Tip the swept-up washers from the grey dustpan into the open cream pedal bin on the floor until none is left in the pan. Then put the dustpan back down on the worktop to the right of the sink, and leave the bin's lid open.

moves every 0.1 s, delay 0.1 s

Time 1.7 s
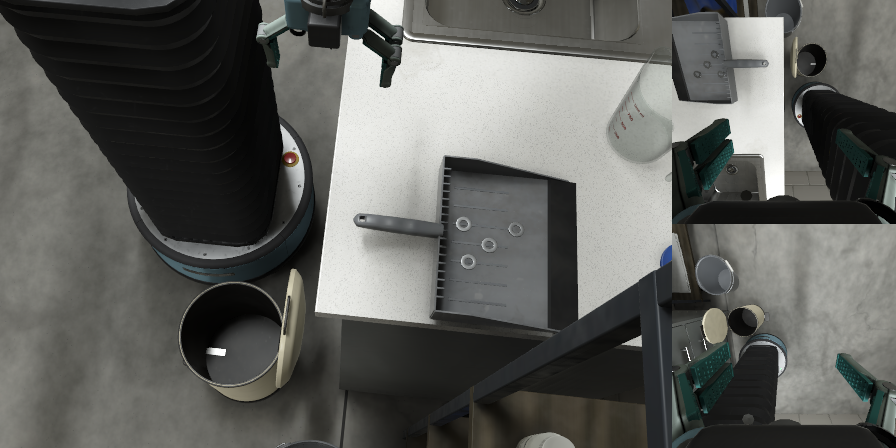C569 R352683304500600500401500510120e358644360 L496665361500600500401500510120e531586405

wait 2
L501502497499500500500
L503505493497500501500
L504508488494500501500
L506511483492499501500
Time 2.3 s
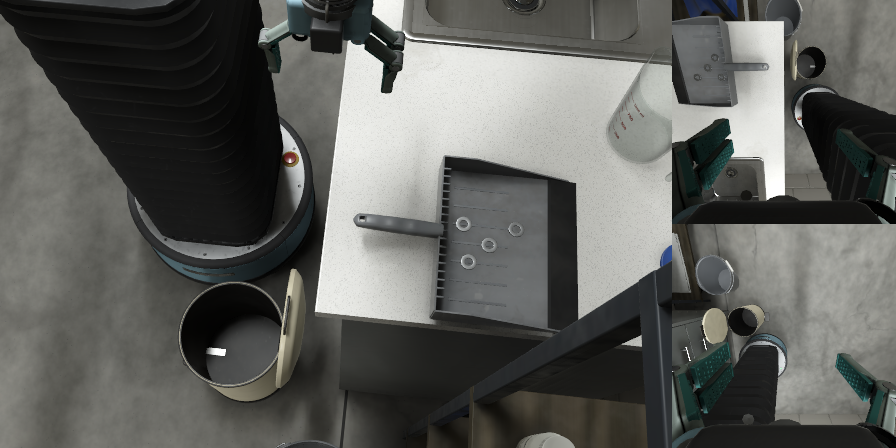C569 R352683303500600500401500510120e358644360 L497666359499600497401499511120e533588405

L508515478490498501500
L508518473488497502500
L507520468485496503500
L507522465483494503500
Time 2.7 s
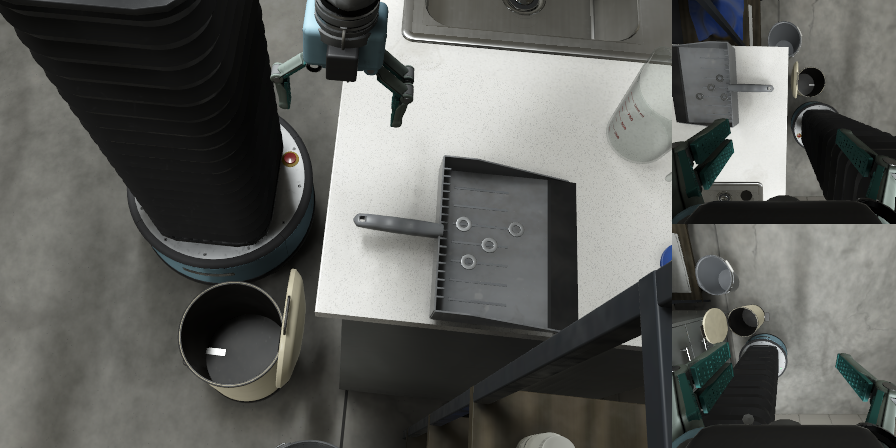C569 R352683303500600500401500510120e358644360 L500673350496599483400498508120e539600405

Re500500501 L506523462481491503500e511566502
Re501500500 L505524461480488504500e505571503
L505525461479485505500
L504526463479482505500
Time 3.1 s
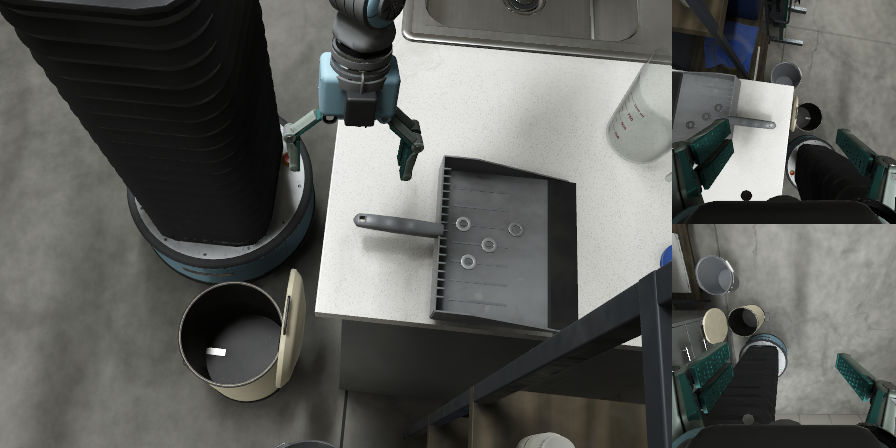C569 R352683303500600500401500510120e358644360 L503683334494591459400491496120e543626405

L503526466480479505500
L503525470481476506500
L507525476482473505500
L513526482484470502500
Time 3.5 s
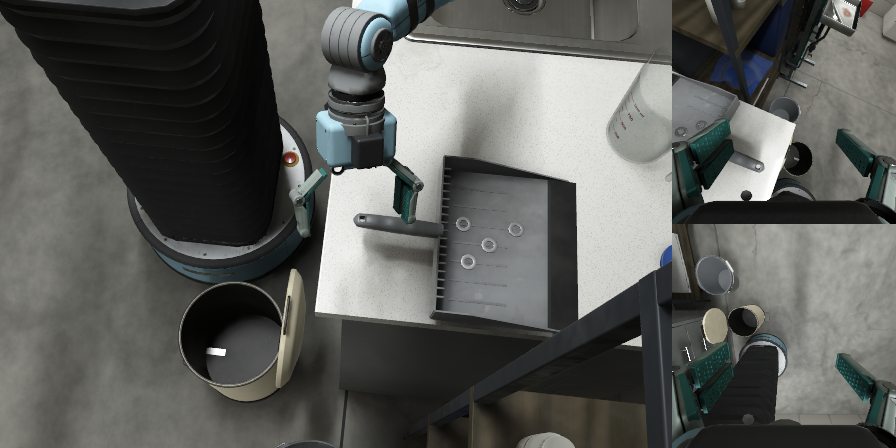C569 R352683303500600500401500510120e358644360 L505694321503577436407479470120e536658407

L524527489487465498500
L532526498492463494500
L534525508497462491500
L530524516501463488500
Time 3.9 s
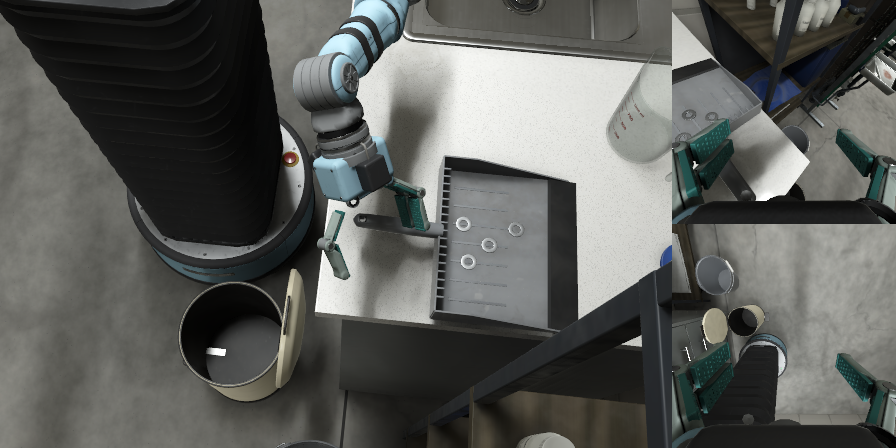C569 R352683303500600500401500510120e358644360 L513703317531567433425473439120e516683409

L521519523504466487500
L511514526506470488500
L502509526506474489500
L496506525506477489500
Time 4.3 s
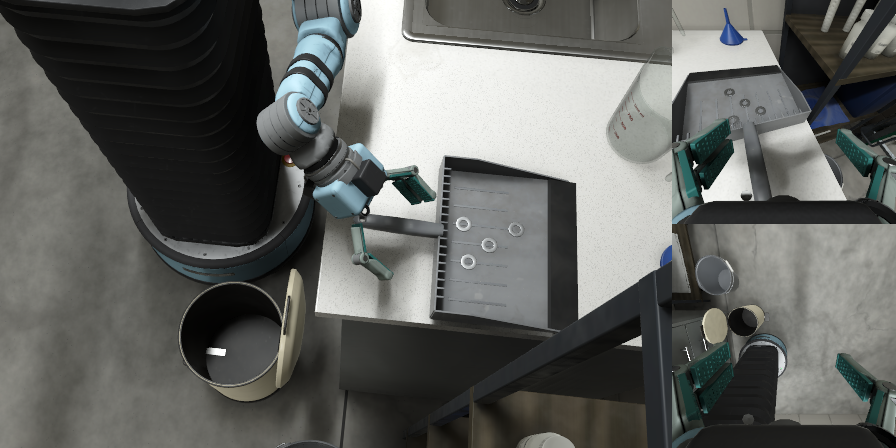C569 R352683303500600500401500510120e358644360 L523712326569561462461488409120e495694405

L492502522506481490500
L491500518505485492500
L491499514504489494500
L494498509503493496500
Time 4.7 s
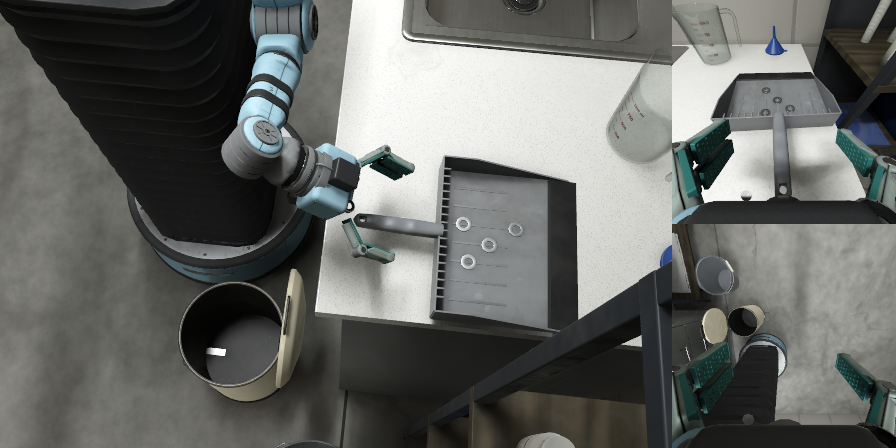C569 R352683303500600500401500510120e358644360 L520713334583554485484498401120e480696401

L497498505
L499500502
L500500501500499500500
hold
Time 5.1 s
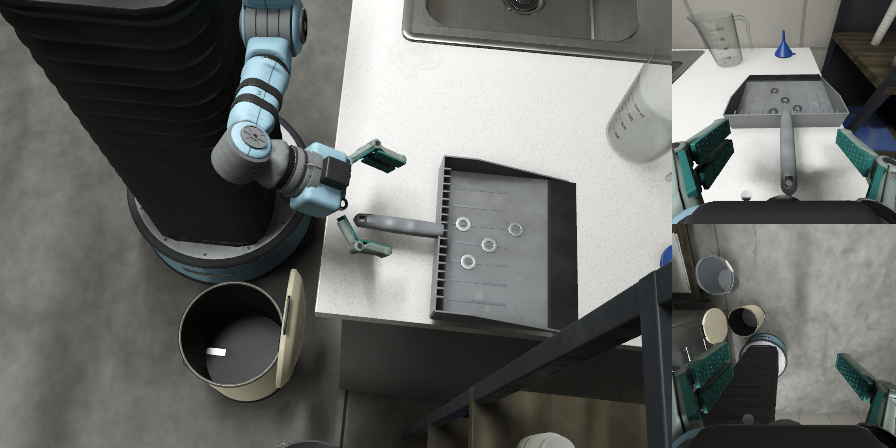C569 R352683303500600500401500510120e358644360 L518713336585552490488500401120e476696400

hold
L506509499500500500460
L512519498500500500460
L517526498500500500460
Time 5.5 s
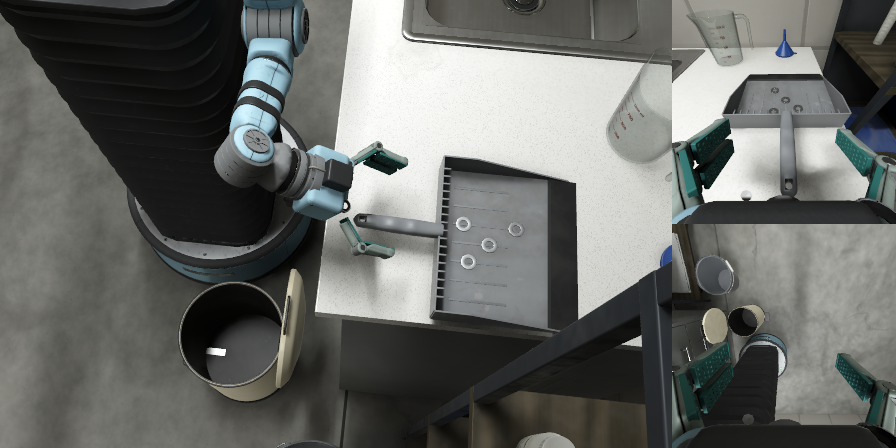C569 R352683303500600500401500510120e358644360 L520715336585552491489500401116e476696400

L518527498499500500460
L517525498499501501460
L515521499500501501500
L510514499
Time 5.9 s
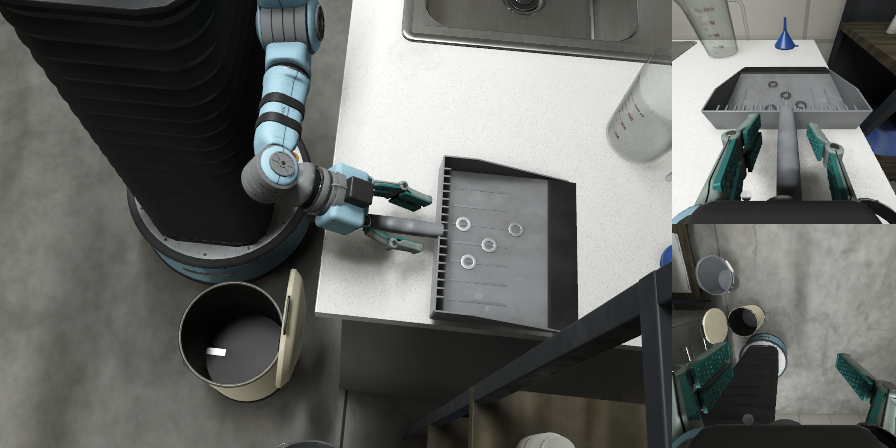C569 R352683303500600500401500510120e358644360 L527725335585551490489500401053e482696400

L506509500
L503505500
hold
hold
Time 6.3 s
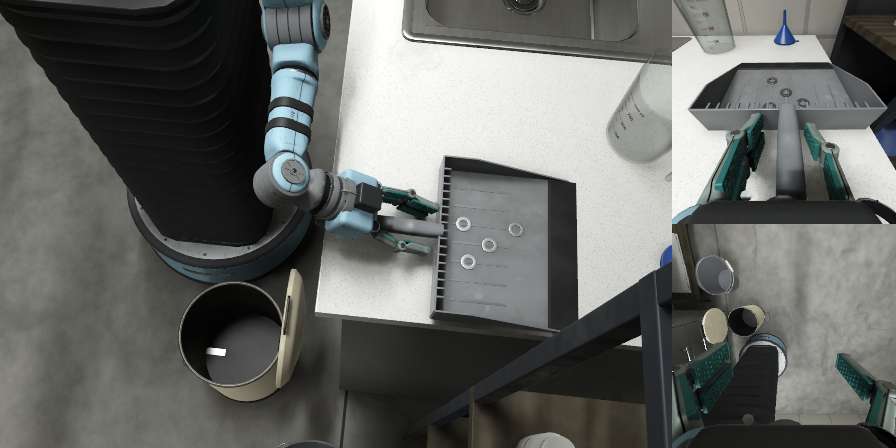C569 R352683303500600500401500510120e358644360 L529729335585552490489500401052e484695400

L500500500500500500460
L500500500500500500460
L500500500500500500460
L501499500500500500460
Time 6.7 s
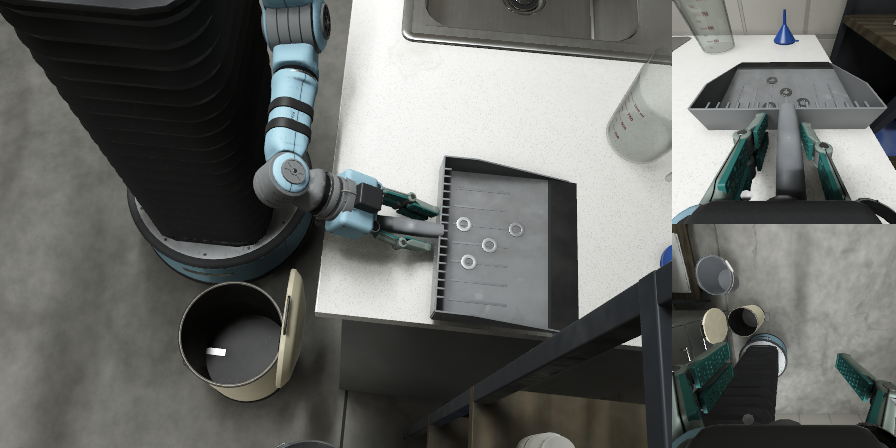C569 R352683303500600500401500510120e358644360 L529729335585552490489500401033e484695400

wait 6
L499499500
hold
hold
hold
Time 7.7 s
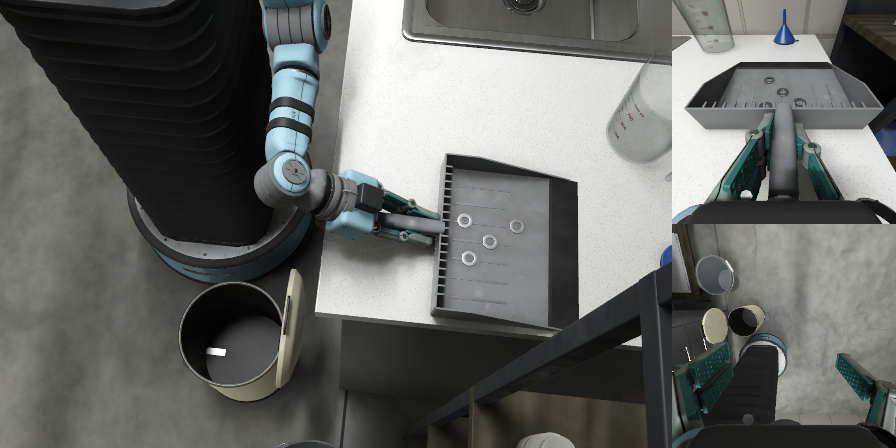C569 R352683303500600500401500510120e358644360 L530729334585552490489500401022e484695400

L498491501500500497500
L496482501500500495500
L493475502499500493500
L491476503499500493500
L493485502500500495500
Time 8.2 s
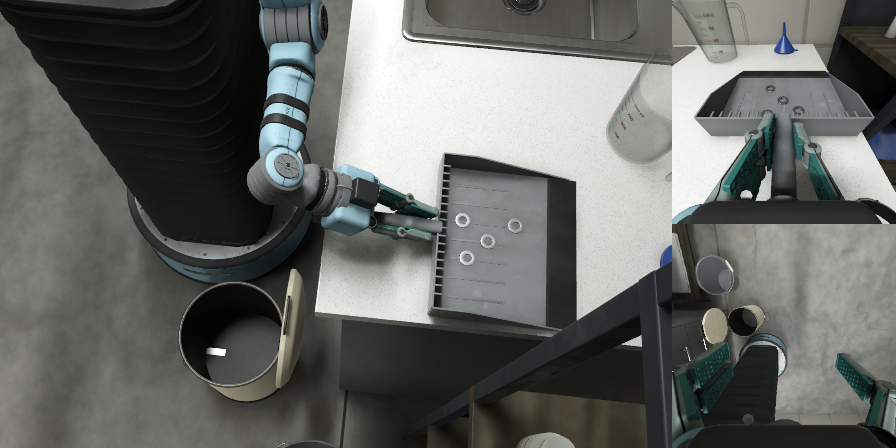C569 R352683303500600500401500510120e358644360 L528723335587548490488500401023e482696401

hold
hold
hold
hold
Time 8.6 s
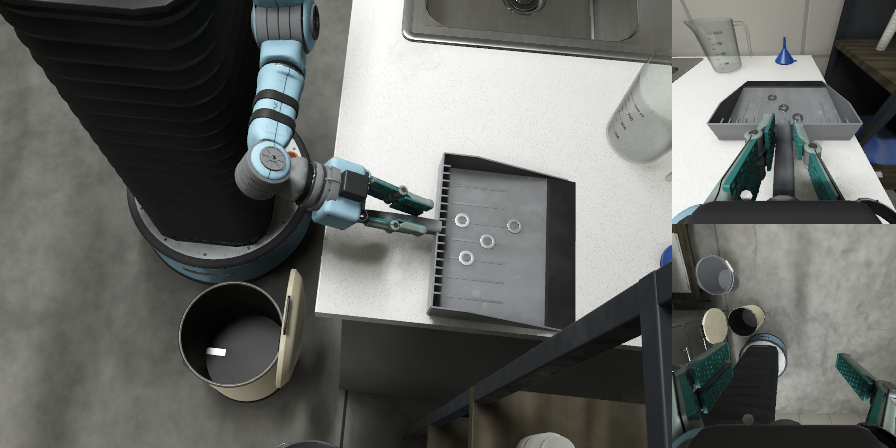C569 R352683303500600500401500510120e358644360 L526719335589544490488500401023e480696401

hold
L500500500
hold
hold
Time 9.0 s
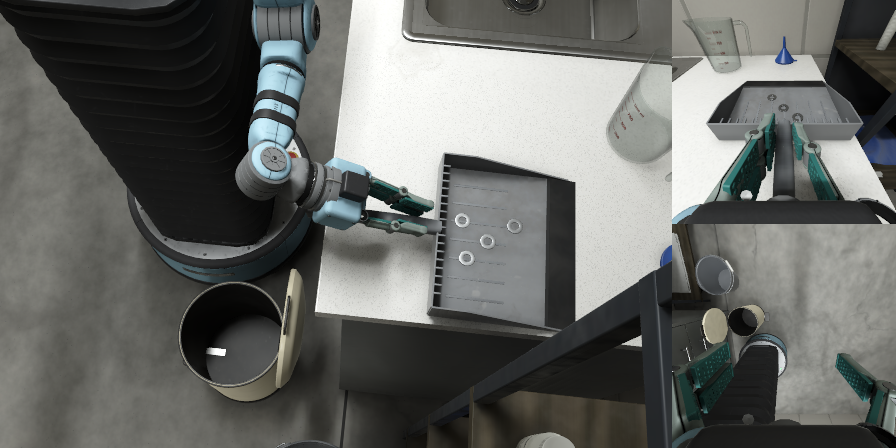C569 R352683303500600500401500510120e358644360 L526719335589544490488500401018e480696401

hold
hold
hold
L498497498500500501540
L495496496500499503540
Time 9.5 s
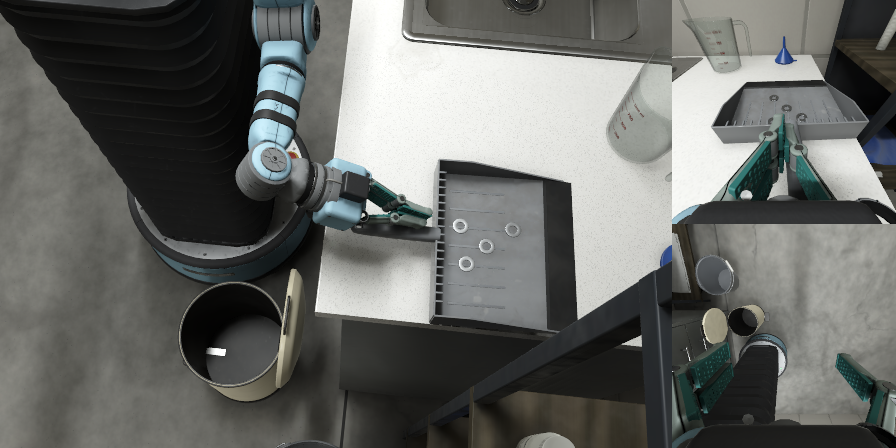C569 R352683303500600500401500510120e358644360 L526719335589544490488500401000e480696401

L494496495500499504540
L495499495500498504540
L499508496500498504500
L504517498500499503500
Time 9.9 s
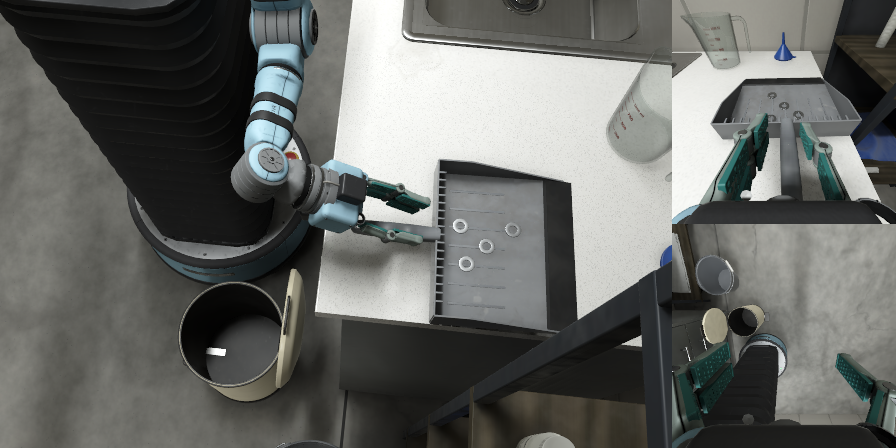C569 R352683303500600500401500510120e358644360 L525718333587548490489500401041e480695398

L508521500500499503500
L508520500
L506517500
L505512500
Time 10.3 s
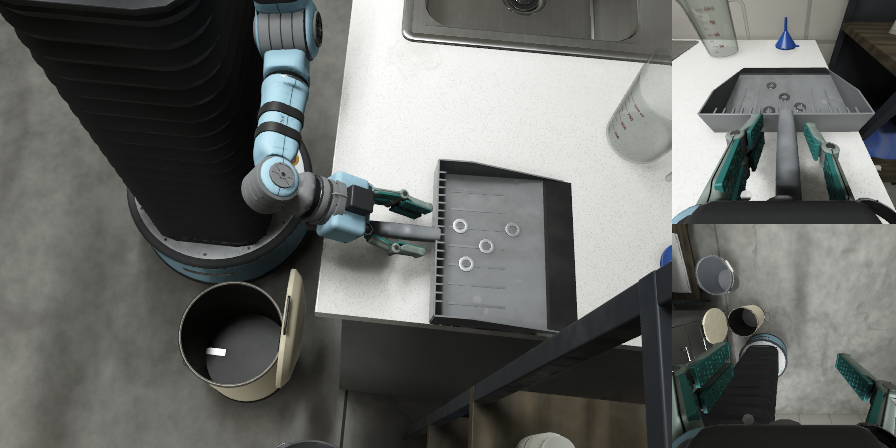C569 R352683303500600500401500510120e358644360 L527726332585551493492500400052e481694397

hold
hold
hold
L500500500500500500460
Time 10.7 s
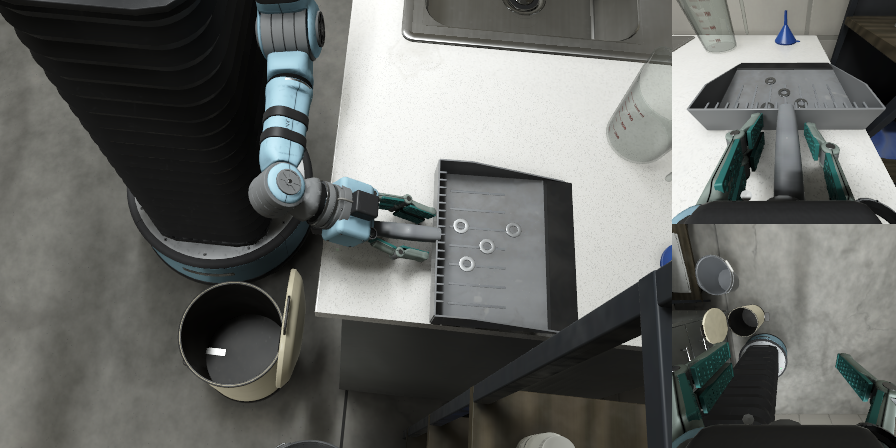C569 R352683303500600500401500510120e358644360 L528729332585552493492500400052e482694397

L500501500500500500460
L500500500500500500460
L500500500500500500467
hold
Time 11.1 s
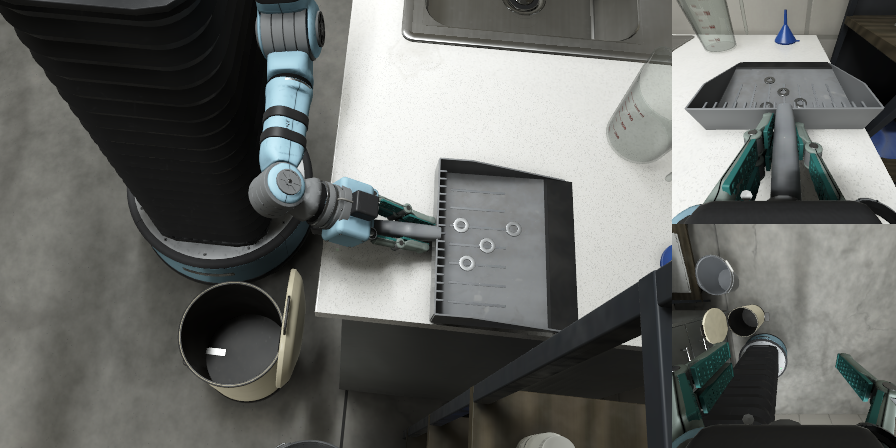C569 R352683303500600500401500510120e358644360 L528729332585552493492500400024e482694396

hold
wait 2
L499491500500501498500
L497482501500501495500
L494475501500500493500
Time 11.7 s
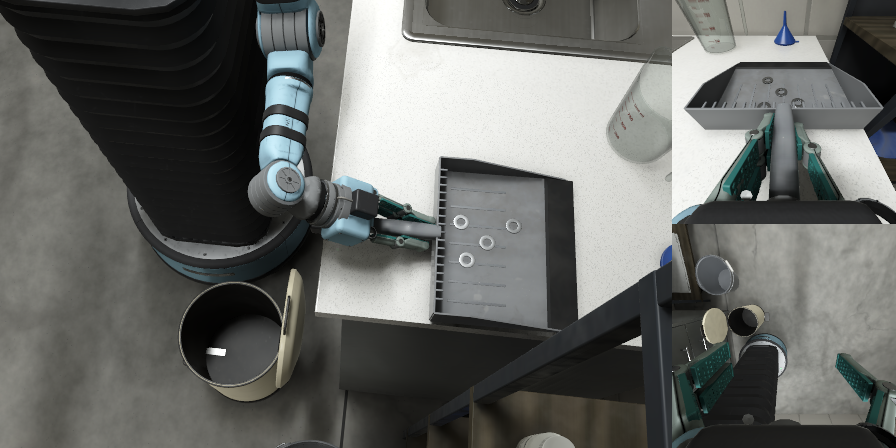C569 R352683303500600500401500510120e358644360 L528727332585551492491500400022e482694397

L491475502500499492500
L492483501
hold
hold
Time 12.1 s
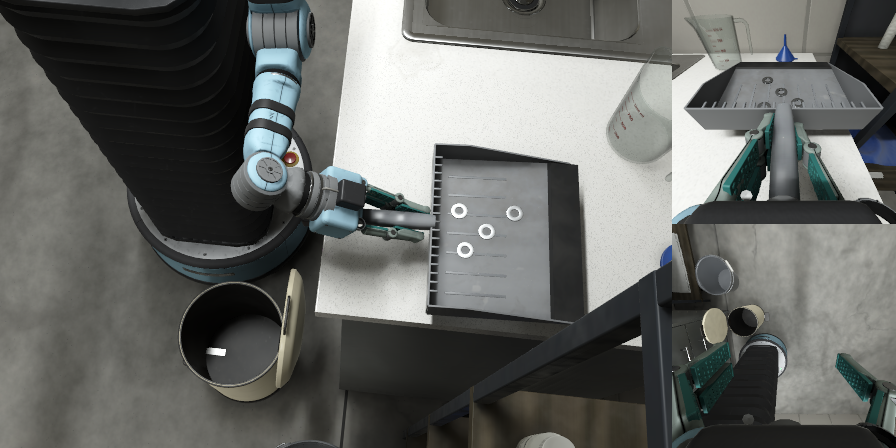C569 R352683303500600500401500510120e358644360 L525719333589545492491500400022e479695397

L501500500500500498500
hold
hold
hold
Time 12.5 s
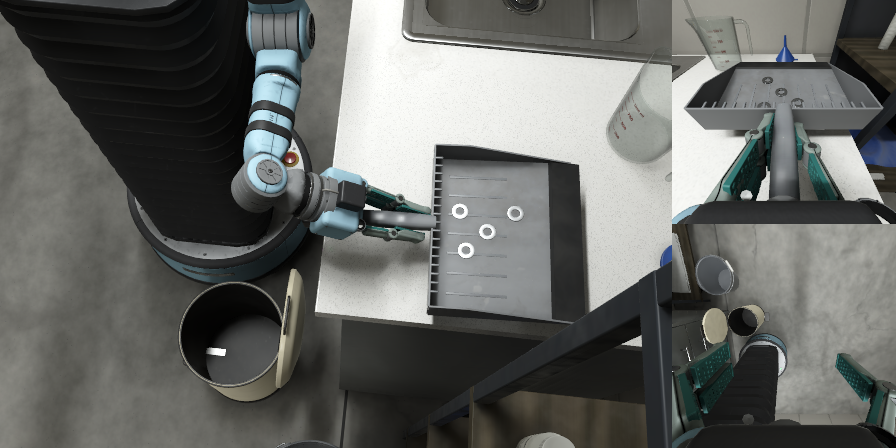C569 R352683303500600500401500510120e358644360 L525719333589545493491501400022e478695397

hold
L499498501
hold
hold
hold
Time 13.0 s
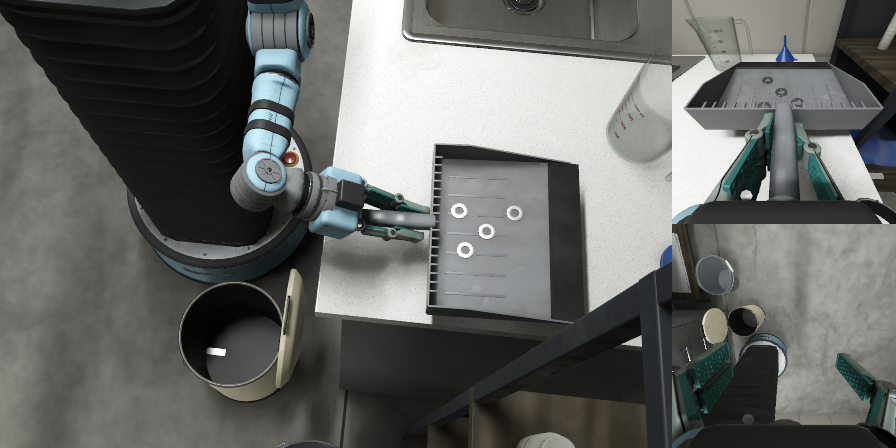C569 R352683303500600500401500510120e358644360 L525719333589545493491501400022e478695397

L495497508499504498500
L490496517499507498500
L485494526500511498500
L483493531500513498500
L479491532500517498500
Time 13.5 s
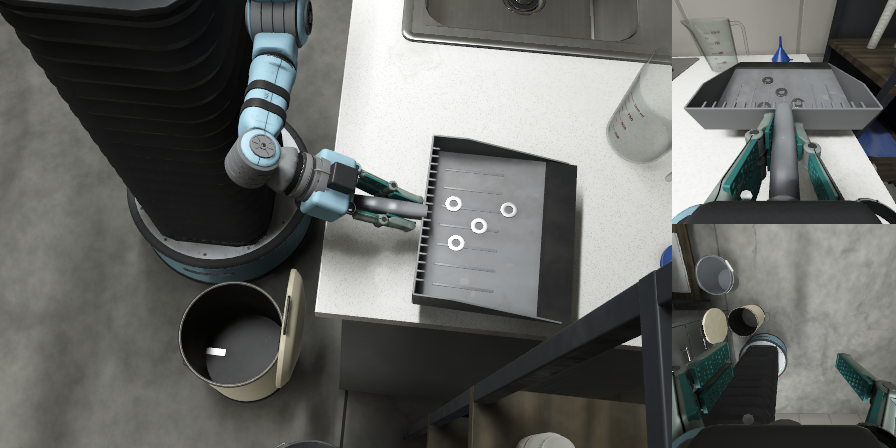C569 R352683303500600500401500510120e358644360 L522718338588544483481500402022e477698408

L479490530500517497500
L479489526500518497500
L479488522499519497500
L479487517498519497500
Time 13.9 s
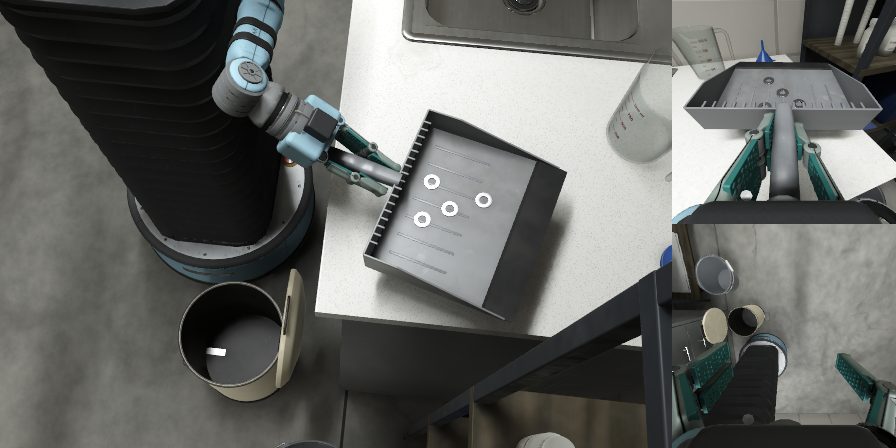C569 R352683304500600500401500510120e358644360 L513714350581543460456500410022e472698432

L478488512498519497500
L478489508498519497500
L477489504497519497500
L476489500497520497500
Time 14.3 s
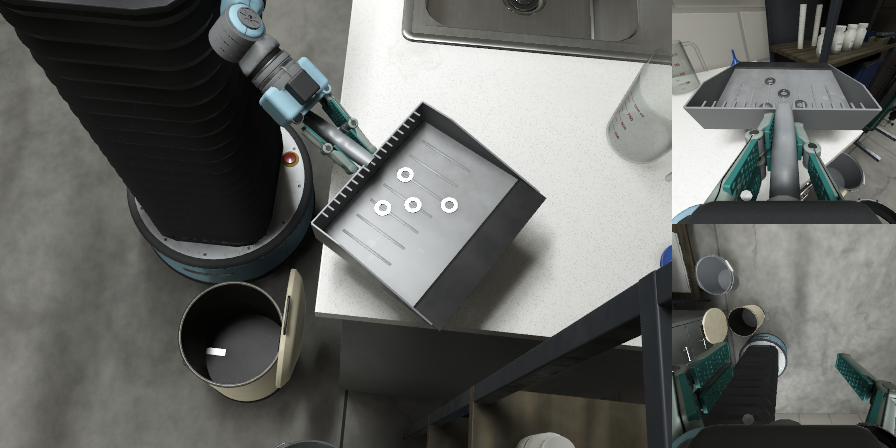C569 R352683303500600500401500510120e358644360 L504709356568540438433500426022e467692451

L474490497497520497500
L473491495497520498500
L471492493497520498500
L468493490497520499500
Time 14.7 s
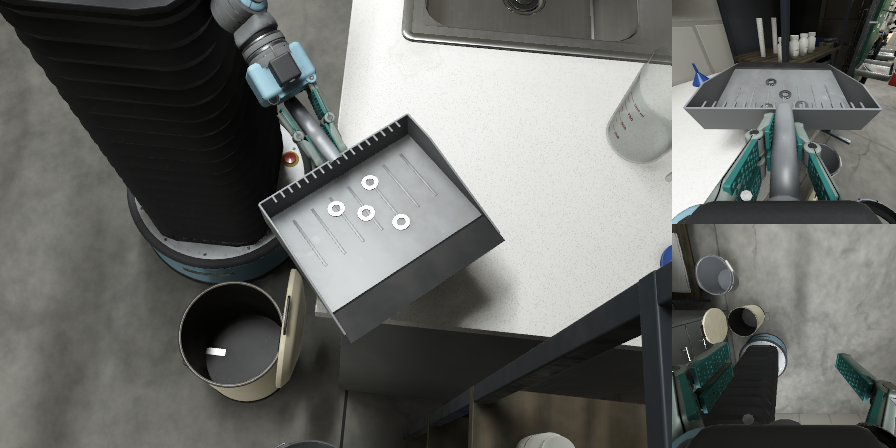C569 R352683303500600500401500510120e358644360 L493706355549536421415501448022e466686461

L465494487496520499500
L463497486496520499500
L461499485496521500500
L461500485497521501500
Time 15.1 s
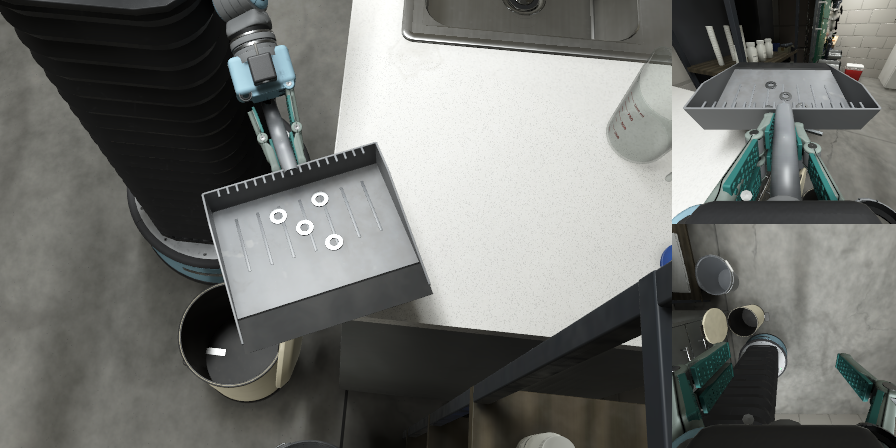C569 R352683303500600500401500510120e358644360 L481704351528533410404501470022e466685463

L461502485497521503500
L461505486496520505500
L461508486497520506500
L463511489498520507500
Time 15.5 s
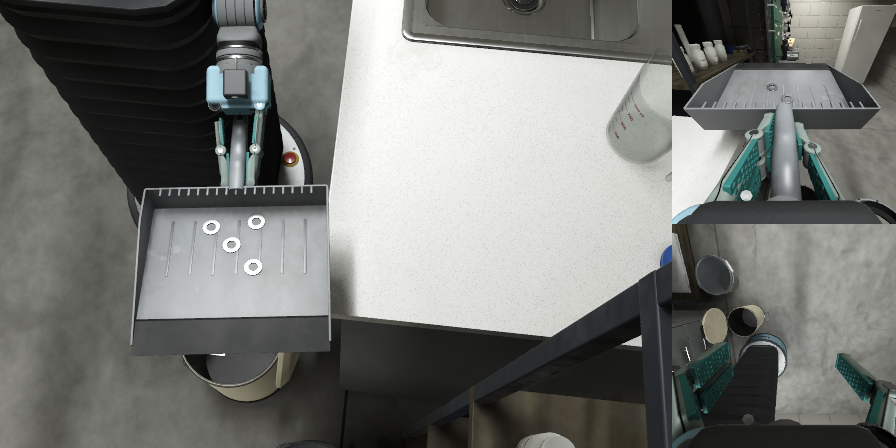C569 R352683303500600500401500510120e358644360 L465705345501532405400499499022e467688459

L465514491499519509500
L467518493501519510500
L468522495502519510500
L471526499503518510500
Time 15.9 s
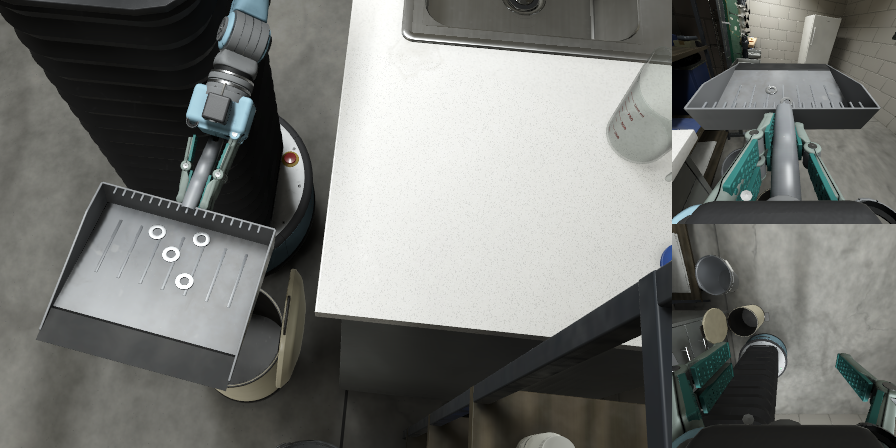C569 R352683303500600500401500510120e358644360 L448712340468530410405487529022e471692452

L473531503504517510500
L475536507505517511500
L478540510506516510500
L480546513506516509500
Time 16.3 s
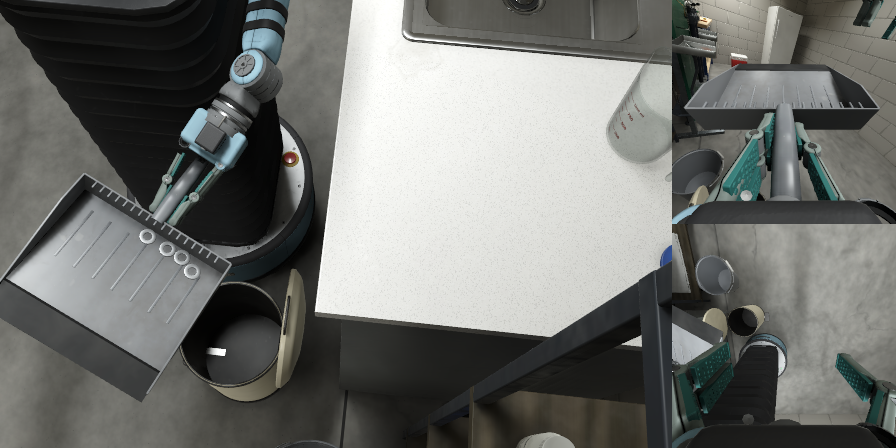C569 R352683303500600500401500510120e358644360 L436725340442527423419472551022e476695443

L482551516506516508500
L486554518506515507500
L488554519506513504500
L491549518504511502500
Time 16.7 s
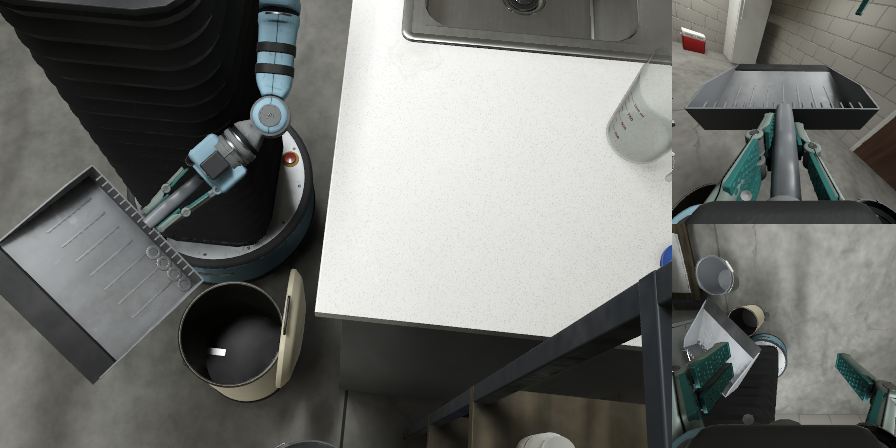C569 R352683303500600500401500510120e358644360 L429742345425524438435460564022e477698430

L493543517502509500500
L496534513501507499500
L498524508501505499500
L499512504
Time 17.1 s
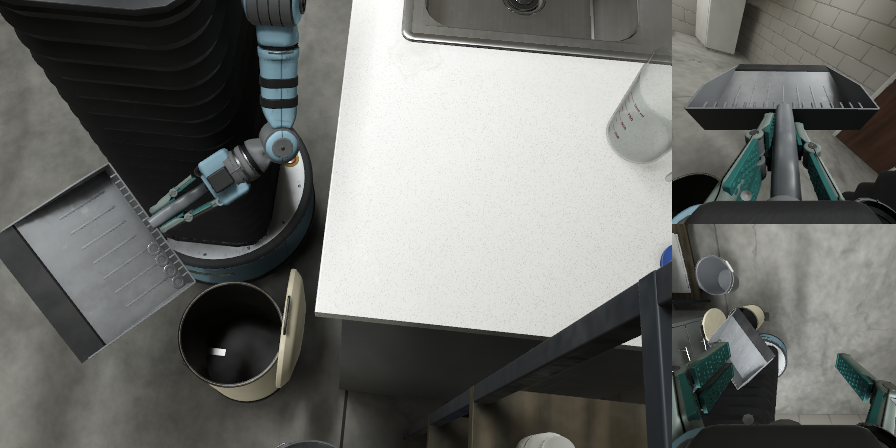C569 R352683303500600500401500510120e358644360 L426762353416523452447455572022e475699414

hold
hold
hold
hold
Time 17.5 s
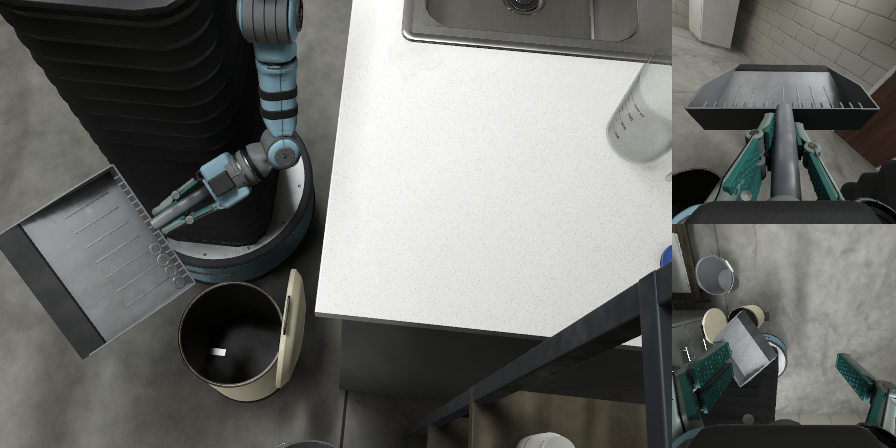C569 R352683303500600500401500510120e358644360 L425766354415525454448455572022e474698407

hold
hold
L501498500
hold
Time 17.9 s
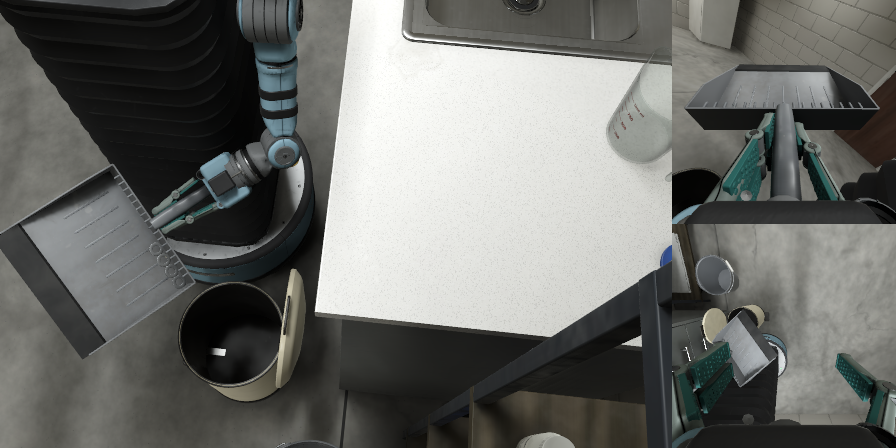C569 R352683303500600500401500510120e358644360 L425766354415525454448455572022e474698407

hold
L500498501
hold
R500502500 L500500501e499501492
R500507500e500508500 L500506501e500506492
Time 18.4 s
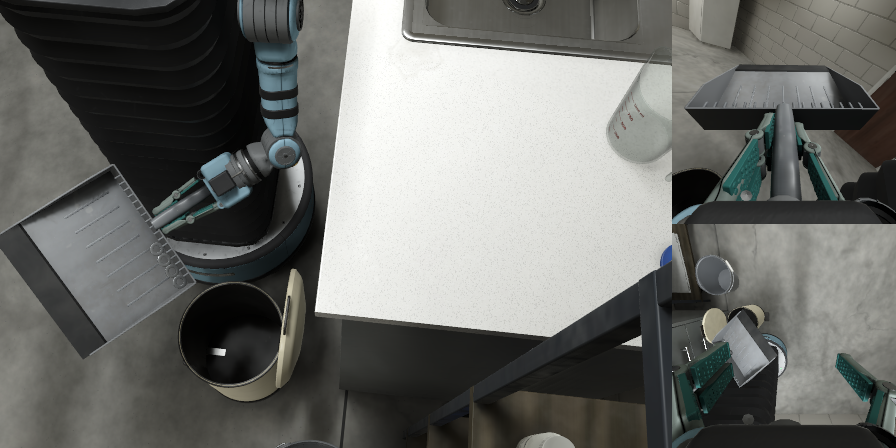C569 R352683303500600500401500510120e358644360 L426766354415525454448455572022e474698408

R500516501e500516500 L500514500e499513488
R500524501e500523501 L500523500e497514473
R500524500e500523500 L500524500e497517477
R500522500e500522500 L499523499e499520490
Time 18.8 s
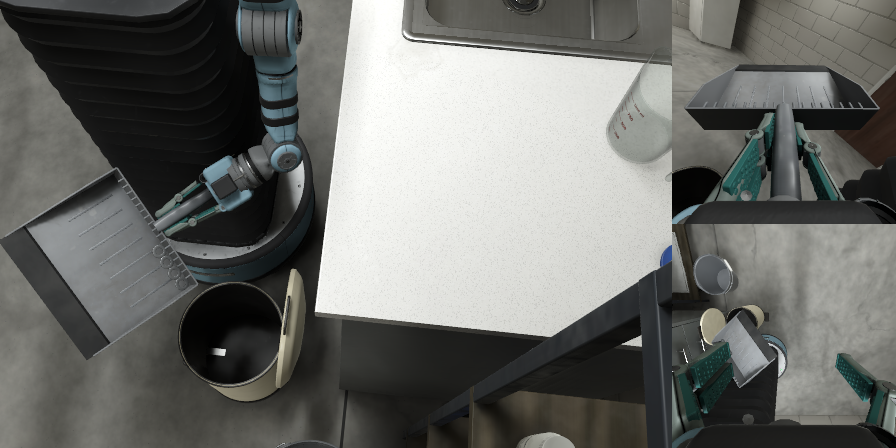C569 R352689304500600500401500510120e358650360 L426771354415524454448455572022e473701401

R500521500e500522500 L500522499e500523499
R500521501e500522500 L500521500e501523501
R500522501e500522500 L501521501e501523501
R500519501e500521500 L500518501499500502500e502525509
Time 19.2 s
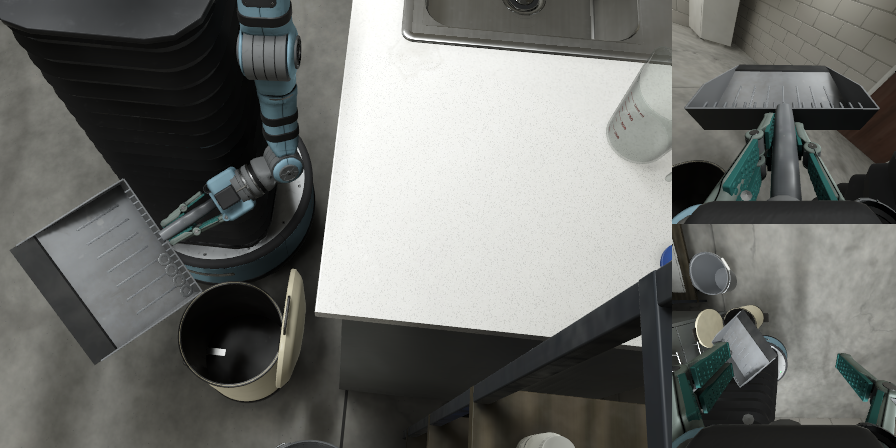C569 R352699303500600500401500510120e358659360 L426782354415525454448455572022e473710398

R500513500e500517499 L500512501e504528530
hold
hold
hold
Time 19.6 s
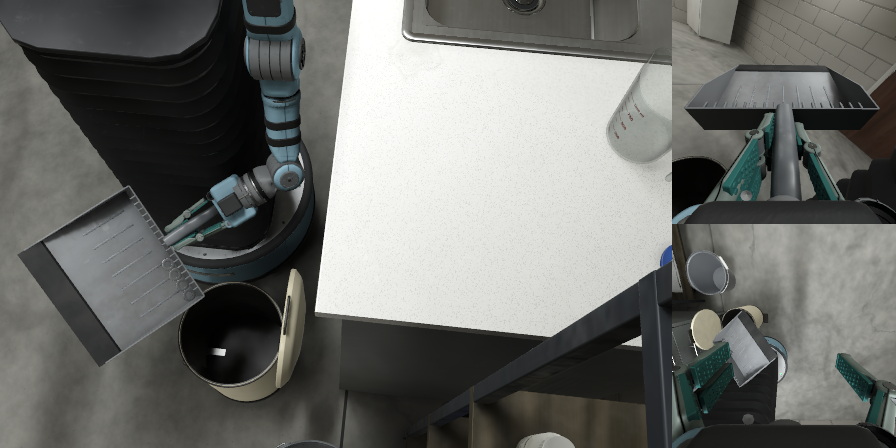C569 R352705303500600500401500510120e358666360 L426788353414524455449454573022e474720406

hold
hold
L503510497503496497500
L508521494507492493500
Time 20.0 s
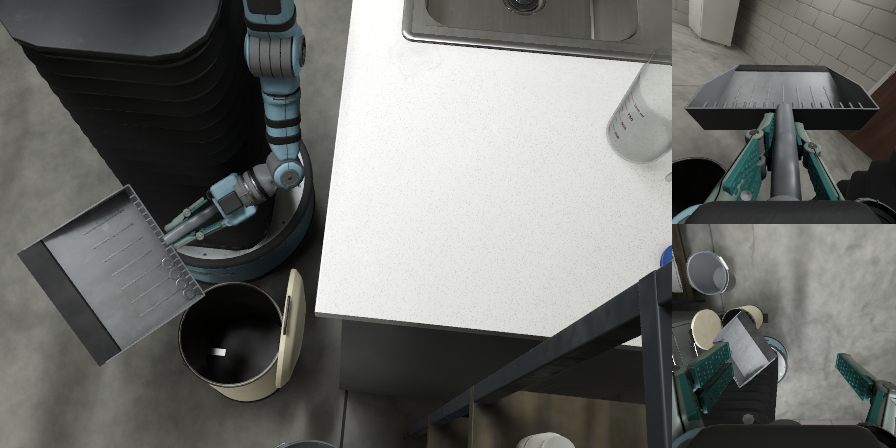C569 R352704303500600500401500510120e358666360 L426787354414524454448455573022e474719406

L517528490510491488500
L525530488513493485500
L530532496515493485500
L531533507517493486500
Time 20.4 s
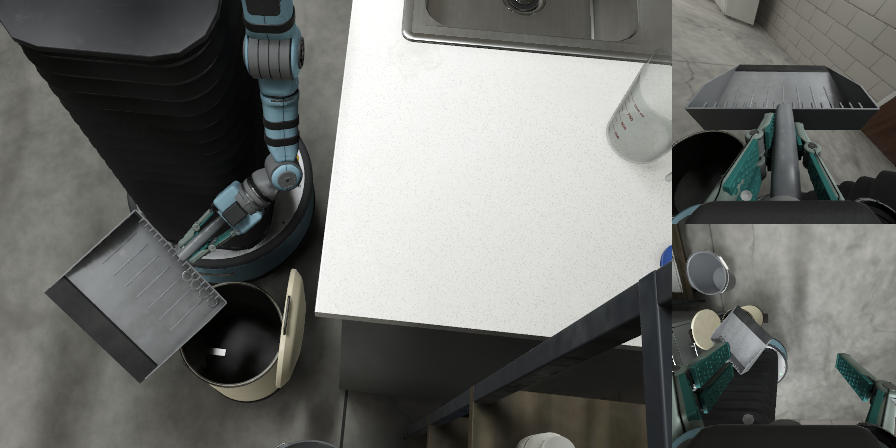C569 R352704303500600500401500510120e358666360 L432798350425545451433454559022e474719405

L528534522518493489500
L523533530519494491500
L516526534521496493500
L511517531522499494500
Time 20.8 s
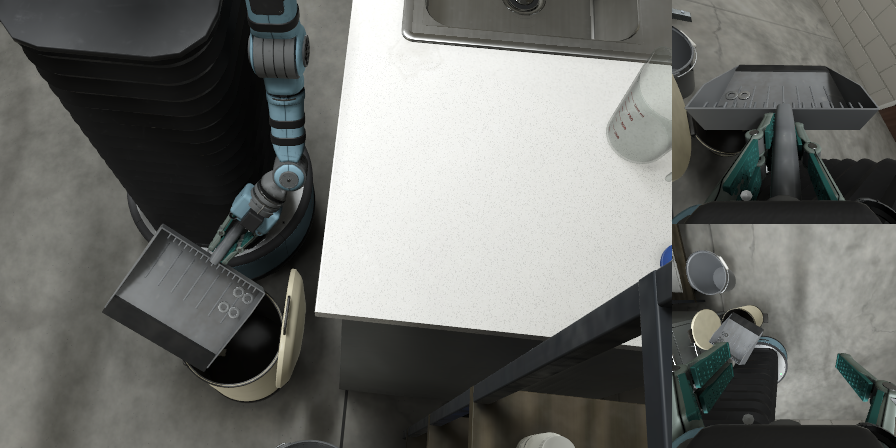C569 R352704303500600500401500510120e358666360 L442811355439567458422454542022e476719406

L505503523520503493500
L500492515519507492500
L496483502517510489500
L492478492514512486500
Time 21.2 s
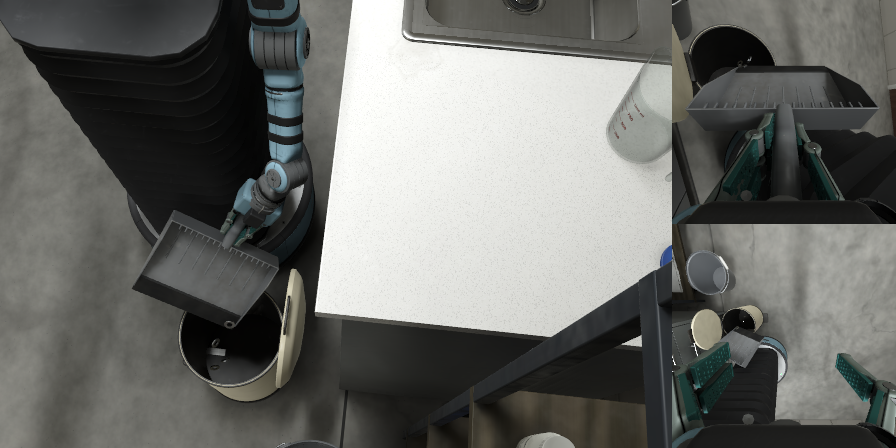C569 R352704303500600500401500510120e358666360 L446817366448584483416453527022e475720411

L488475483511514485500
L486475479509515485500
L487478478508513486500
L489482481507511487500
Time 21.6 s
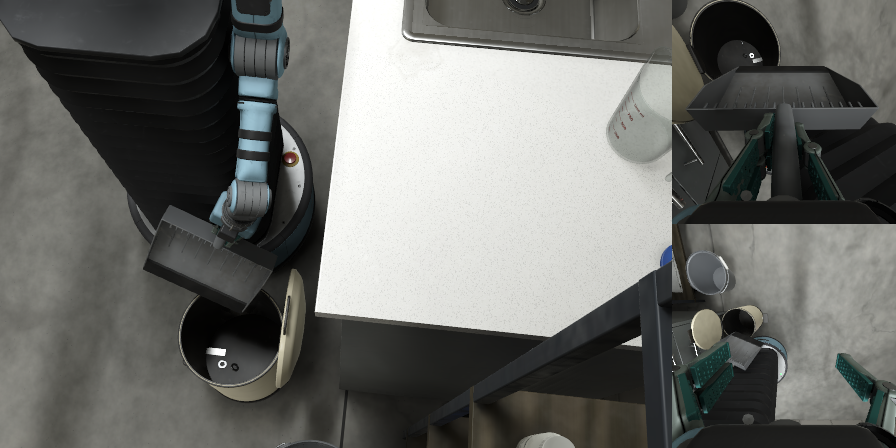C569 R352704303500600500401500510120e358666360 L443809362467594508412466534022e466719404

L493488489504507492500
hold
L499499500500501501500
hold
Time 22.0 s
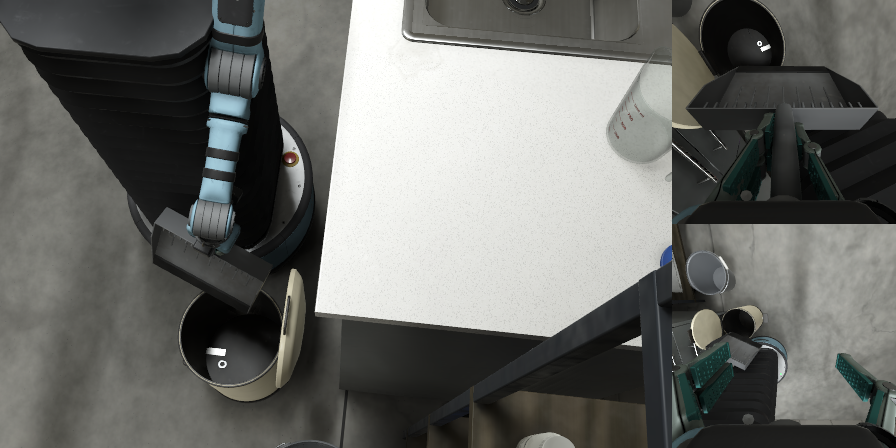C569 R352705303500600500401500510120e358666360 L440803356484597519412478543022e459715395

hold
hold
hold
hold
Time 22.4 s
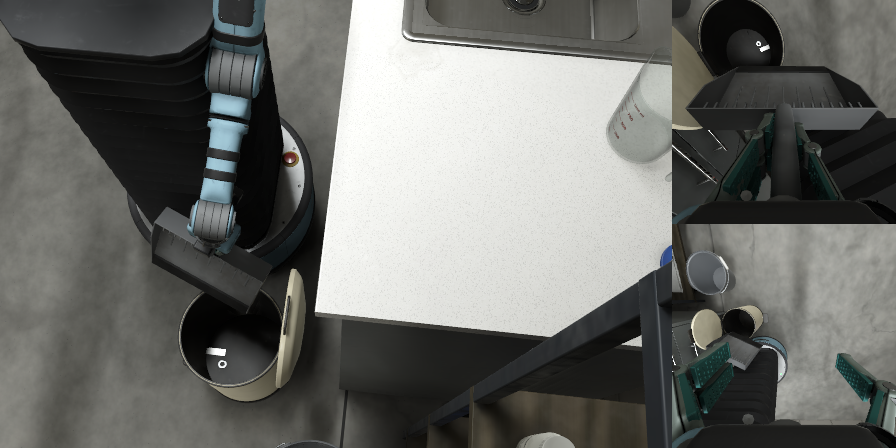C569 R352704303500600500401500510120e358666360 L440803356484597519413477543022e459715395

L499500500
hold
hold
hold
L499490494498499502500
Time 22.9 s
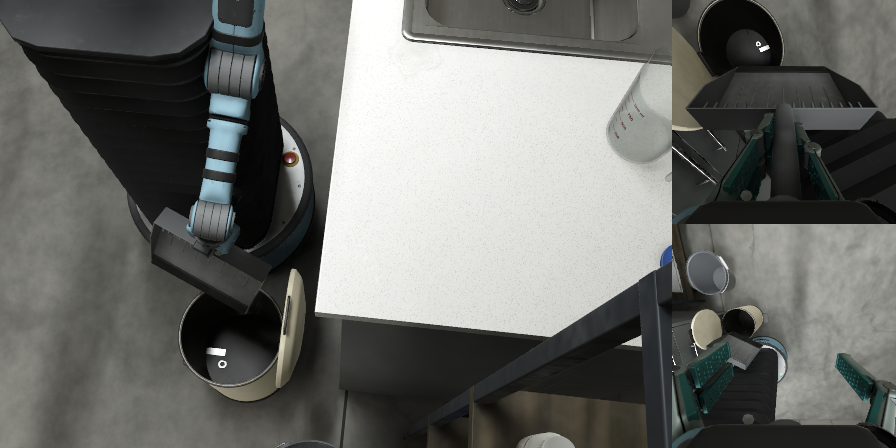C569 R352704303500600500401500510120e358666360 L439803356484597519413477543022e459715394

L497478488496497503500
L496464481493495504500
L495455476490495506500
L495450474488495507500
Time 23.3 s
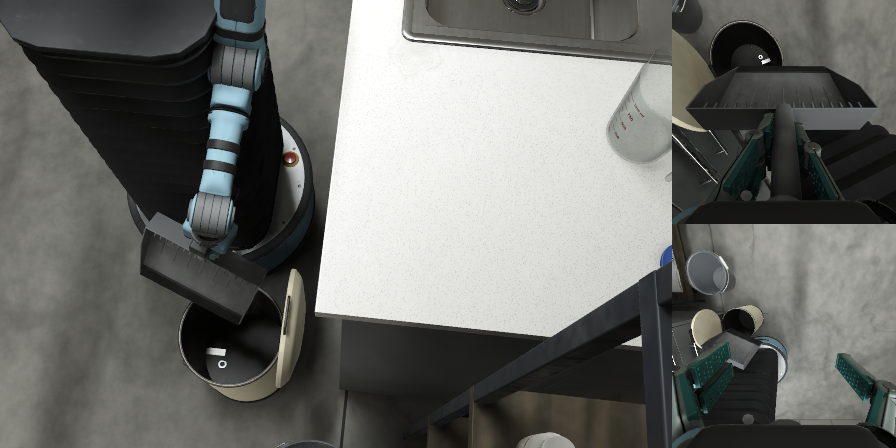C569 R352704303500600500401500510120e358665360 L438792350479597511412477541022e460716399

L496450473488495506500
L497450472488495505500
L498450470487495505500
L499450471487495504500
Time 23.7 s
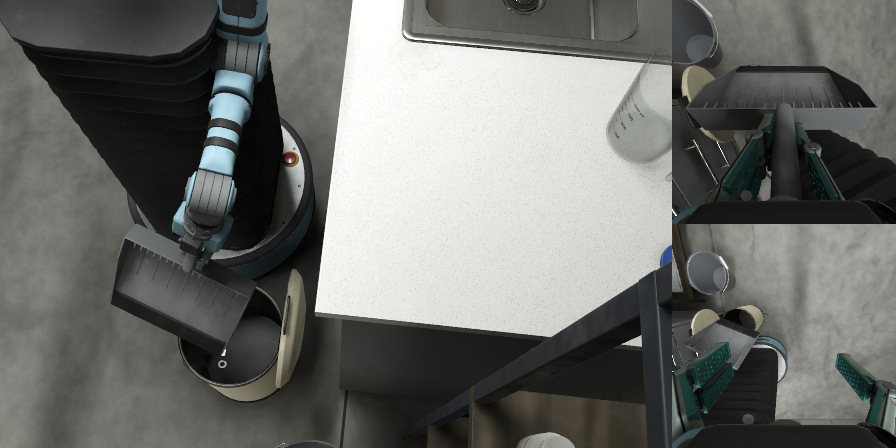C569 R352704303500600500401500510120e358665360 L437772339472596492411477538022e460718403

L501448471487494504500
L504448472486494503500
L507449473486493502500
L511447473486491500500
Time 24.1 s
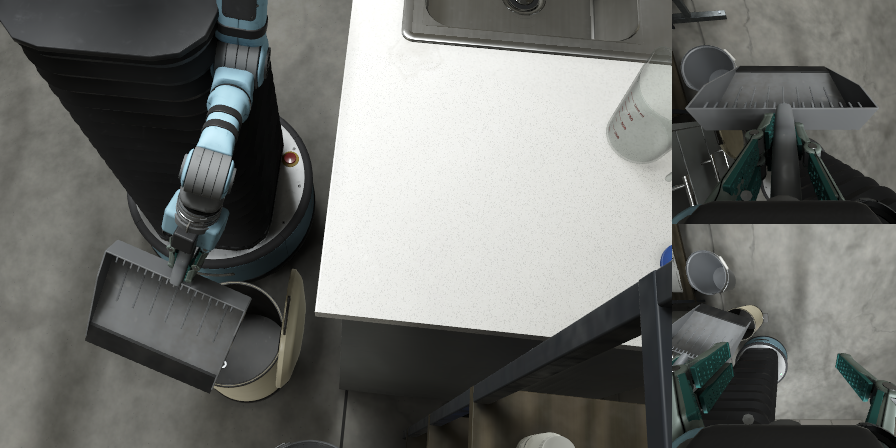C569 R352704303500600500401500510120e358665360 L438751327469591472409480535022e461717401

L514449476487489499500
L520451479488487497500
L524454483489485496500
L527459489491483495500
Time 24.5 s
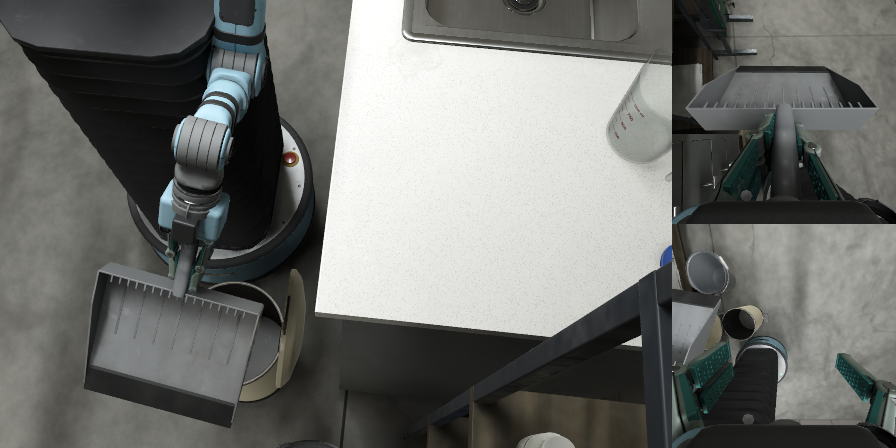C569 R352704303500600500401500510120e358666360 L445730318479585453403488522022e460715396

L529465493493482494500
L531470498495482493500
L532474501496482493500
L533478504496482494500
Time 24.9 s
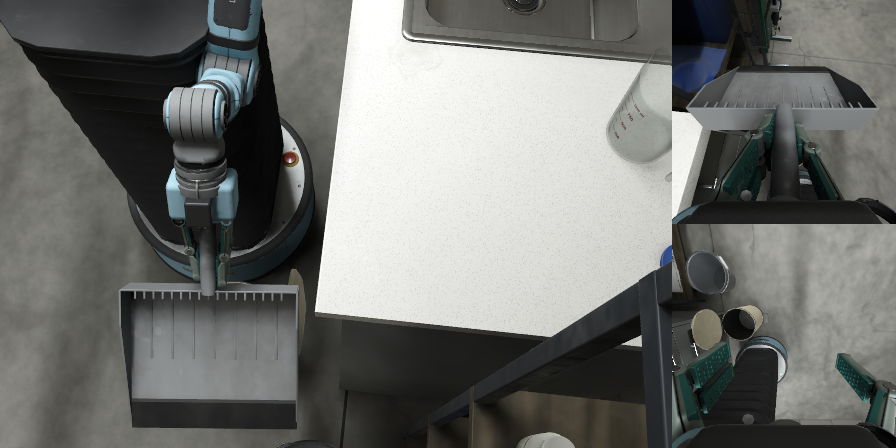C569 R352704303500600500401500510120e358666360 L455718316497583444400496500022e458713391

L533482507497482494500
L534485511497481494500
L534488514497481494500
L535492519497481493500
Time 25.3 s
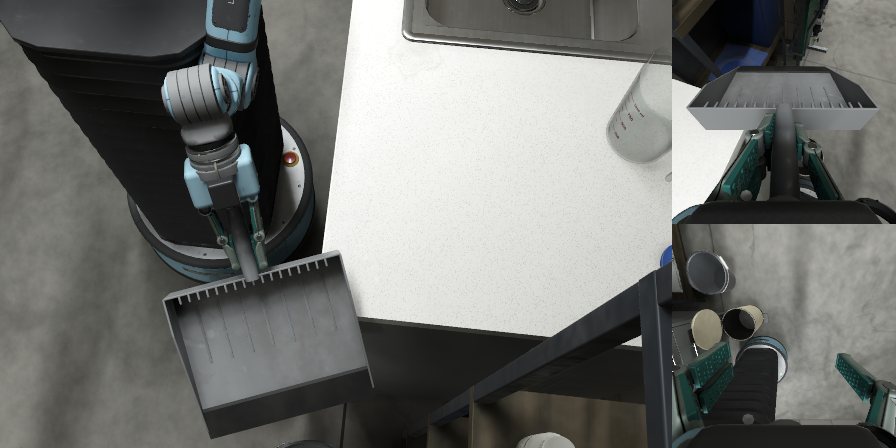C569 R352704303500600500401500510120e358666360 L468711319518580443403504475022e457712388

L534496522497481493500
L534500526495481493500
L533502529495482493500
L533505532494482493500
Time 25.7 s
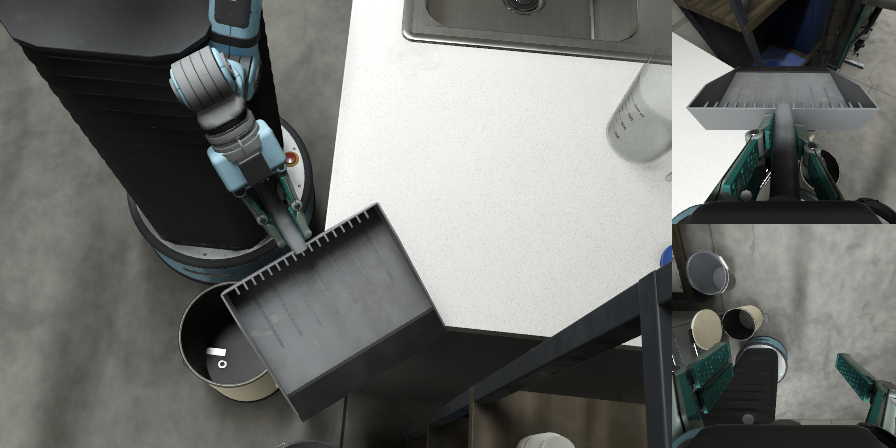C569 R352704303500600500401500510120e358666360 L482709327540575447414510450022e458714393

L533507533494482492500
L533510533494482492500
L532511532494482492500
L531510530494482492500
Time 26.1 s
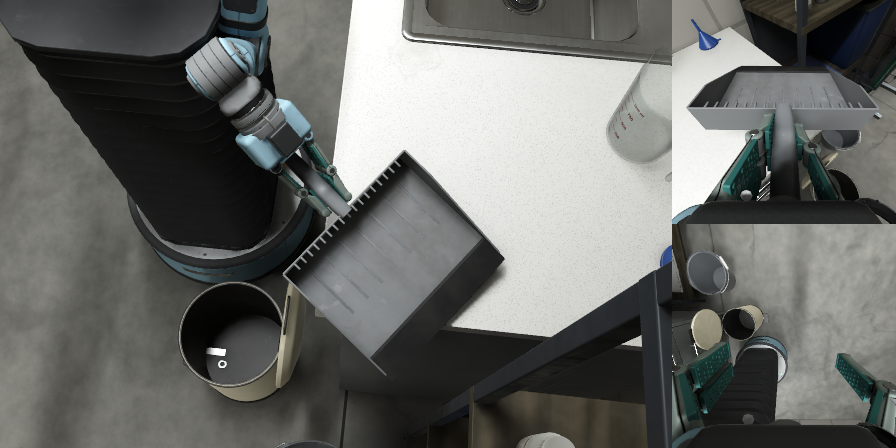C569 R352704303500600500401500510120e358665360 L497713342562565455433513427022e460719407

L531510527494483492500
L532510521494483492500
L532509514494482493500
L532506505495481495500
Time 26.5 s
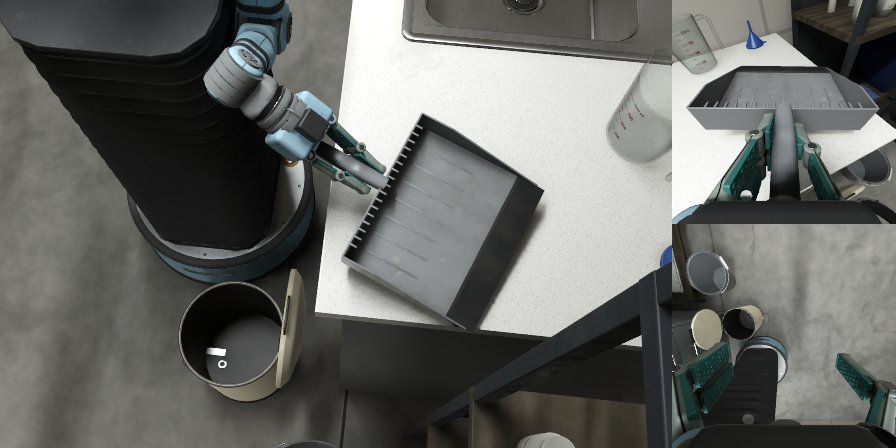C569 R352704303500600500401500510120e358666360 L510717351577554468455511411022e468720419

L532503496495482496500
R500500500 L532499486495482497500
L531498478495482498500
L530499470495482500500
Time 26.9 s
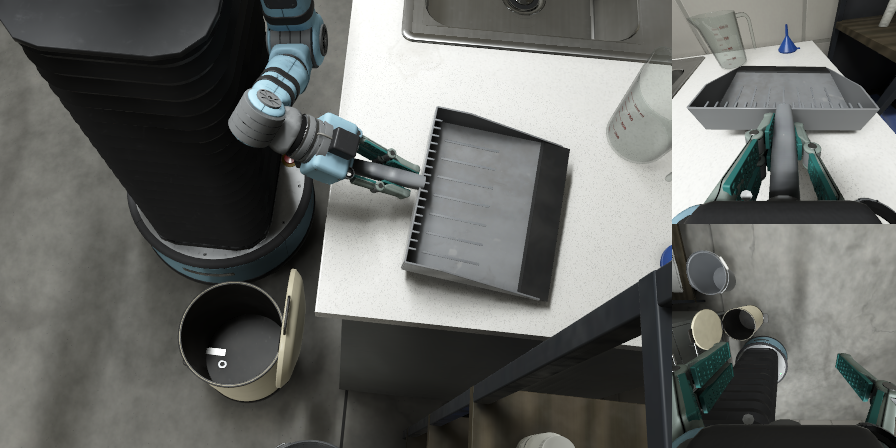C569 R352704303500600500401500510120e358666360 L523719349586550488482507402022e483719410

L528502467496483501500
L524507468496486501500
L517513473496490501500
L511517481497494500500
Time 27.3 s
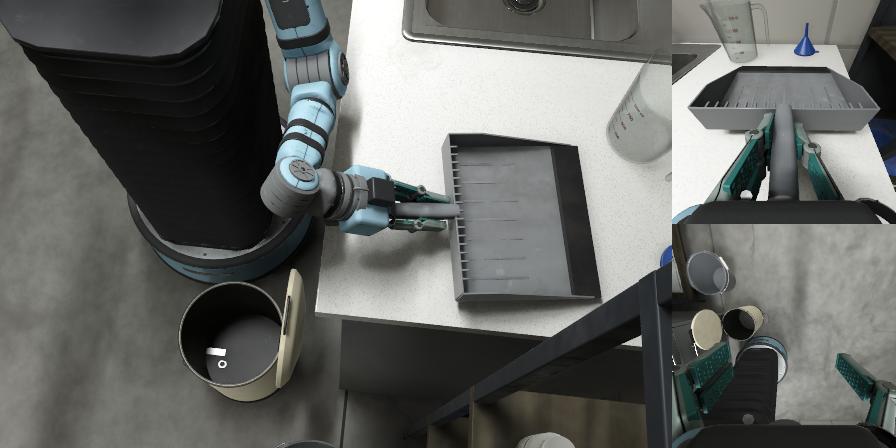C569 R352704303500600500401500510120e358666360 L534722336585552506506503400022e491711390

L506517489498498500500
L502514496498500500500
L500511499
hold
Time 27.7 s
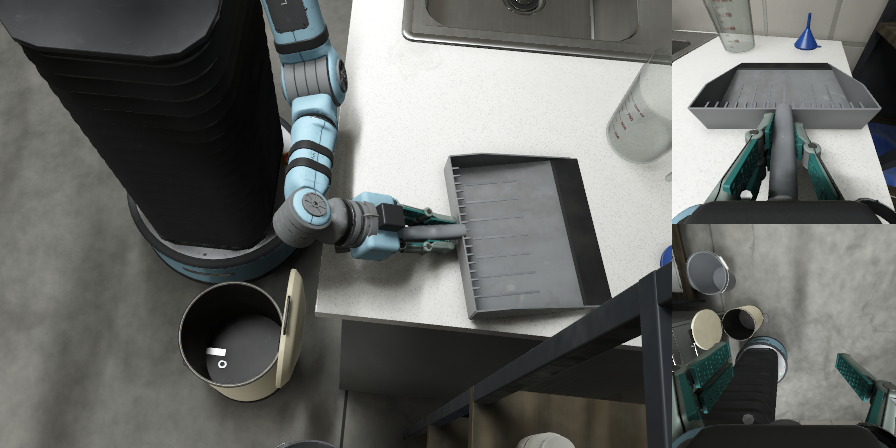C569 R352704303500600500401500510120e358666360 L536728332585552509511500401022e490709385

hold
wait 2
L501500499500500500500
hold
hold
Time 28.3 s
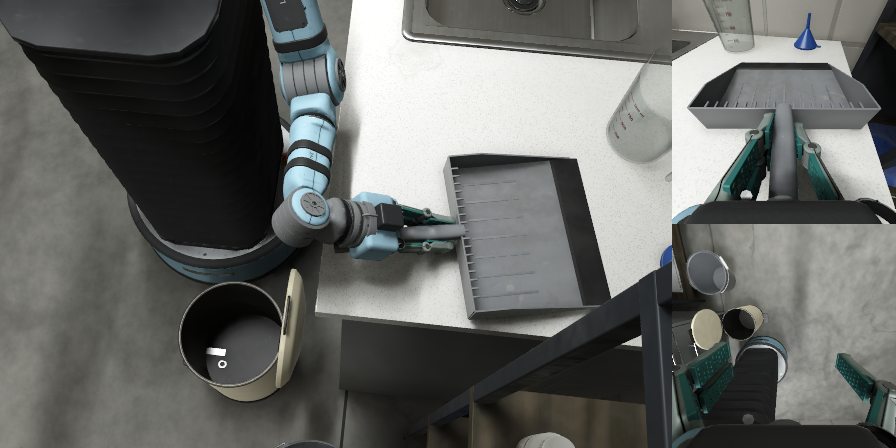C569 R352704304500600500401500510120e358666360 L536728332585552508510499401022e490709386

hold
hold
L500499500
hold
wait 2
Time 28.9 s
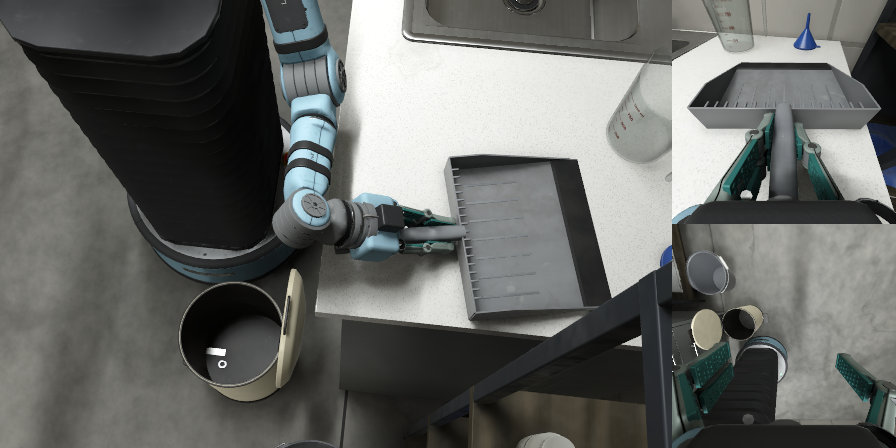C569 R352704303500600500401500510120e358666360 L536728331585552508510499401022e490709385

L500500501500500500530
hold
hold
hold
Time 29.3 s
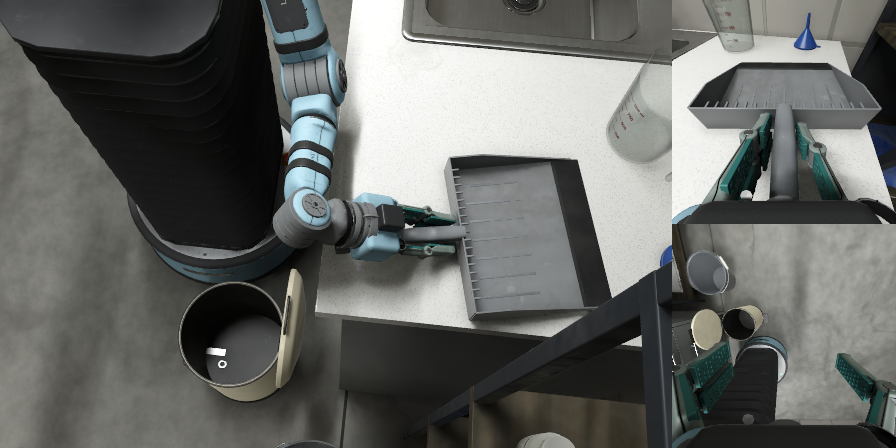C569 R352704303500600500401500510120e358666360 L537728331585552508510499401039e490709386

L499499500
L494496500
L488490499501500500500
L479482498501500499500
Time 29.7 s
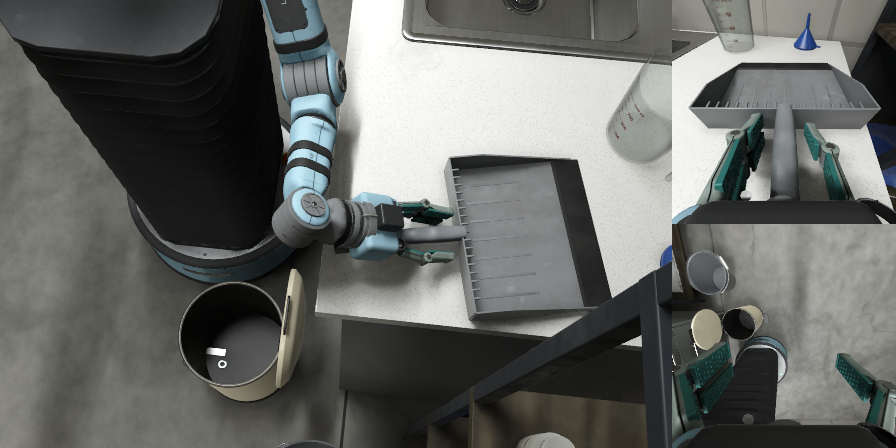C569 R352704303500600500401500510120e358666360 L536728331585552508510499401052e489709385

L471475497501500498509
L465472497501500494500
L464473497501499491521
L462475496501499489500
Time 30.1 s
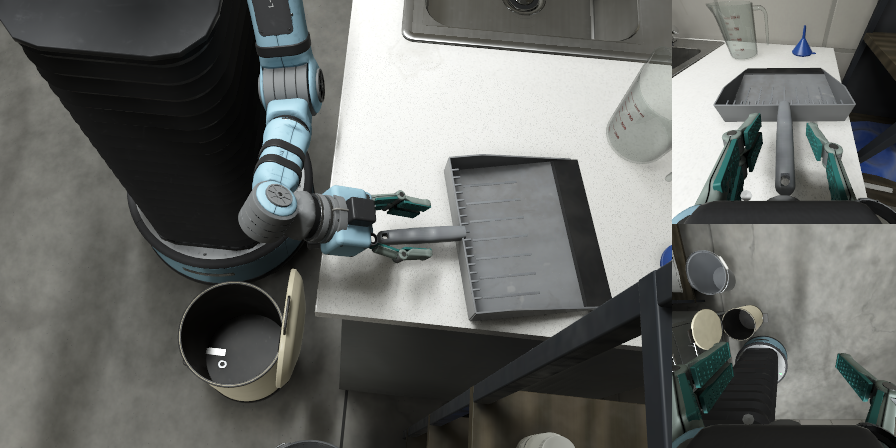C569 R352704303500600500401500510120e358666360 L525719330586549509510500400061e480709382

L462478496501500490511
L466482496501500493500
L472487497501500496500
L484492498
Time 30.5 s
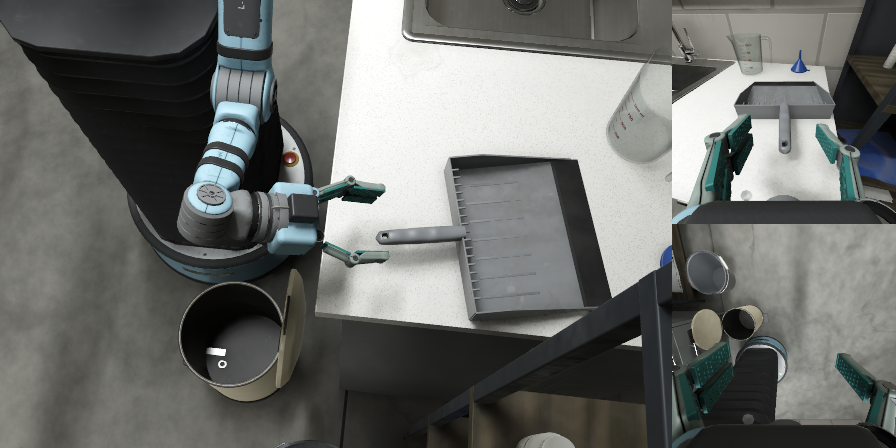C569 R352704303500600500401500510120e358666360 L510710329592539509510500400080e463708380

hold
L500500500
hold
L500500500
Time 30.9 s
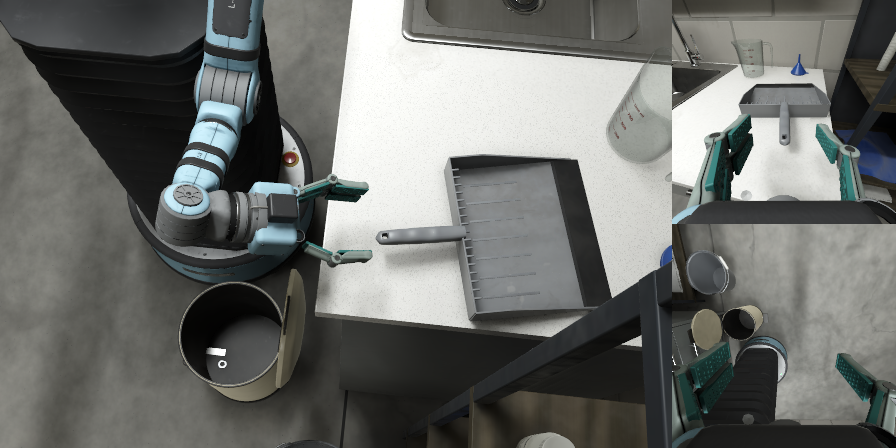C569 R352704303500600500401500510120e358666360 L506708328592537510510500401080e459707379

hold
hold
hold
hold
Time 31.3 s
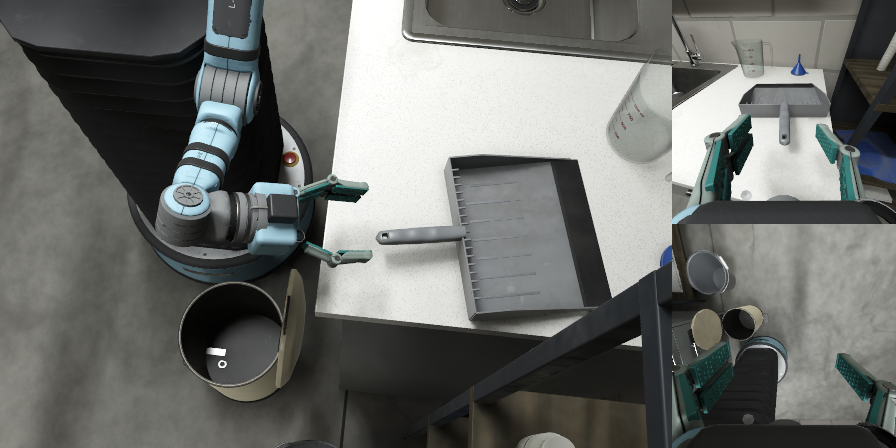C569 R352704303500600500401500510120e358666360 L505708328592537510510500401080e459707379

hold
hold
hold
hold
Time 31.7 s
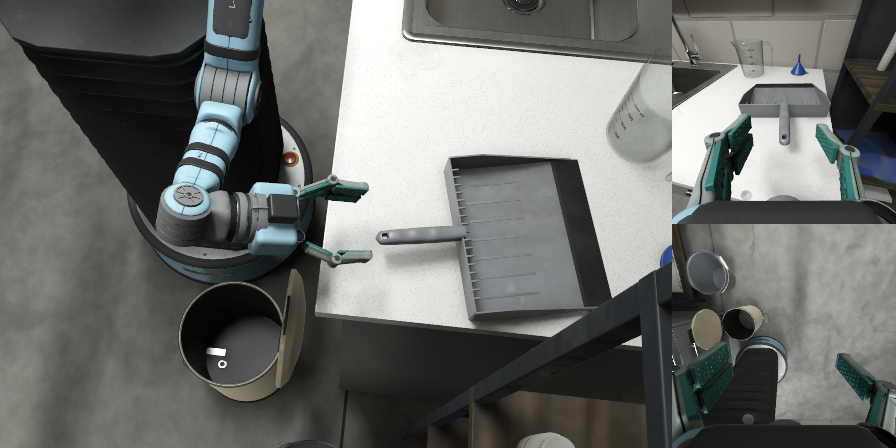C569 R352704303500600500401500510120e358666360 L506708328592537509510500401080e459707379

hold
hold
hold
hold
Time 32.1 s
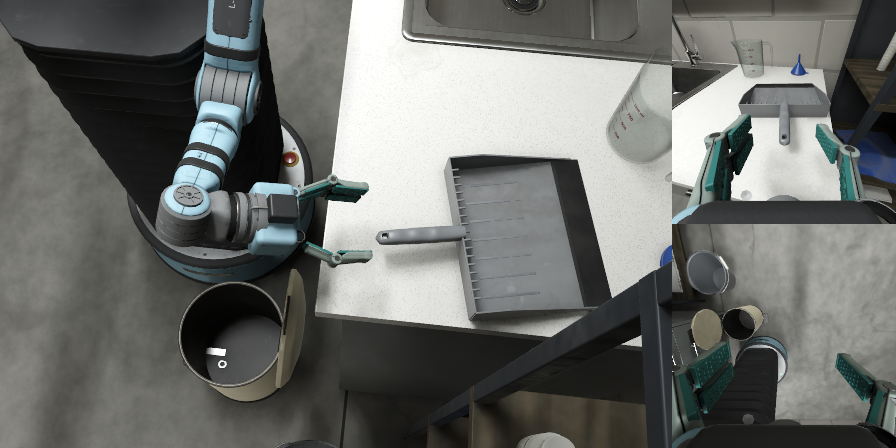C569 R352704303500600500401500510120e358666360 L505708328592537509510500401080e459707379

done
